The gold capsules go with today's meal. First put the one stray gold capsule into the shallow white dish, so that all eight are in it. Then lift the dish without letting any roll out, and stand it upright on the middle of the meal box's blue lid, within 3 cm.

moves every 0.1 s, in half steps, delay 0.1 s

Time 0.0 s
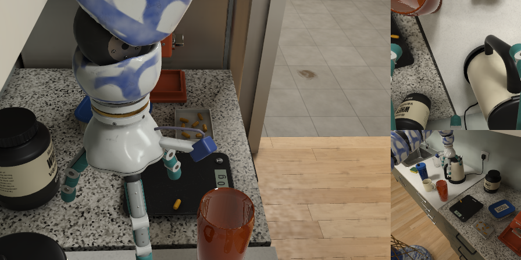C539 R485605338500600500433500425142t500418647i571541647m429541647e545527365

R503498501
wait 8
R504498502t500501500i499500500m501500500
R508498516500496500500t500512500i490494500m510494500
R512498535500494500500e504492547
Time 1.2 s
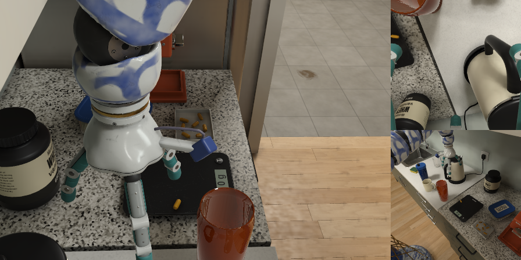C539 R485605338500600500434500425142t500419647i570540647m430540647e545528365

R516498551500492500500t500510499i491495499m509495499e506484565
R521498560500490500500t500507499i491495499m509495499e511488574
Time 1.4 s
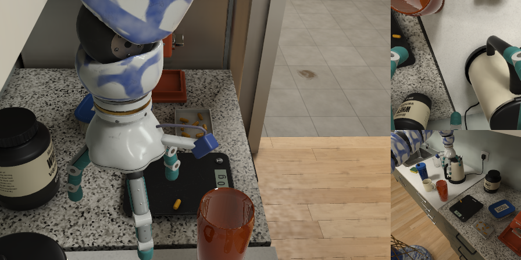C539 R486605341500600500435500424125t500429647i561535647m439535647e546526370

R523498563500490500500t500506500i490495500m510494500
R523502563500488500500t500505500i490494500m510494500
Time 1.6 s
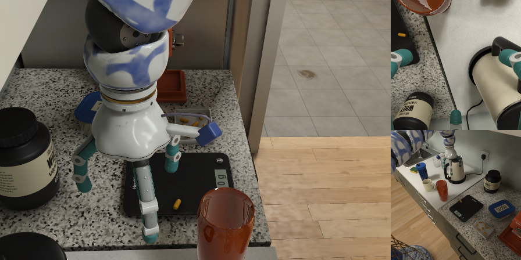C539 R487605346500600500437500422114t500434646i556532646m444532646e547526376

R521500563500490500500t500506500i489494500m511494500
R521502563499490498500t500507500i490494500m510494500
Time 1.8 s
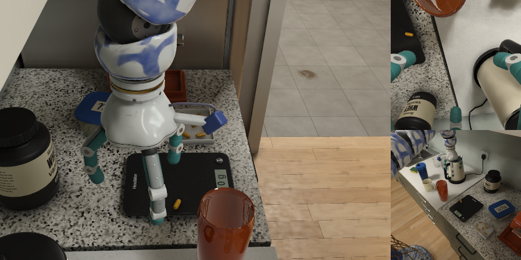C539 R489605351500600500440500420102t500437647i550529647m450529647e549527381

R520506561499490498500t500508500i490494499m510494499
R520510561500490500500t500509500i490494495m510494495
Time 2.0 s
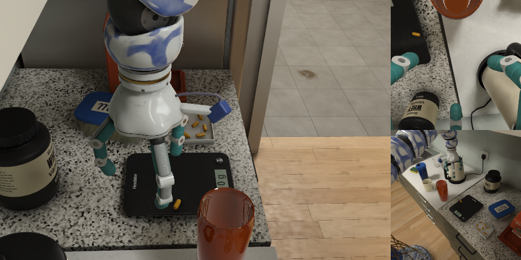C539 R490606356500600500442500419089t500442646i543525647m457525647e550528386

R519516559500488500500t500509500i490494491m510494491
R518522555500488500500t500509500i488493488m512493488
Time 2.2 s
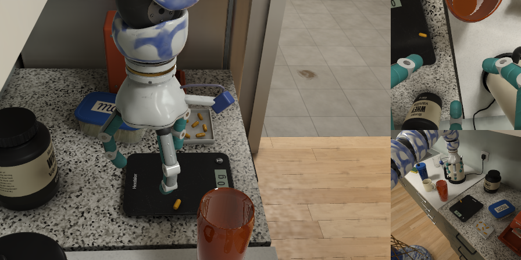C539 R492607361500600500444500417075t500448646i536521643m464521643e552529390

R517532553500488500500t500512495i490494491m510494491
R516538547500490500500t500512491i490494495m510495495
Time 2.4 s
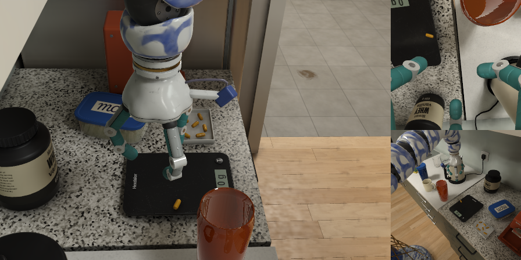C539 R493609366500600500447500415059t500453646i529517636m471516636e553530394

R512546542500490500500t500512488i492495498m508495498
R511552533500490500500t500512491i495497499m505497499
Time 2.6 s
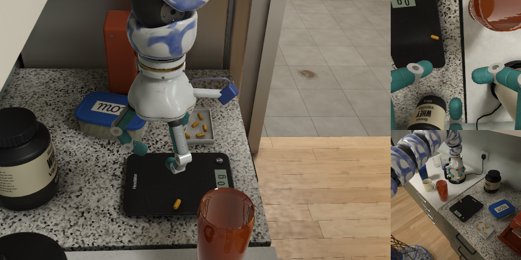C539 R494612370500600500449500414045t500463640i523513633m477514633e554532397

R511556529500490500500t500509495i495497500m505497500
R511560524500490500500t500506498
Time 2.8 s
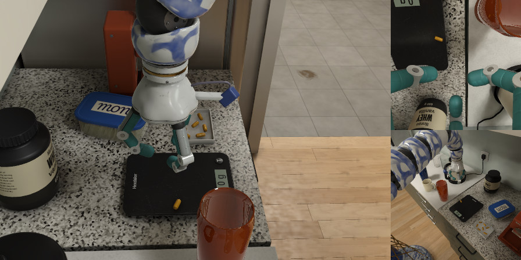C539 R495616372500600500452500412035t500470634i520512632m480511632e555534399

R508562516500490500500t500505499
R505562511500490500500t500504500e494514502
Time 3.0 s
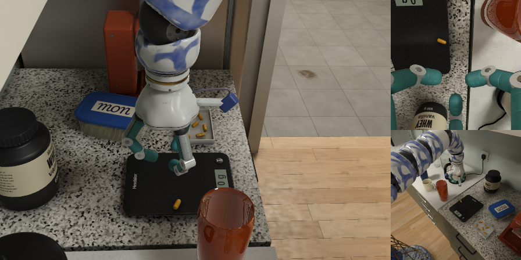C539 R496621374500600500454500411029t500474633i518510633m482510633e555536400

R504562507500488500500t500506500
R505562508500488500500t500503499i497499498m503499498
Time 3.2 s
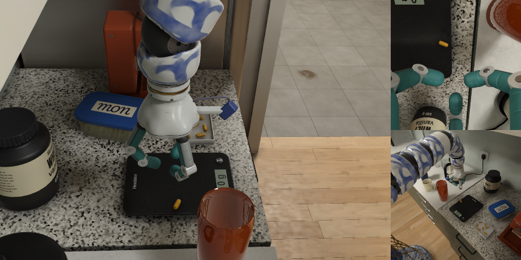C539 R496625375500600500456500410027t500476632i517510633m483510633e555537400

R504564510500490500500t500503500i500500499m500500499
R504562510501490502500i501500500m499500500
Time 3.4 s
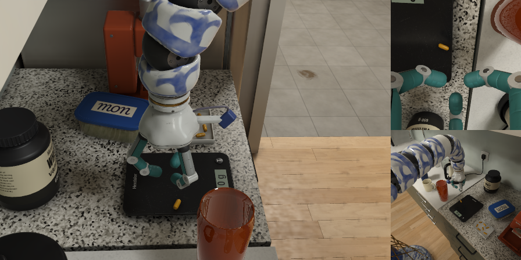C539 R496632376501600500460500408023t500479632i516509632m484509632e554540400

R505564508501490502500
R507564507501490502500
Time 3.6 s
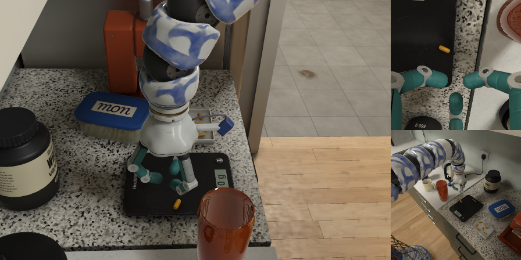C539 R496637377500600500462500407023t500480632i517510632m483510632e553542400

R506560506500490500500
R504552507500490500500
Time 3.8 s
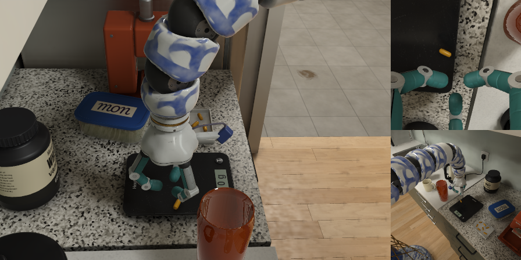C539 R496642377500600500465500406023t500480632i517510632m483510632e553545400

R503534505
hold
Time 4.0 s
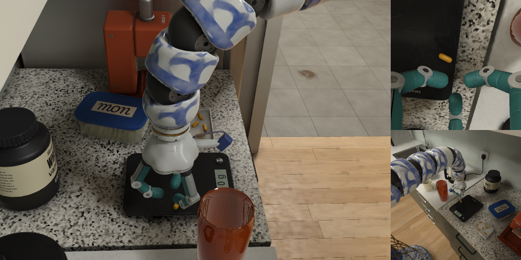C539 R497646378501600500468500405023t500480633i517510632m483510632e553548400

hold
hold
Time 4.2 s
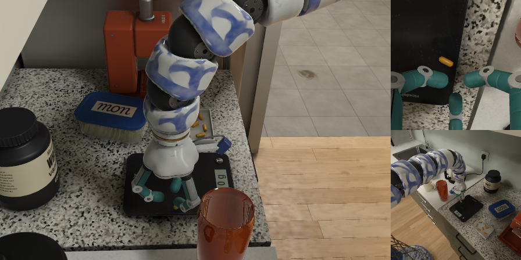C539 R497648378501600500468500405023t500480632i517510632m483510632e553548400

hold
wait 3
R501496497
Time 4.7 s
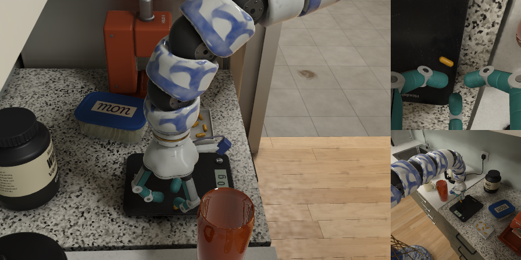C539 R497648378500600500469500405023t500480632i517510632m483510632e553548400

hold
hold
R502498499500498500500
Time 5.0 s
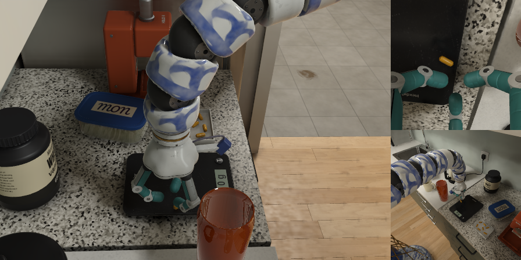C539 R497647378500600500468500405023t500480632i517510632m483510632e553548400

hold
hold
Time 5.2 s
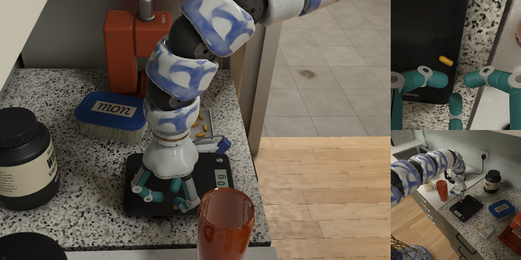C539 R497647378500600500469500405023t500480633i517510632m483510632e553548400

R510514512
R519528526500502500500
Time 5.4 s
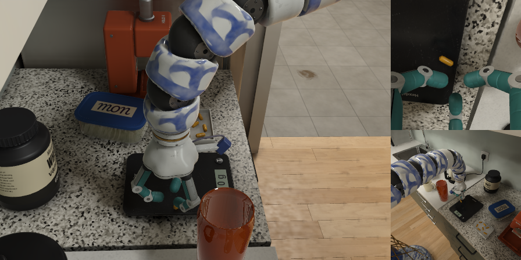C539 R497648379500600500469500405023t500480632i517510632m483510632e553548400

R523542533
R523546533
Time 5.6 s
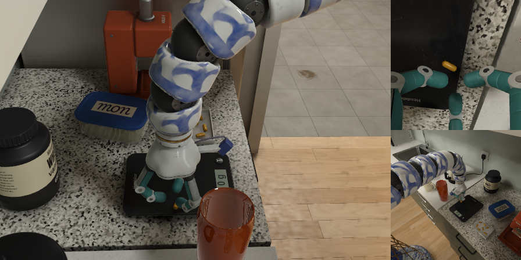C539 R498651381500600500469500405023t500480632i517510632m483510632e553549402

R518542524500502500500
R511534514
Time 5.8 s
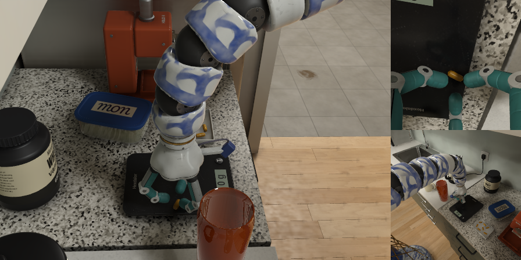C539 R500655384500600500468500405023t500480632i517510632m483510632e554551404

R505520504
hold
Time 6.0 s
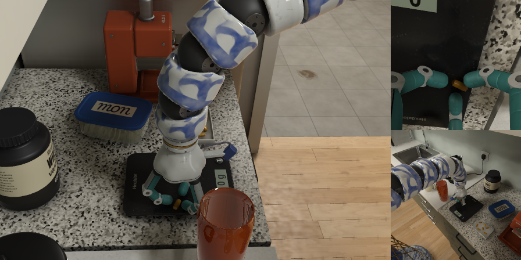C539 R501657384500600500468500405023t500480633i517510632m483510632e554552404

hold
hold
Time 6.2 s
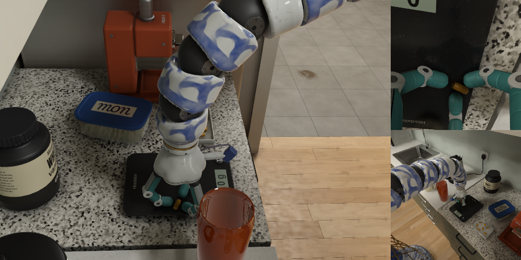C539 R501658384500600500468500405023t500480632i517510632m483510632e554552404

hold
Rt500505500i496498500m504498500
hold
Rt500504500i496498500m504498500
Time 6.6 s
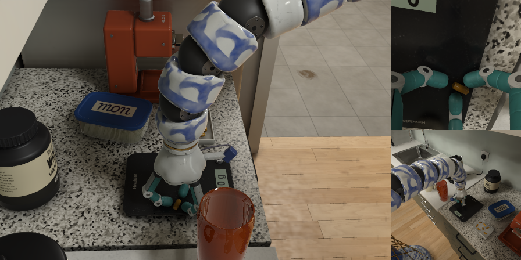C539 R501658384500600500468500405019t500483633i516509632m484509632e554552404

Rt500504500i496498500m504498500
Rt500504500i496498500m504498500
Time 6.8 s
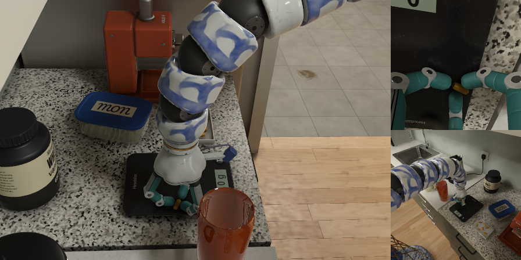C539 R501658384500600500468500405014t500485632i513508632m486508632e554552404

Rt500504500i496498500m504498500
Rt500504500i496498500m504498500
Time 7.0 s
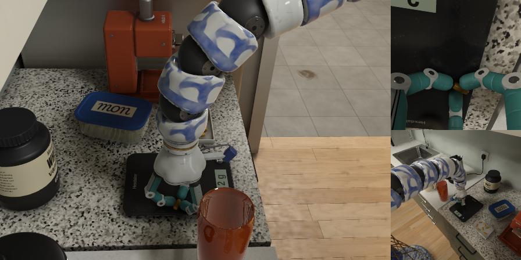C539 R501658384500600500468500405009t500488633i511506632m489506633e554552404

Rt500502500i499500500m501500500
Rt500501499i497499498m503499498
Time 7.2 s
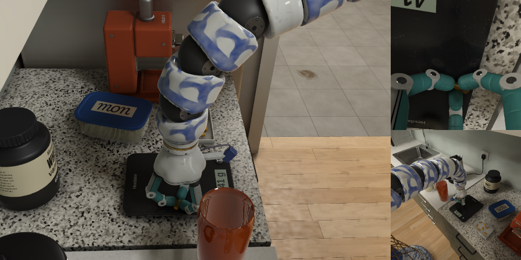C539 R500657384500600500468500405006t500490633i510506633m490506633e554552404

Rt500502497i495497496m505497496
hold
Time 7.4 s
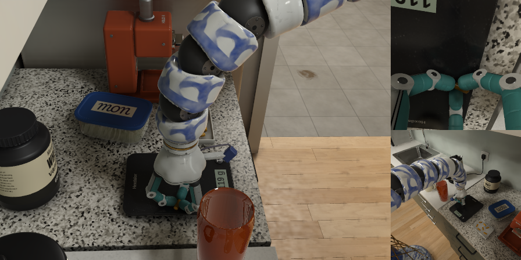C539 R501657384500600500468500405007t500490633i510506633m490506633e554552404

hold
Rt500502499m505498497
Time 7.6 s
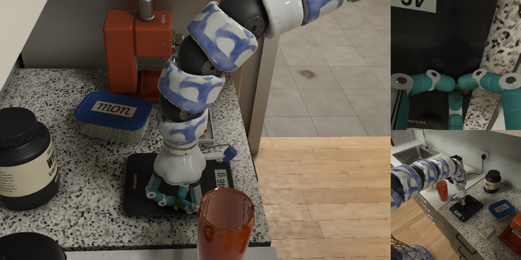C539 R501657384500600500468500405006t500490632i510505632m490505632e554552404

hold
Ri495499497m505499497
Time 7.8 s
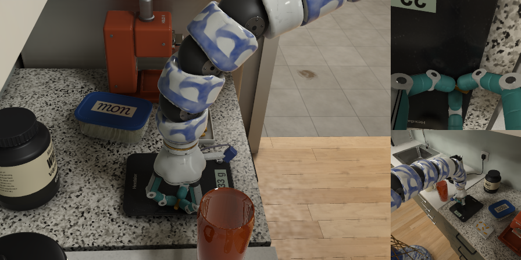C539 R501657384500600500468500405006t500490632i510505632m490505632e554552404

hold
hold
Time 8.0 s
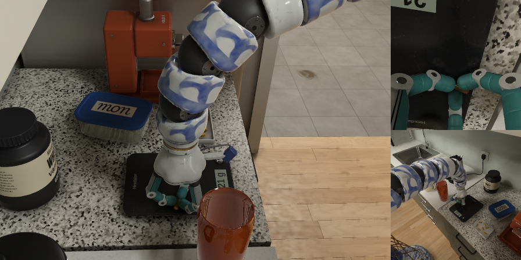C539 R500657384500600500468500405006t500490632i510505632m490505632e554552404

R502482499
R502464499
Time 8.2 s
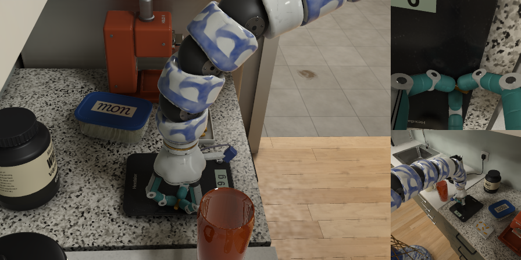C539 R501657384500600500468500405006t500490632i510505632m490505632e554552404

R501436502500506500500
R502416506500512500500
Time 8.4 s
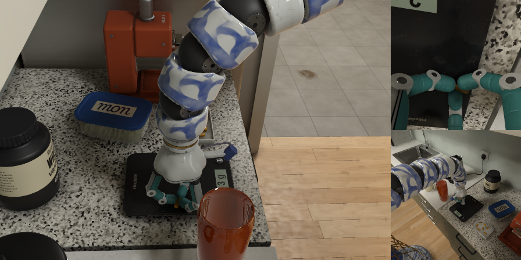C539 R500654384500600500468500405006t500490632i510505632m490505632e555549405

R504406526500518500500
R508408554500520500500t500501500
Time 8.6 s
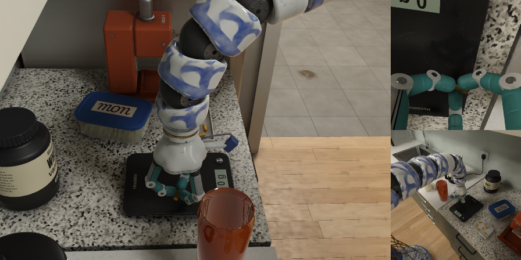C539 R500649385500600500466500406006t500490632i510505632m490505632e555546405

R510430586499520498500
R508456613499520498500
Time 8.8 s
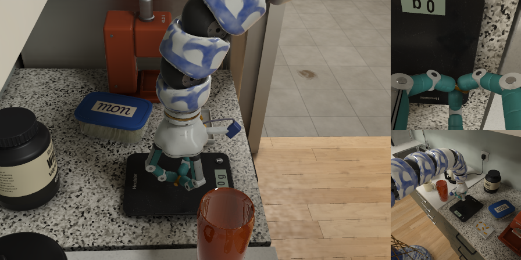C539 R501640389499600500459500409006t500490632i510505632m490505632e558539411

R508480628499520498500
R508492632500520500500
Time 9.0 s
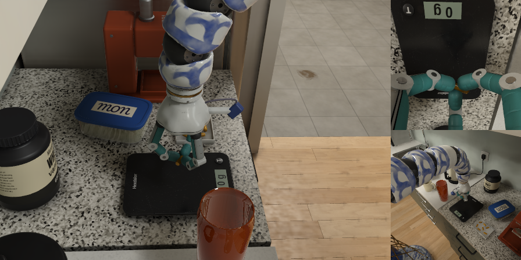C539 R501637399500600500454500411006t500490632i510505632m490505632e559537419

R509496634502520499500
R510498636502520499500e509488585
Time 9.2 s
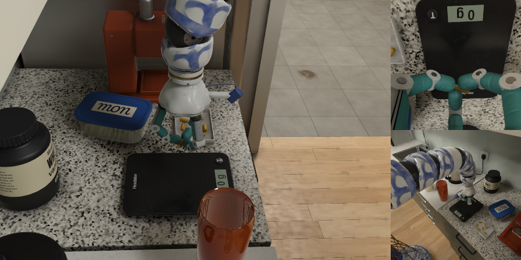C539 R502636409500600499449499414006t500490632i510505632m490505632e561537426

R510498636502520499500e507486583
R509498634500520500500
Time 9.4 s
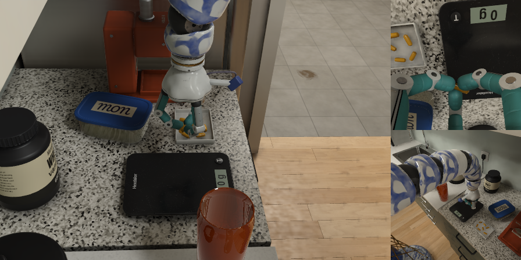C539 R503636420500600500445500417006t500490632i510505632m490505632e562536433

R508496625500520500500
R507498612500520500500
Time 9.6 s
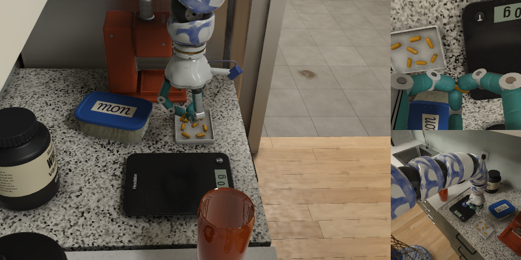C539 R503636431500600500440500420006t500490632i510505632m490505632e563535439

R506498591500520500500
R505498568502520499500e504504544
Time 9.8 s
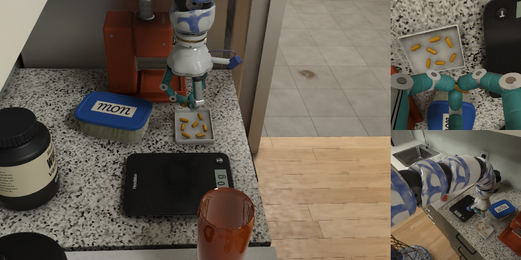C539 R504636439500600500437500423006t500490632i510505632m490505632e563534442

R503498543e505508530
hold
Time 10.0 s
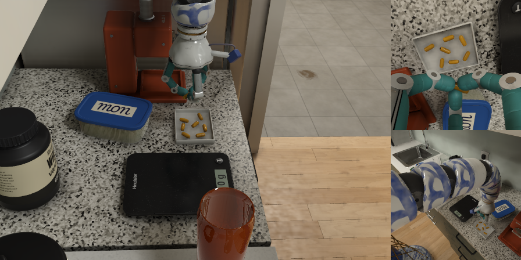C539 R504636446500600500432500427006t500490632i510505632m490505632e564535447

R501498509
hold
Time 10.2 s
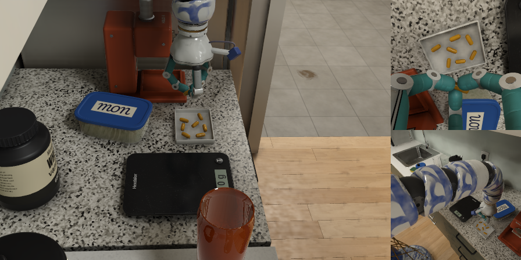C539 R505636448501600500430500428006t500490632i510505632m490505632e564535448

hold
hold
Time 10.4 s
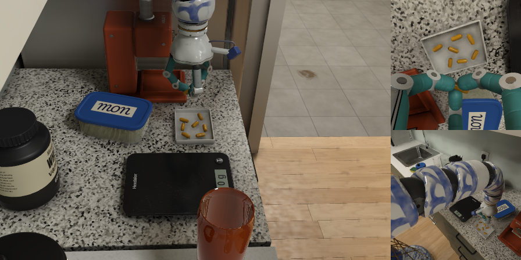C539 R505636448501600500430500428006t500490632i510505632m490505632e564535448

R510522494501488502500m506500496
R520548490500476500500
R531574485500468500500
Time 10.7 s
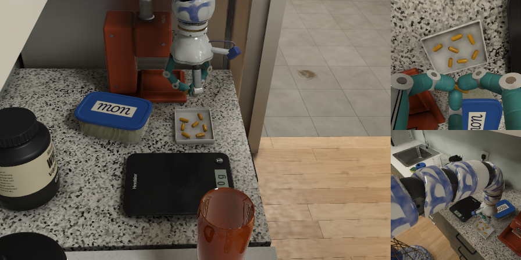C539 R505638448500600500432500426006t500490632i510505632m490505632e564537448

R535590485500464500500i494499496m505499497
R529592486498462501500
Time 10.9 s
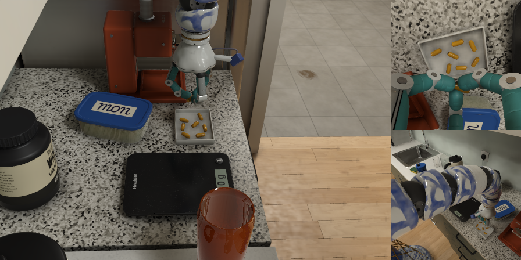C539 R507644447501600500439500421006t500490632i510505632m490506632e565541448

R521586489498464501500
R515568493500474500500
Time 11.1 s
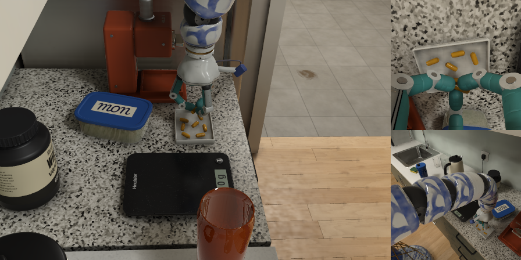C539 R510652446500600500448500415006t500490632i510505632m490506632e566546448

R508546495
hold
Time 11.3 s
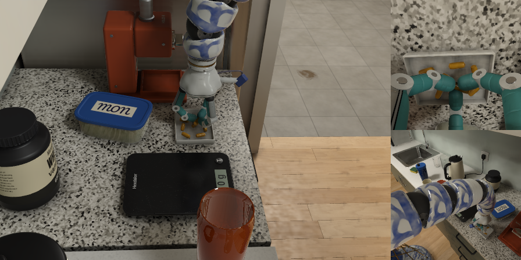C539 R511657445501600499454500411006t500490632i510505632m490506632e565549447

R501510497
hold
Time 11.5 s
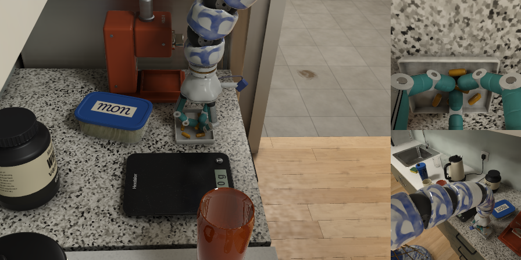C539 R511659445500600500456500410006t500490632i510505632m490506632e565550447

hold
hold
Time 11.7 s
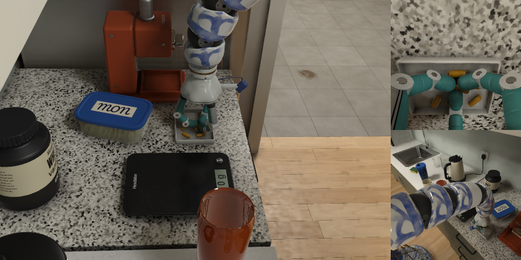C539 R511659445500600500456500410006t500490632i510505632m490506632e565550447

hold
hold
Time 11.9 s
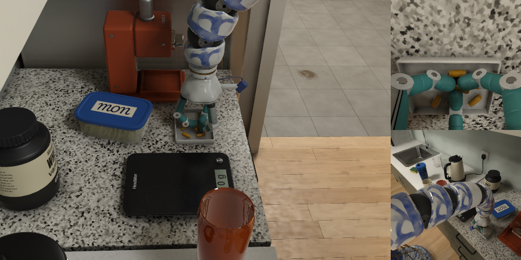C539 R511659445500600500456500410006t500490632i510505632m490506632e565550447

hold
hold
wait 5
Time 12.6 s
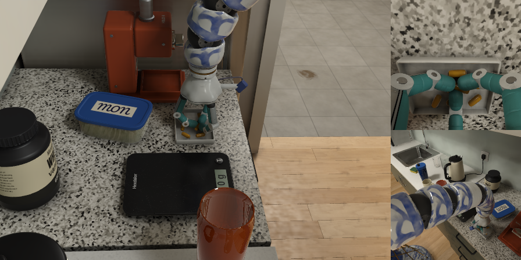C539 R511659445500600500456500410006t500490632i510505632m490506632e565550447

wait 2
Rt500500499
hold
Rt500501500i495499497m504499498
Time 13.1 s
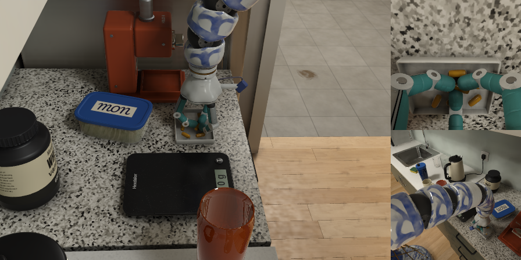C539 R511659445500600500456500410006t500490632i510505632m490506632e565550447

Rt500501500i498500499m501500499
Rt500499500i501501500m499501500
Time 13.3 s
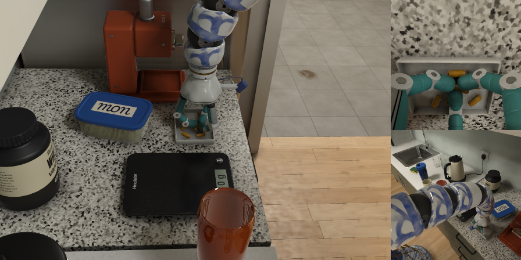C539 R511659445500600500456500410006t500490632i510505632m490506632e565550447

Rt500497500i503502500m497502500
Rt500494500i505503500m496503500
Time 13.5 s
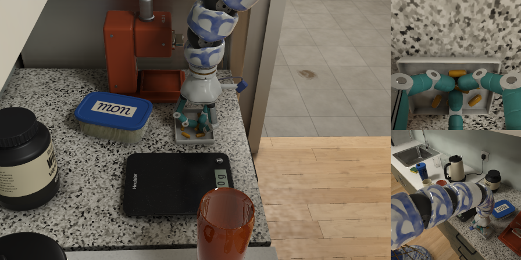C539 R511659445500600500456500410008t500489632i511506632m489506632e565550447

Rt500493501i506504501m494504501
Rt500493501i506504501m494504501
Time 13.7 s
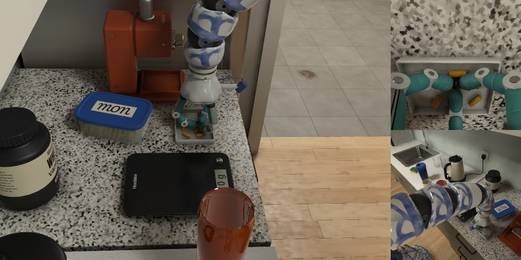C539 R511659445500600500456500410016t500485632i514508632m486508632e565550447

Rt500495501i505503501m495503501
Rt500496501m496502501
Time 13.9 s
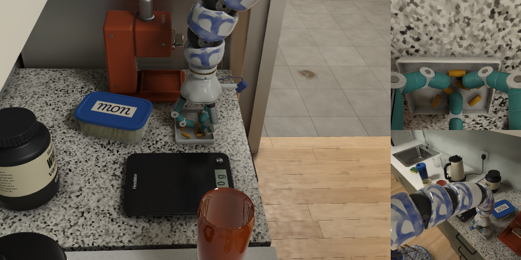C539 R511659445500600500456500410023t500481632i517510632m483510632e565550447

Ri502502501
Rt500501500
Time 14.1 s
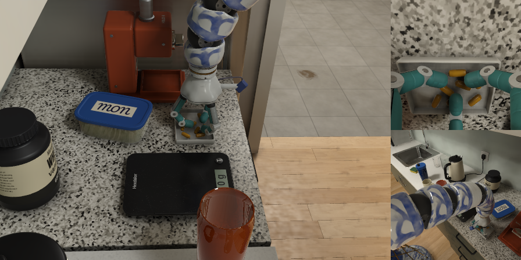C539 R511659445500600500456500410025t500479633i518510632m482511632e565550447

Rm499500501
Rm500500501
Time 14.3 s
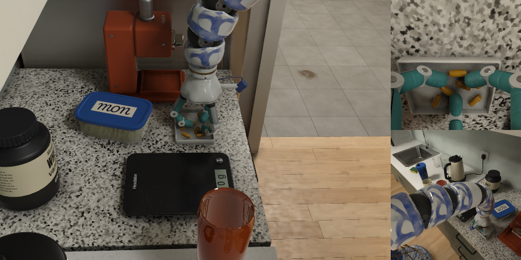C539 R511659445500600500456500410025t500481633i518510632m482511632e565550447

Rt500501500i501501502
Ri500500502
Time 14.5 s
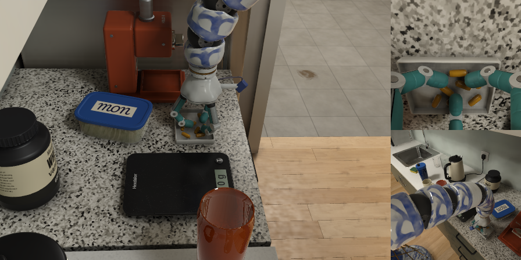C539 R511659445500600500456500410024t500481633i518510632m482510632e565550447

hold
Rm501500501
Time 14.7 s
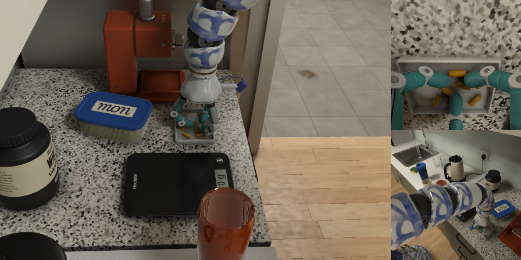C539 R511659445500600500456500410023t500481633i517510632m482510632e565550447

hold
Ri500500501
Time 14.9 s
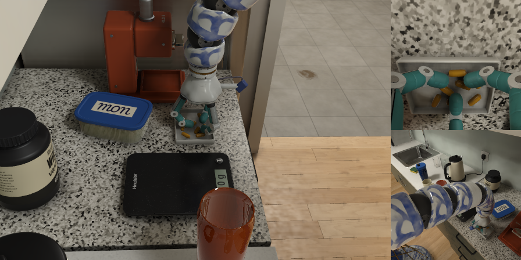C539 R511659445500600500456500410023t500481633i517510633m483510633e565550447

Rt500502498i497498498m503498498
Rt500504498i495497497m504497497
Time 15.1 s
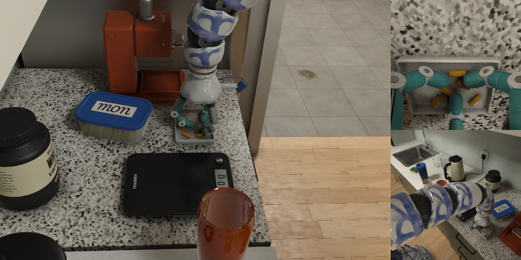C539 R511659445500600500456500410021t500482632i516509632m484510632e565550447

hold
Rt500498501i502501501m499501501
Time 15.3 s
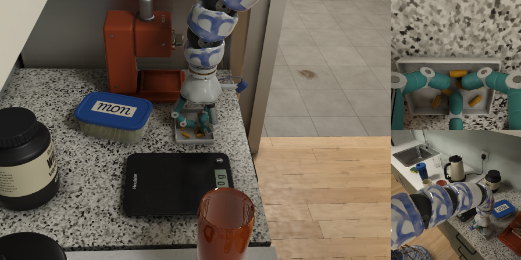C539 R511660445500600500456500410015t500485631i513508630m486508630e565550447

Re505516504
Rm498501502e515524509
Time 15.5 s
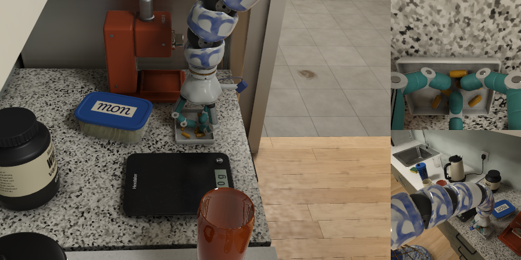C539 R511659445500600500456500410019t500482632i515509631m485509631e565551447

Re518530510
Ri500500501e517532508
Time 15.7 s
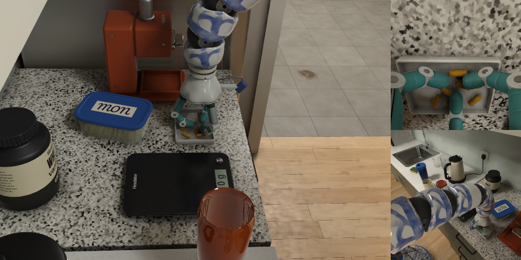C539 R511659445500600500456500410020t500481632i516509632m485509632e567553448

hold
Rm499501501
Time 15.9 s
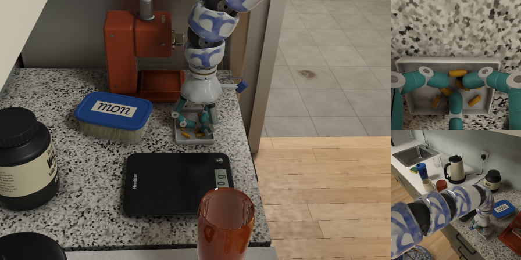C539 R511659445500600500456500410020t500481632i516509632m484509632e568555448

hold
hold
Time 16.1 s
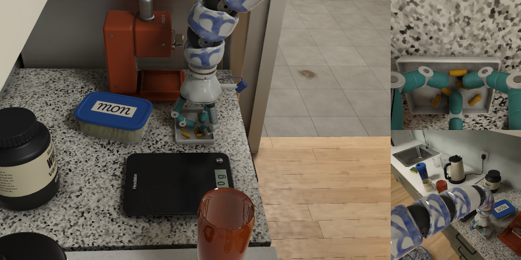C539 R511659445500600500456500410020t500481632i515509632m484509632e568555448

Ri501500501
hold
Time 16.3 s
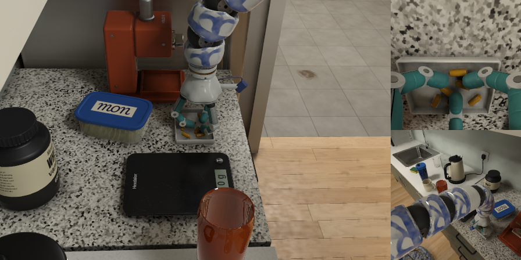C539 R511659445500600500456500410021t500481632i515509632m484509632e569555448

hold
R501500497
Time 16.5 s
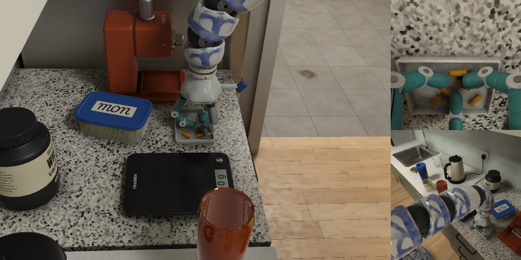C539 R511659445500600500456500410021t500481632i516509632m484509632e569555448

hold
Re539582490
Re544606477
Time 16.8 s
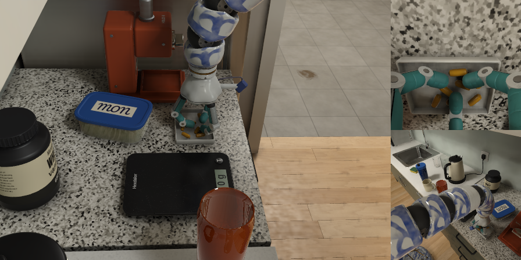C539 R511659445500600500456500410021t500481632i516509632m484509632e568555448

Re546616471
Re545618467
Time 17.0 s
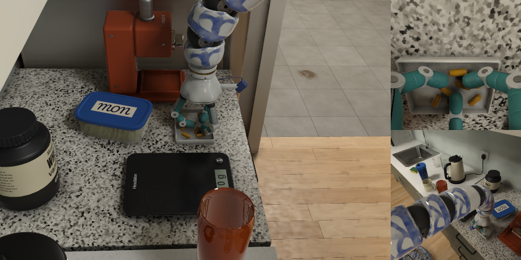C539 R511659445500600500457500410020t500481632i515508632m485509632e570559448

Re541606464
R506496513e536590463
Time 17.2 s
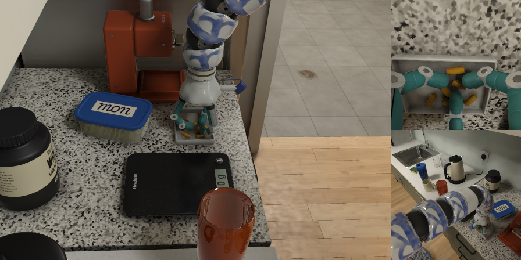C539 R510660443500600500458500409020t500481632i515508632m484510632e571562447

Ri501501501e527572464
Ri500501500e517554468
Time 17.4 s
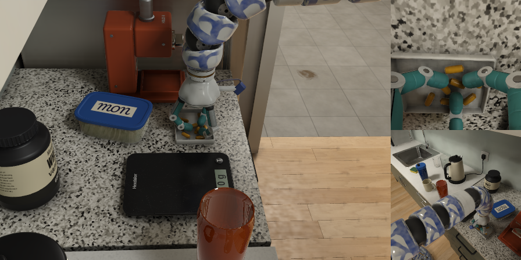C539 R510660444500600500458500409021t500481632i516509633m484510633e574571443

Re510540470
Re503530472
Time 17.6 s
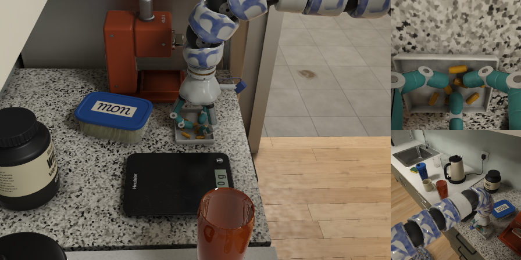C539 R510659445500600499456499410021t500481632i516509633m484510633e575573442

Re501528471
Re498526471
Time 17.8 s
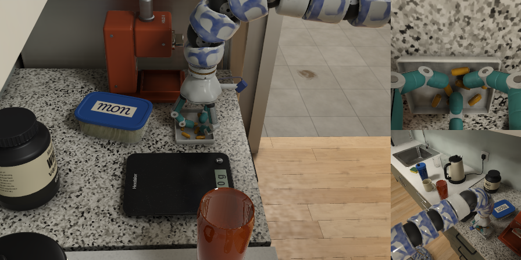C539 R511659445500600499456499410021t500481632i516510633m484510633e576577438

Re499524472
Re497522473
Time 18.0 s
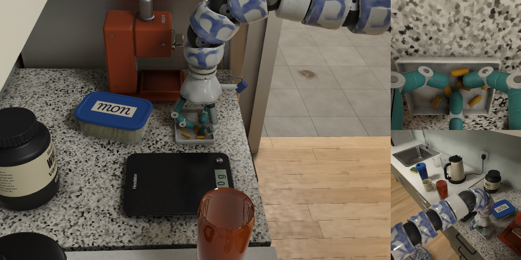C539 R511659446500600500456500410021t500481632i516510633m484510633e576579436

Re497522473
Re496520474
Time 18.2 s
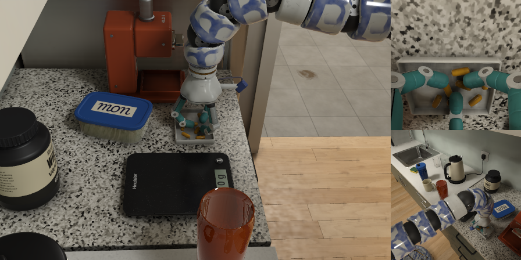C539 R511660445500600500456500410021t500481632i516510633m484510633e575581434

Re496520474
Re497520476
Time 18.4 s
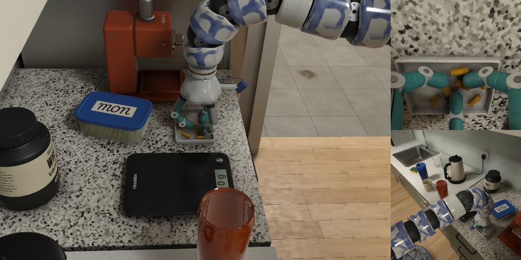C539 R511659445500600500456500410021t500481632i516510633m484510633e575582432

Re495520477
Re496518479
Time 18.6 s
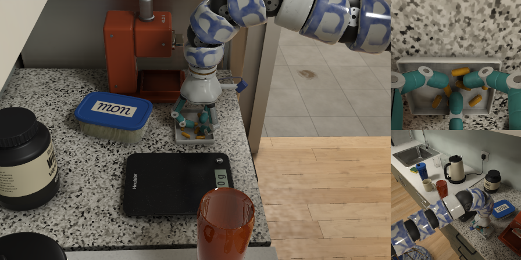C539 R511660445500600500456500410021t500481632i516510633m484510633e575583431

Re494520480
hold
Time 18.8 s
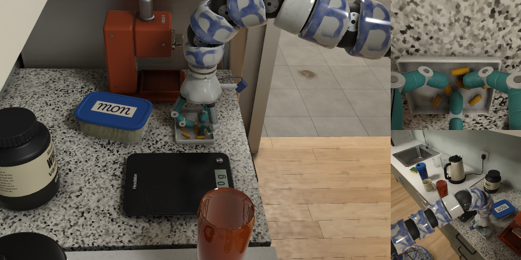C539 R511660445500600500456500410021t500481632i516510633m484510633e574585428

Re494518483
hold
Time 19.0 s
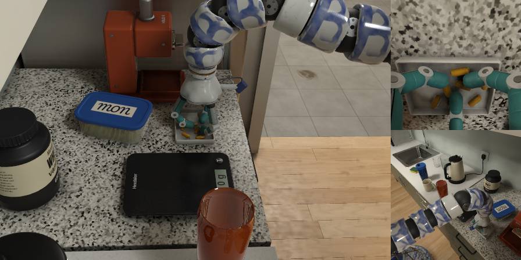C539 R511659445500600500456500410021t500481632i516510633m484510633e574586427

Re496516486
R502494499
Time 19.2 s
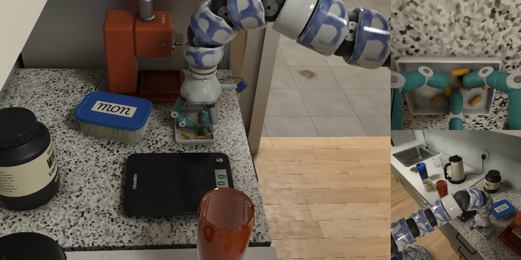C539 R511660445500600500456500410021t500481632i516510633m484510633e574588426

R502484499
R501474497
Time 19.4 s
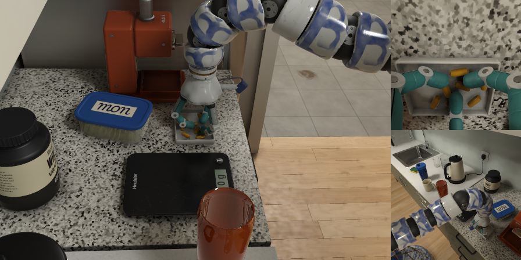C539 R511659445500600500456500410021t500481632i516510633m484510633e574588425

R501470497
R501470497499500506500
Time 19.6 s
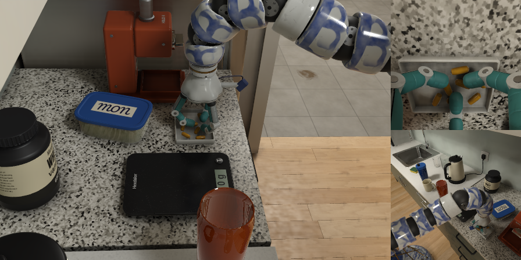C539 R511657445500600500456500410021t500481632i516510633m484510633e573587424

R502472499498500515500
R503474498500500526500
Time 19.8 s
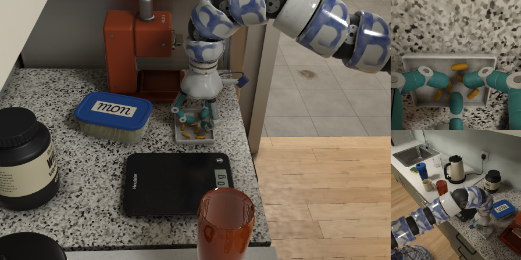C539 R511655445499600500456499410021t500481632i516510633m484510633e574587423

R507474500498500534500
R512476500499500539500
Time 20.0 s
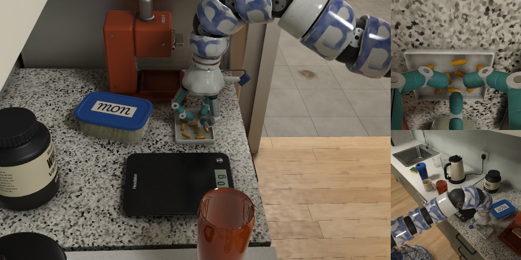C539 R510653445491600499456495410021t500481632i516510633m484510633e578590418

R514472503499500543500
R515474505498500546500
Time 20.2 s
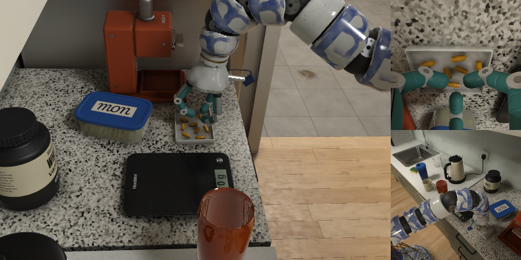C539 R511651445480598498457489410021t500481632i516510633m484510633e583592412

R516474506499502548500
R519478507498502549500
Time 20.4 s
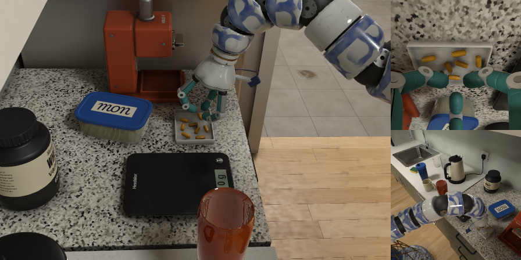C539 R511648445467595497459483410021t500481632i516510633m484510633e588594407

R516476506498502549500e567536456
R519476507498502549500e568540462
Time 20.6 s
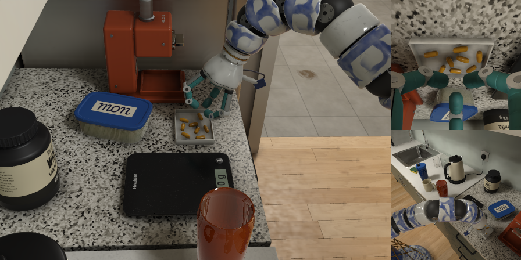C539 R512646446455589497461477411021t500481632i516510633m484510633e593597403

R514480508500502540500e555540475
R510486505
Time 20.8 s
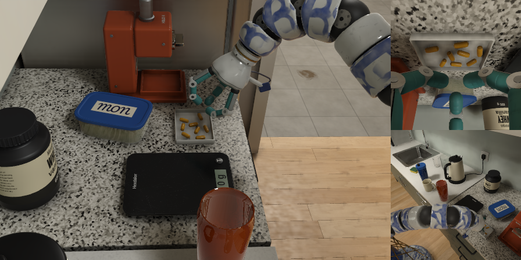C539 R513644447443582496464472411021t500481632i516510633m484510633e598600401

hold
hold
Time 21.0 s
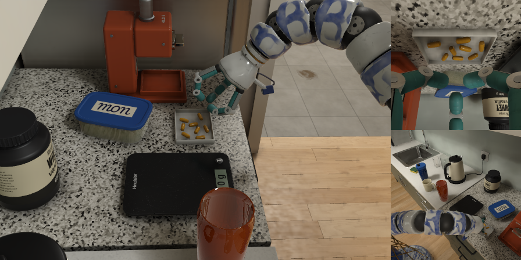C539 R514643448438578497466469411021t500481632i516510633m484510633e600602400

hold
hold
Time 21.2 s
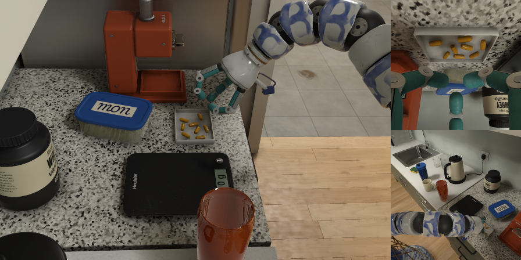C539 R514643448437578497466469411021t500481632i516510633m484510633e600602400

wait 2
R500500496
hold
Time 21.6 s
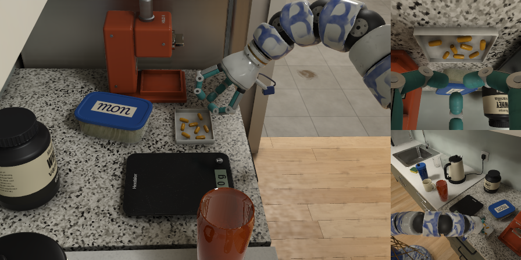C539 R514643447437578497466469411021t500481632i516510633m484510633e600602400

hold
hold
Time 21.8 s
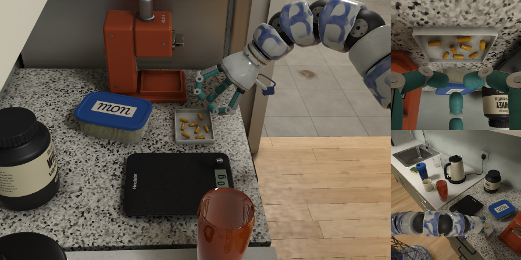C539 R514643447437578497466469411021t500481632i516510633m484510633e600602400

hold
Rt500495503i504502503m496502503
Rt500473512i524513513m476513513
Rt500441509i554531510m453527513
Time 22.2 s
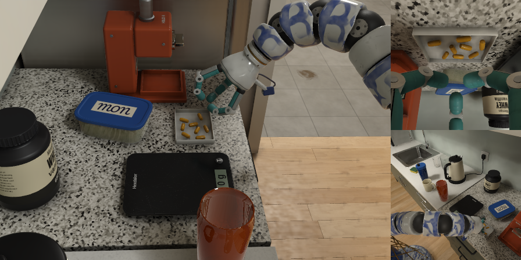C539 R514643447437578497466469411028t500478635i519511635m481511635e600602400

Rt500431498i565537497m434538496
Rt500444486i554531484
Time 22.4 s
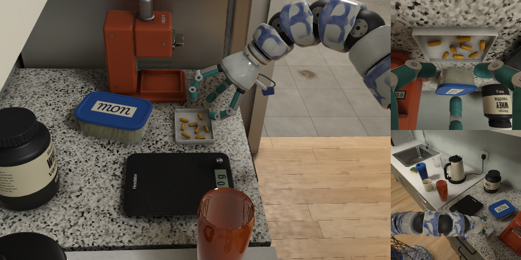C539 R514643447437578497466469411104t500438645i553530648m450529648e600602400

Rt500467484i527515486m470517485
Rt500485490i513508489m485509488
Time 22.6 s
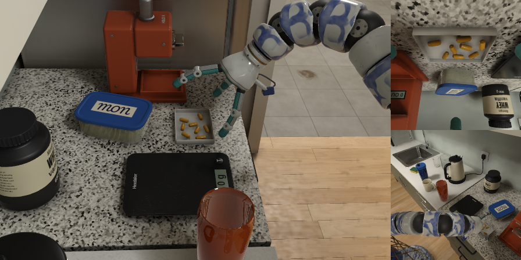C539 R514643447437578497466469411142t500401635i587550636m416548638e600602400

Rt500493495m491505492
Rt500501501i501501498m497502497
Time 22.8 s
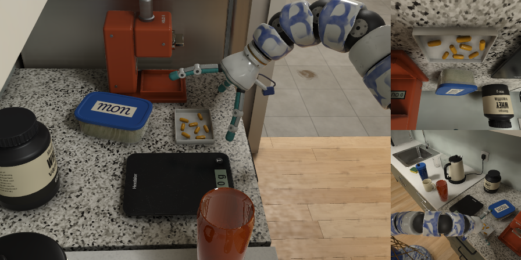C539 R514643447437578497466469411142t500393628i593553631m408553631e600602400

R492506495t500512510i489494508m511494508
R476516496i489493508
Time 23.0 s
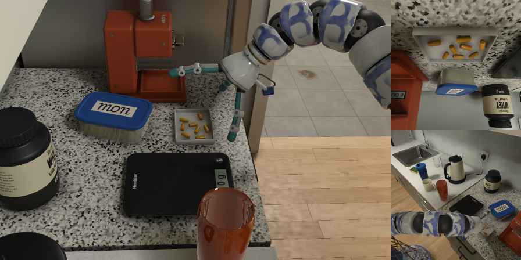C539 R514643447437578497466469411142t500393629i592553631m407554630e600602400

R461528494501500502500t500513510i490494508m510494508
R450534496t500505504i494496505m507496505
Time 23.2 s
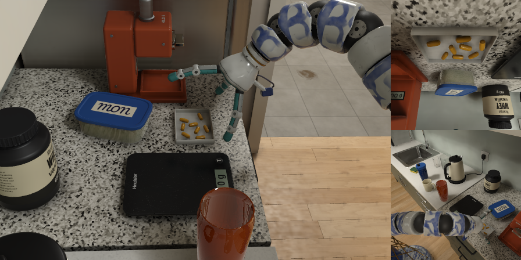C539 R512645447437578497466469411142t500403637i584549637m415549637e599603401

R448538493499500503500t500504503i495497504m506497504
R450536492t500501500i497498501m503498502
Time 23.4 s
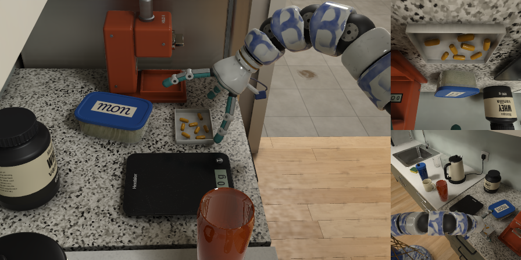C539 R507648447437578497466469411142t500407640i581547640m419547640e598604403

R458528493499500503500t500505502i493496503m507496503
R470522493t500501500i498499501m502499501
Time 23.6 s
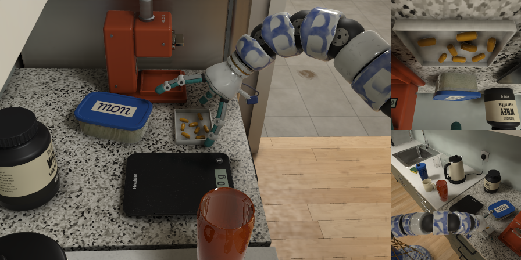C539 R503651446437577497466469411142t500408640i578545641m421546641e596605404

R482512497t500504502i495497504m505497503
Ri495497503m504498503
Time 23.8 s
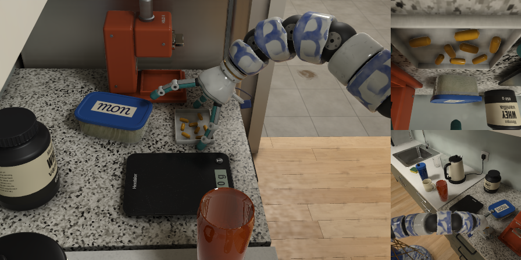C539 R501652446436577497466469411142t500410641i576544642m424544642e596606406

R495502496501500502500m504497502
Rt500498500i503500499m496502498
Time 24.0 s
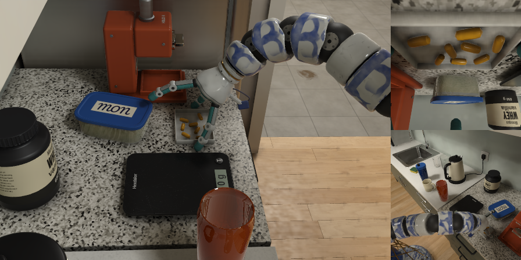C539 R500652446436577497467468411142t500412642i574544643m427542644e596606406

R498502497i505501498
Ri506501498
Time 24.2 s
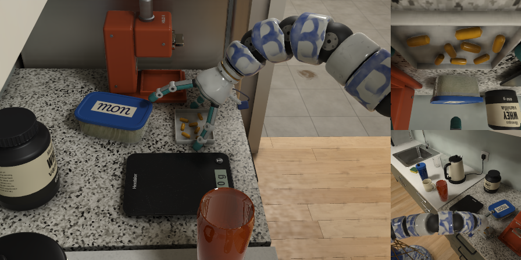C539 R500652446436577497467469411142t500412642i574544644m427542644e596606406

Rt500501501i504500499m499501500
Rt500515504i492494503m509495504
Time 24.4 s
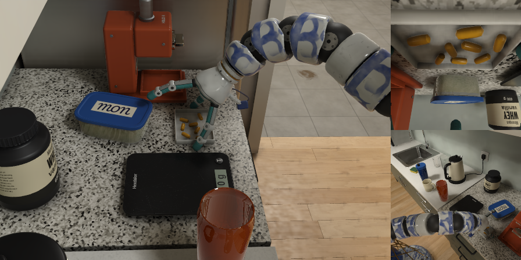C539 R500652446436577497466469411142t500411643i575545643m423544642e596606406

Ri491493503m510494504
Rt500511503m509495503
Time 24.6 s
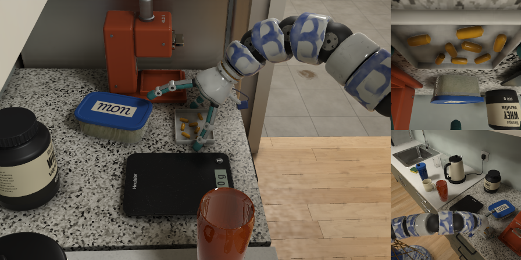C539 R500652446436577497466469411142t500418645i573544644m427542645e596606406

Rt500498500i491493502m511493501
Rt500489497i487490502m512493501
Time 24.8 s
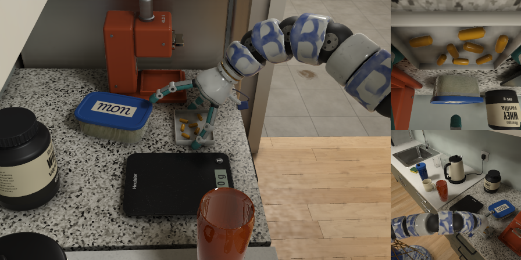C539 R500653446436577497466469411142t500423646i569542645m432539646e596606406

Ri491493501m511494500
Rt500498500i499498501m501500500
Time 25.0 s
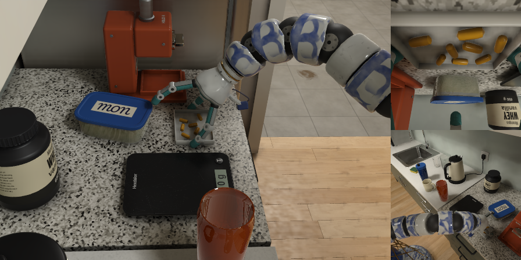C539 R500653446436577498466469411132t500417645i561536646m441534647e596606406

Rt500508504i499498502m503499502
Rt499513505i495495502m507496502
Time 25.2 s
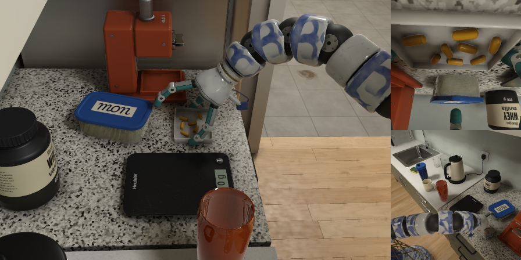C539 R500653446436577498466469411132t500415645i561536647m443533647e596606405

Rt499513505
Rt499513504i491491501m510494500
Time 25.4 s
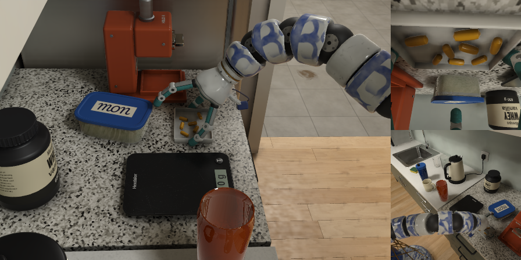C539 R500653447436577498466470411126t500418646i561537647m447531648e596606406

Rt499512503i490489501
Rt499512503
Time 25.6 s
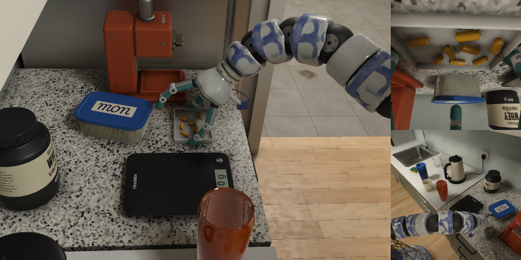C539 R500653447436577498466470411121t500420647i560537647m452528648e596606405

Rt499511503i491488501
Rt499511503i491487501
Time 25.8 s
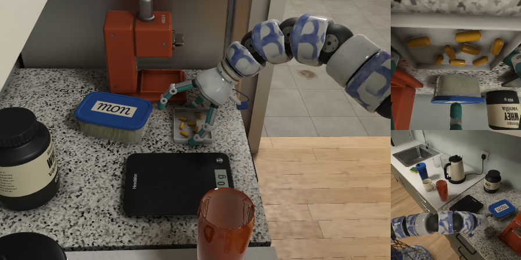C539 R500653447436577498466470411120t500420647i560537646m455526648e596606405

Rt499511503
Rt498511503i492487502
R501494494t498511503i492486502
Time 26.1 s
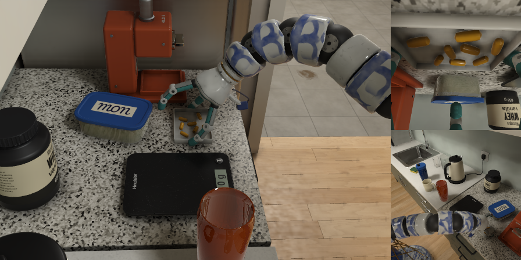C539 R500653447436577498466470411120t500420646i560537646m455526648e596606405

R501482494t498511503
R500464496t498511503
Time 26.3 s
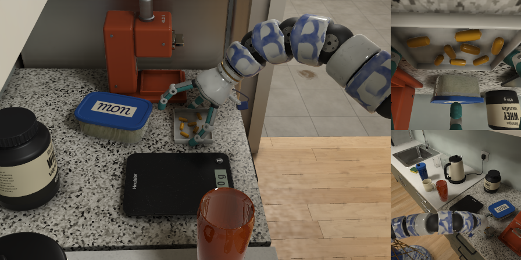C539 R500652446436577498467469411120t500420647i562537646m455526648e596606405

R499442498t498511503
R490422499500502500500t498511503i490486502
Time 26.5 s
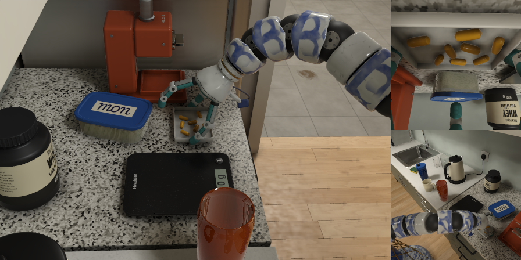C539 R500649446436577497467469411120t500420647i562537646m455526648e595604405

R476406499500504500500t498511503e472462508
R453410497500506500500t498511503
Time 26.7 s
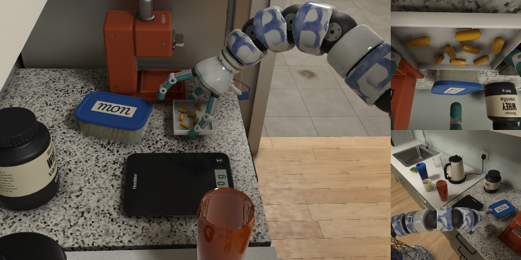C539 R499642446436577498466469411120t500420647i562537646m455526648e593601405

R427428497500508500500t498511503
R404452497500510500500t498511503
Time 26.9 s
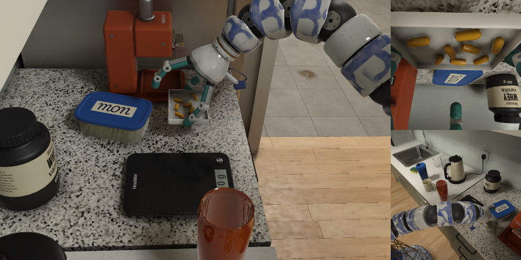C539 R494635446436577499464469412120t500420647i562537646m455526648e590598407

R389470497500510500500t498511503
R390488494500508500500t498511503
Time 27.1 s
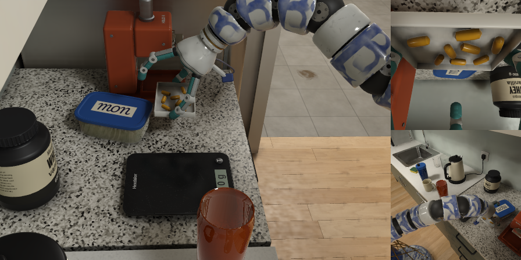C539 R485632446436577501462469413120t500420647i562537646m455526648e584594411

R395494495501508502500t498511503
R402498495499508503500t498511503
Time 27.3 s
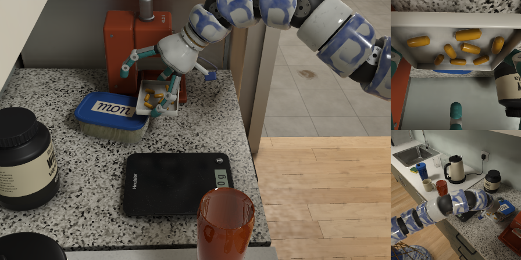C539 R476632446436577502460469414120t500420647i562537646m455526648e580592416

R407500495499508503500t498511503e441472564
R412504496498508501500t498511503e438474558
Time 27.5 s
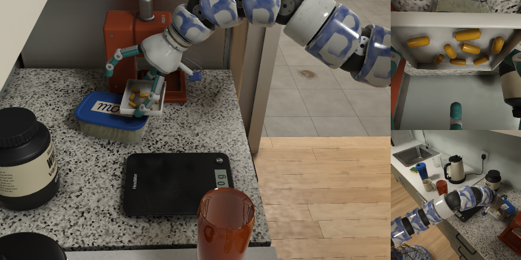C539 R468632445436577504458469415120t500420647i562537646m455526648e575589422

R430514497500508500500t498511503e446482541
R446516501500508500500t498511503
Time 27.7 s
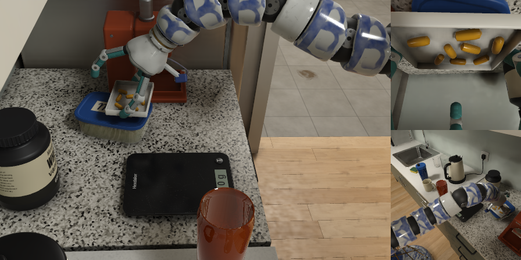C539 R463632445436577505456469415120t500420647i562537646m455526648e573588424

R471518499t498511503
R487508499498504501500t498511503
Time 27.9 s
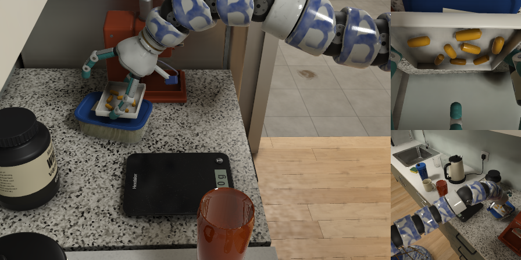C539 R458634446436577506454469417120t500420647i562537646m455526648e568586427

Rt498511503
Rt498511503
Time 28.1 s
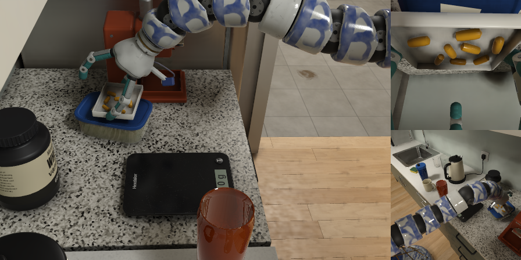C539 R457635446436577507454469417120t500420647i562537646m455526648e567586428

Rt498511503
Rt498511503
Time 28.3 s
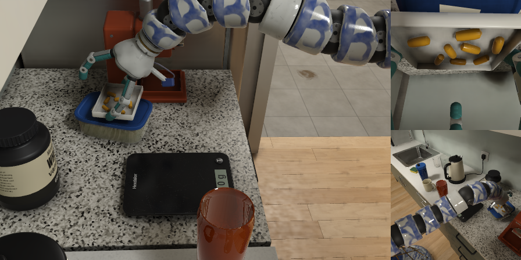C539 R457635446436577507454468417120t500420647i562537646m455526648e567587428

R501500497t498511503
R501508497t498511503
R501518497t498511503
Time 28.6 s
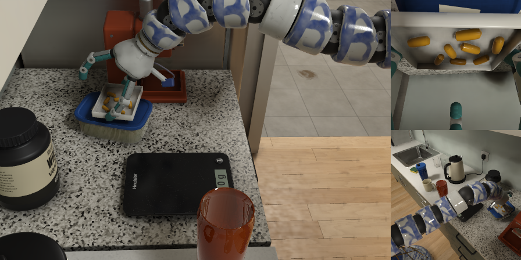C539 R457635446436577507454468417120t500420647i562537646m455526648e567587428

R501522497t498511503
R501518497t498511503
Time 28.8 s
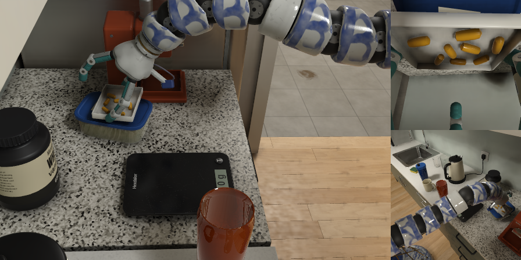C539 R457636446436577507454468417120t500420647i562537646m455526648e568587428

R501510497t498511503
Rt498511503
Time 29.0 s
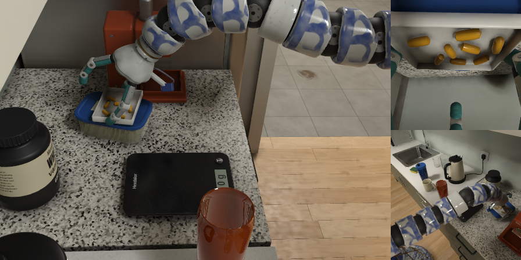C539 R457639446436577507454468417120t500420647i562537646m455526648e568588428

R502502499t498510503
Rt498510503
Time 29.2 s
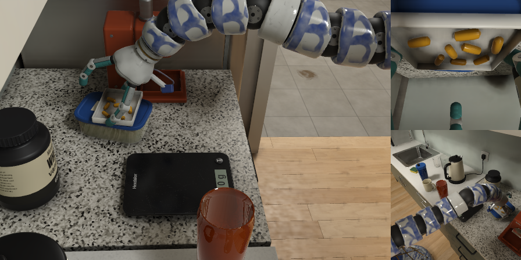C539 R457639446436577507454469417120t500421647i562537646m455526648e568588428

Rt498510503
Rt498510503i490485502
Rt498510503
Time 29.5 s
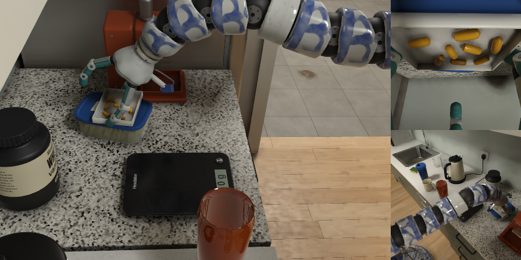C539 R457639446436577507453469417120t500420647i562537646m455526648e567588428

Rt498507502i491491502
Rt499503501i497496501
Rt500499500i501501500m499501500
Rt500497500i503501500m497502500
Rt500495499i505502500m495503500
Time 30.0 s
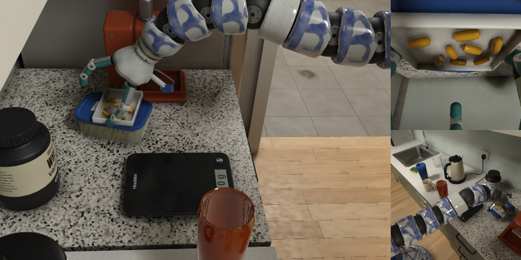C539 R457639446436577507453469417122t500419646i563538646m455527648e567588428

Rt500489495i515507496m475514498
Rt500488493i511505497m473515496
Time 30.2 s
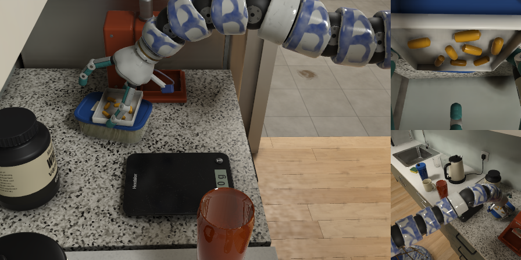C539 R457639446436577507454469417131t500415646i567540646m451529648e568588428

Rt500496498i506502499
Rt500504502
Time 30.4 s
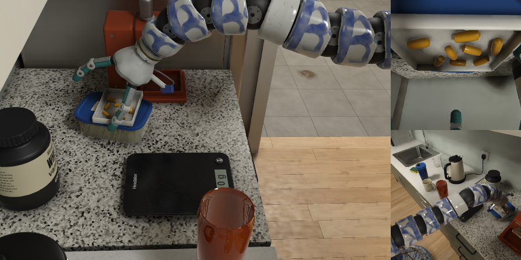C539 R457639446436577507454469417142t500407641i575544643m430540646e568588428

Rt500506503
hold
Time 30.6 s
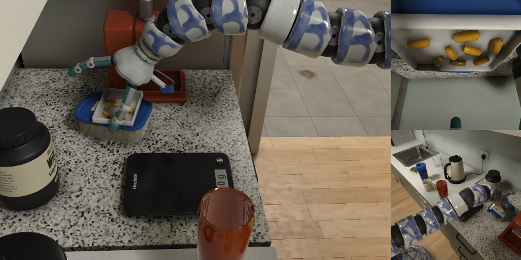C539 R457639446436577507454468417142t500410643i576544644m426543645e568588428

hold
Rm499501500
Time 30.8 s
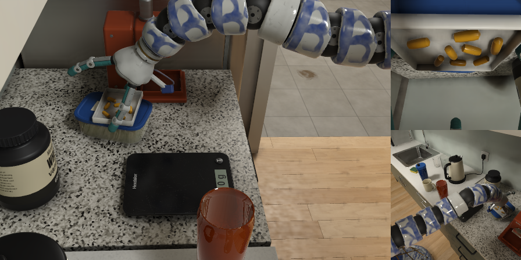C539 R457639446436577507454468417142t500413644i576543644m425544644e568588428

Rt500501500
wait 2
R510478496
R518456495
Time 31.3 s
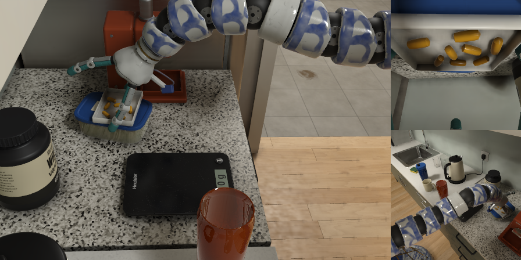C539 R457639446436577507454469417142t500413644i576543644m425544644e568588428

R539438494e525494468
R558430494e534498453
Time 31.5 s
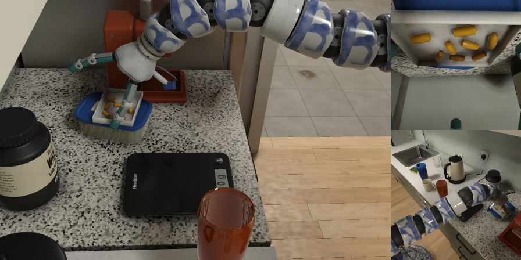C539 R459635445436577506454468417142t500413644i576543644m425544644e568588427

R577432494
R590444493
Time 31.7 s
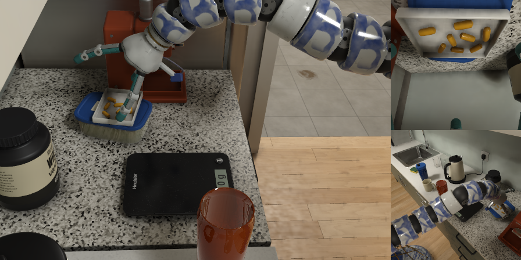C539 R465628445436576506454468417142t500413644i576543644m425544644e573588420

R597452493502500499500
R596462494
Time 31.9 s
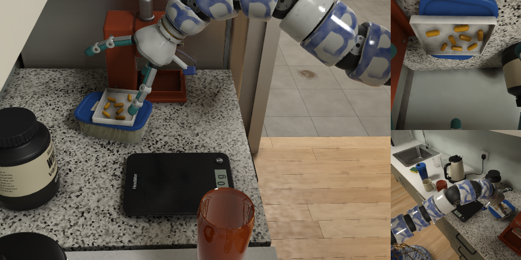C539 R470625444436576506454468417142t500413644i576543644m425544644e574589418

R583470497
R557482497
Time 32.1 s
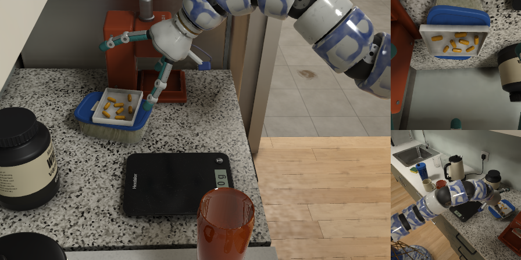C539 R478622444435576506454468417142t500413644i576543644m425544644e578590412

R530492495e516488476
Re506486487
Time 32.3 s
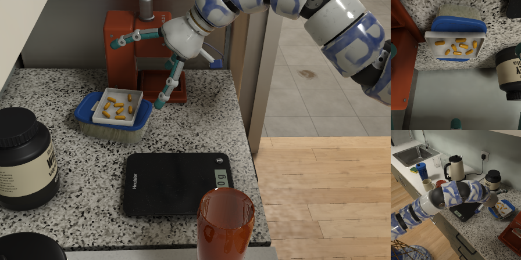C539 R483621444436576507454469417142t500413644i576543644m425544644e581590407

hold
hold
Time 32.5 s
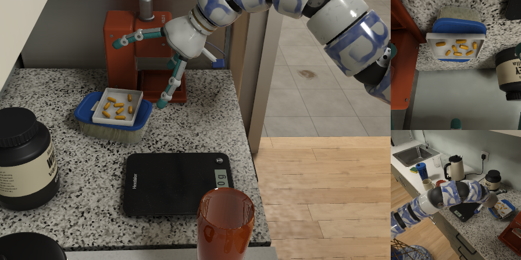C539 R483621443436577507454469417142t500413644i576543644m425544644e582589406

R502496499
hold
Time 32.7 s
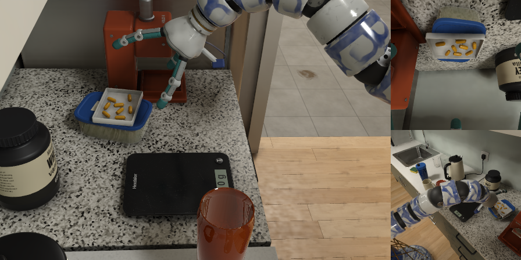C539 R483620443436577507454469417142t500413644i576543644m425544644e582589406

hold
hold
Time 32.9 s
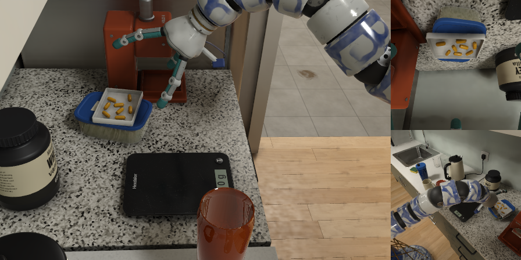C539 R483620444436577507454469417142t500413644i575543644m425544644e582589406

hold
hold
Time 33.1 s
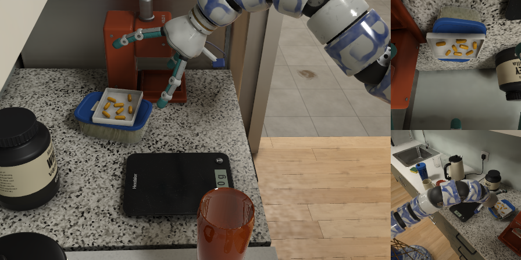C539 R483620444436577507454469417142t500413644i575543644m425544644e582589406

hold
hold
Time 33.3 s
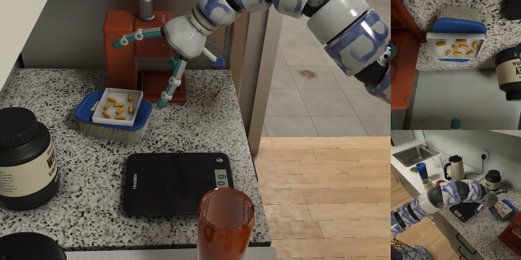C539 R483620444436577507454469417142t500413644i575543644m425544644e582589406

done
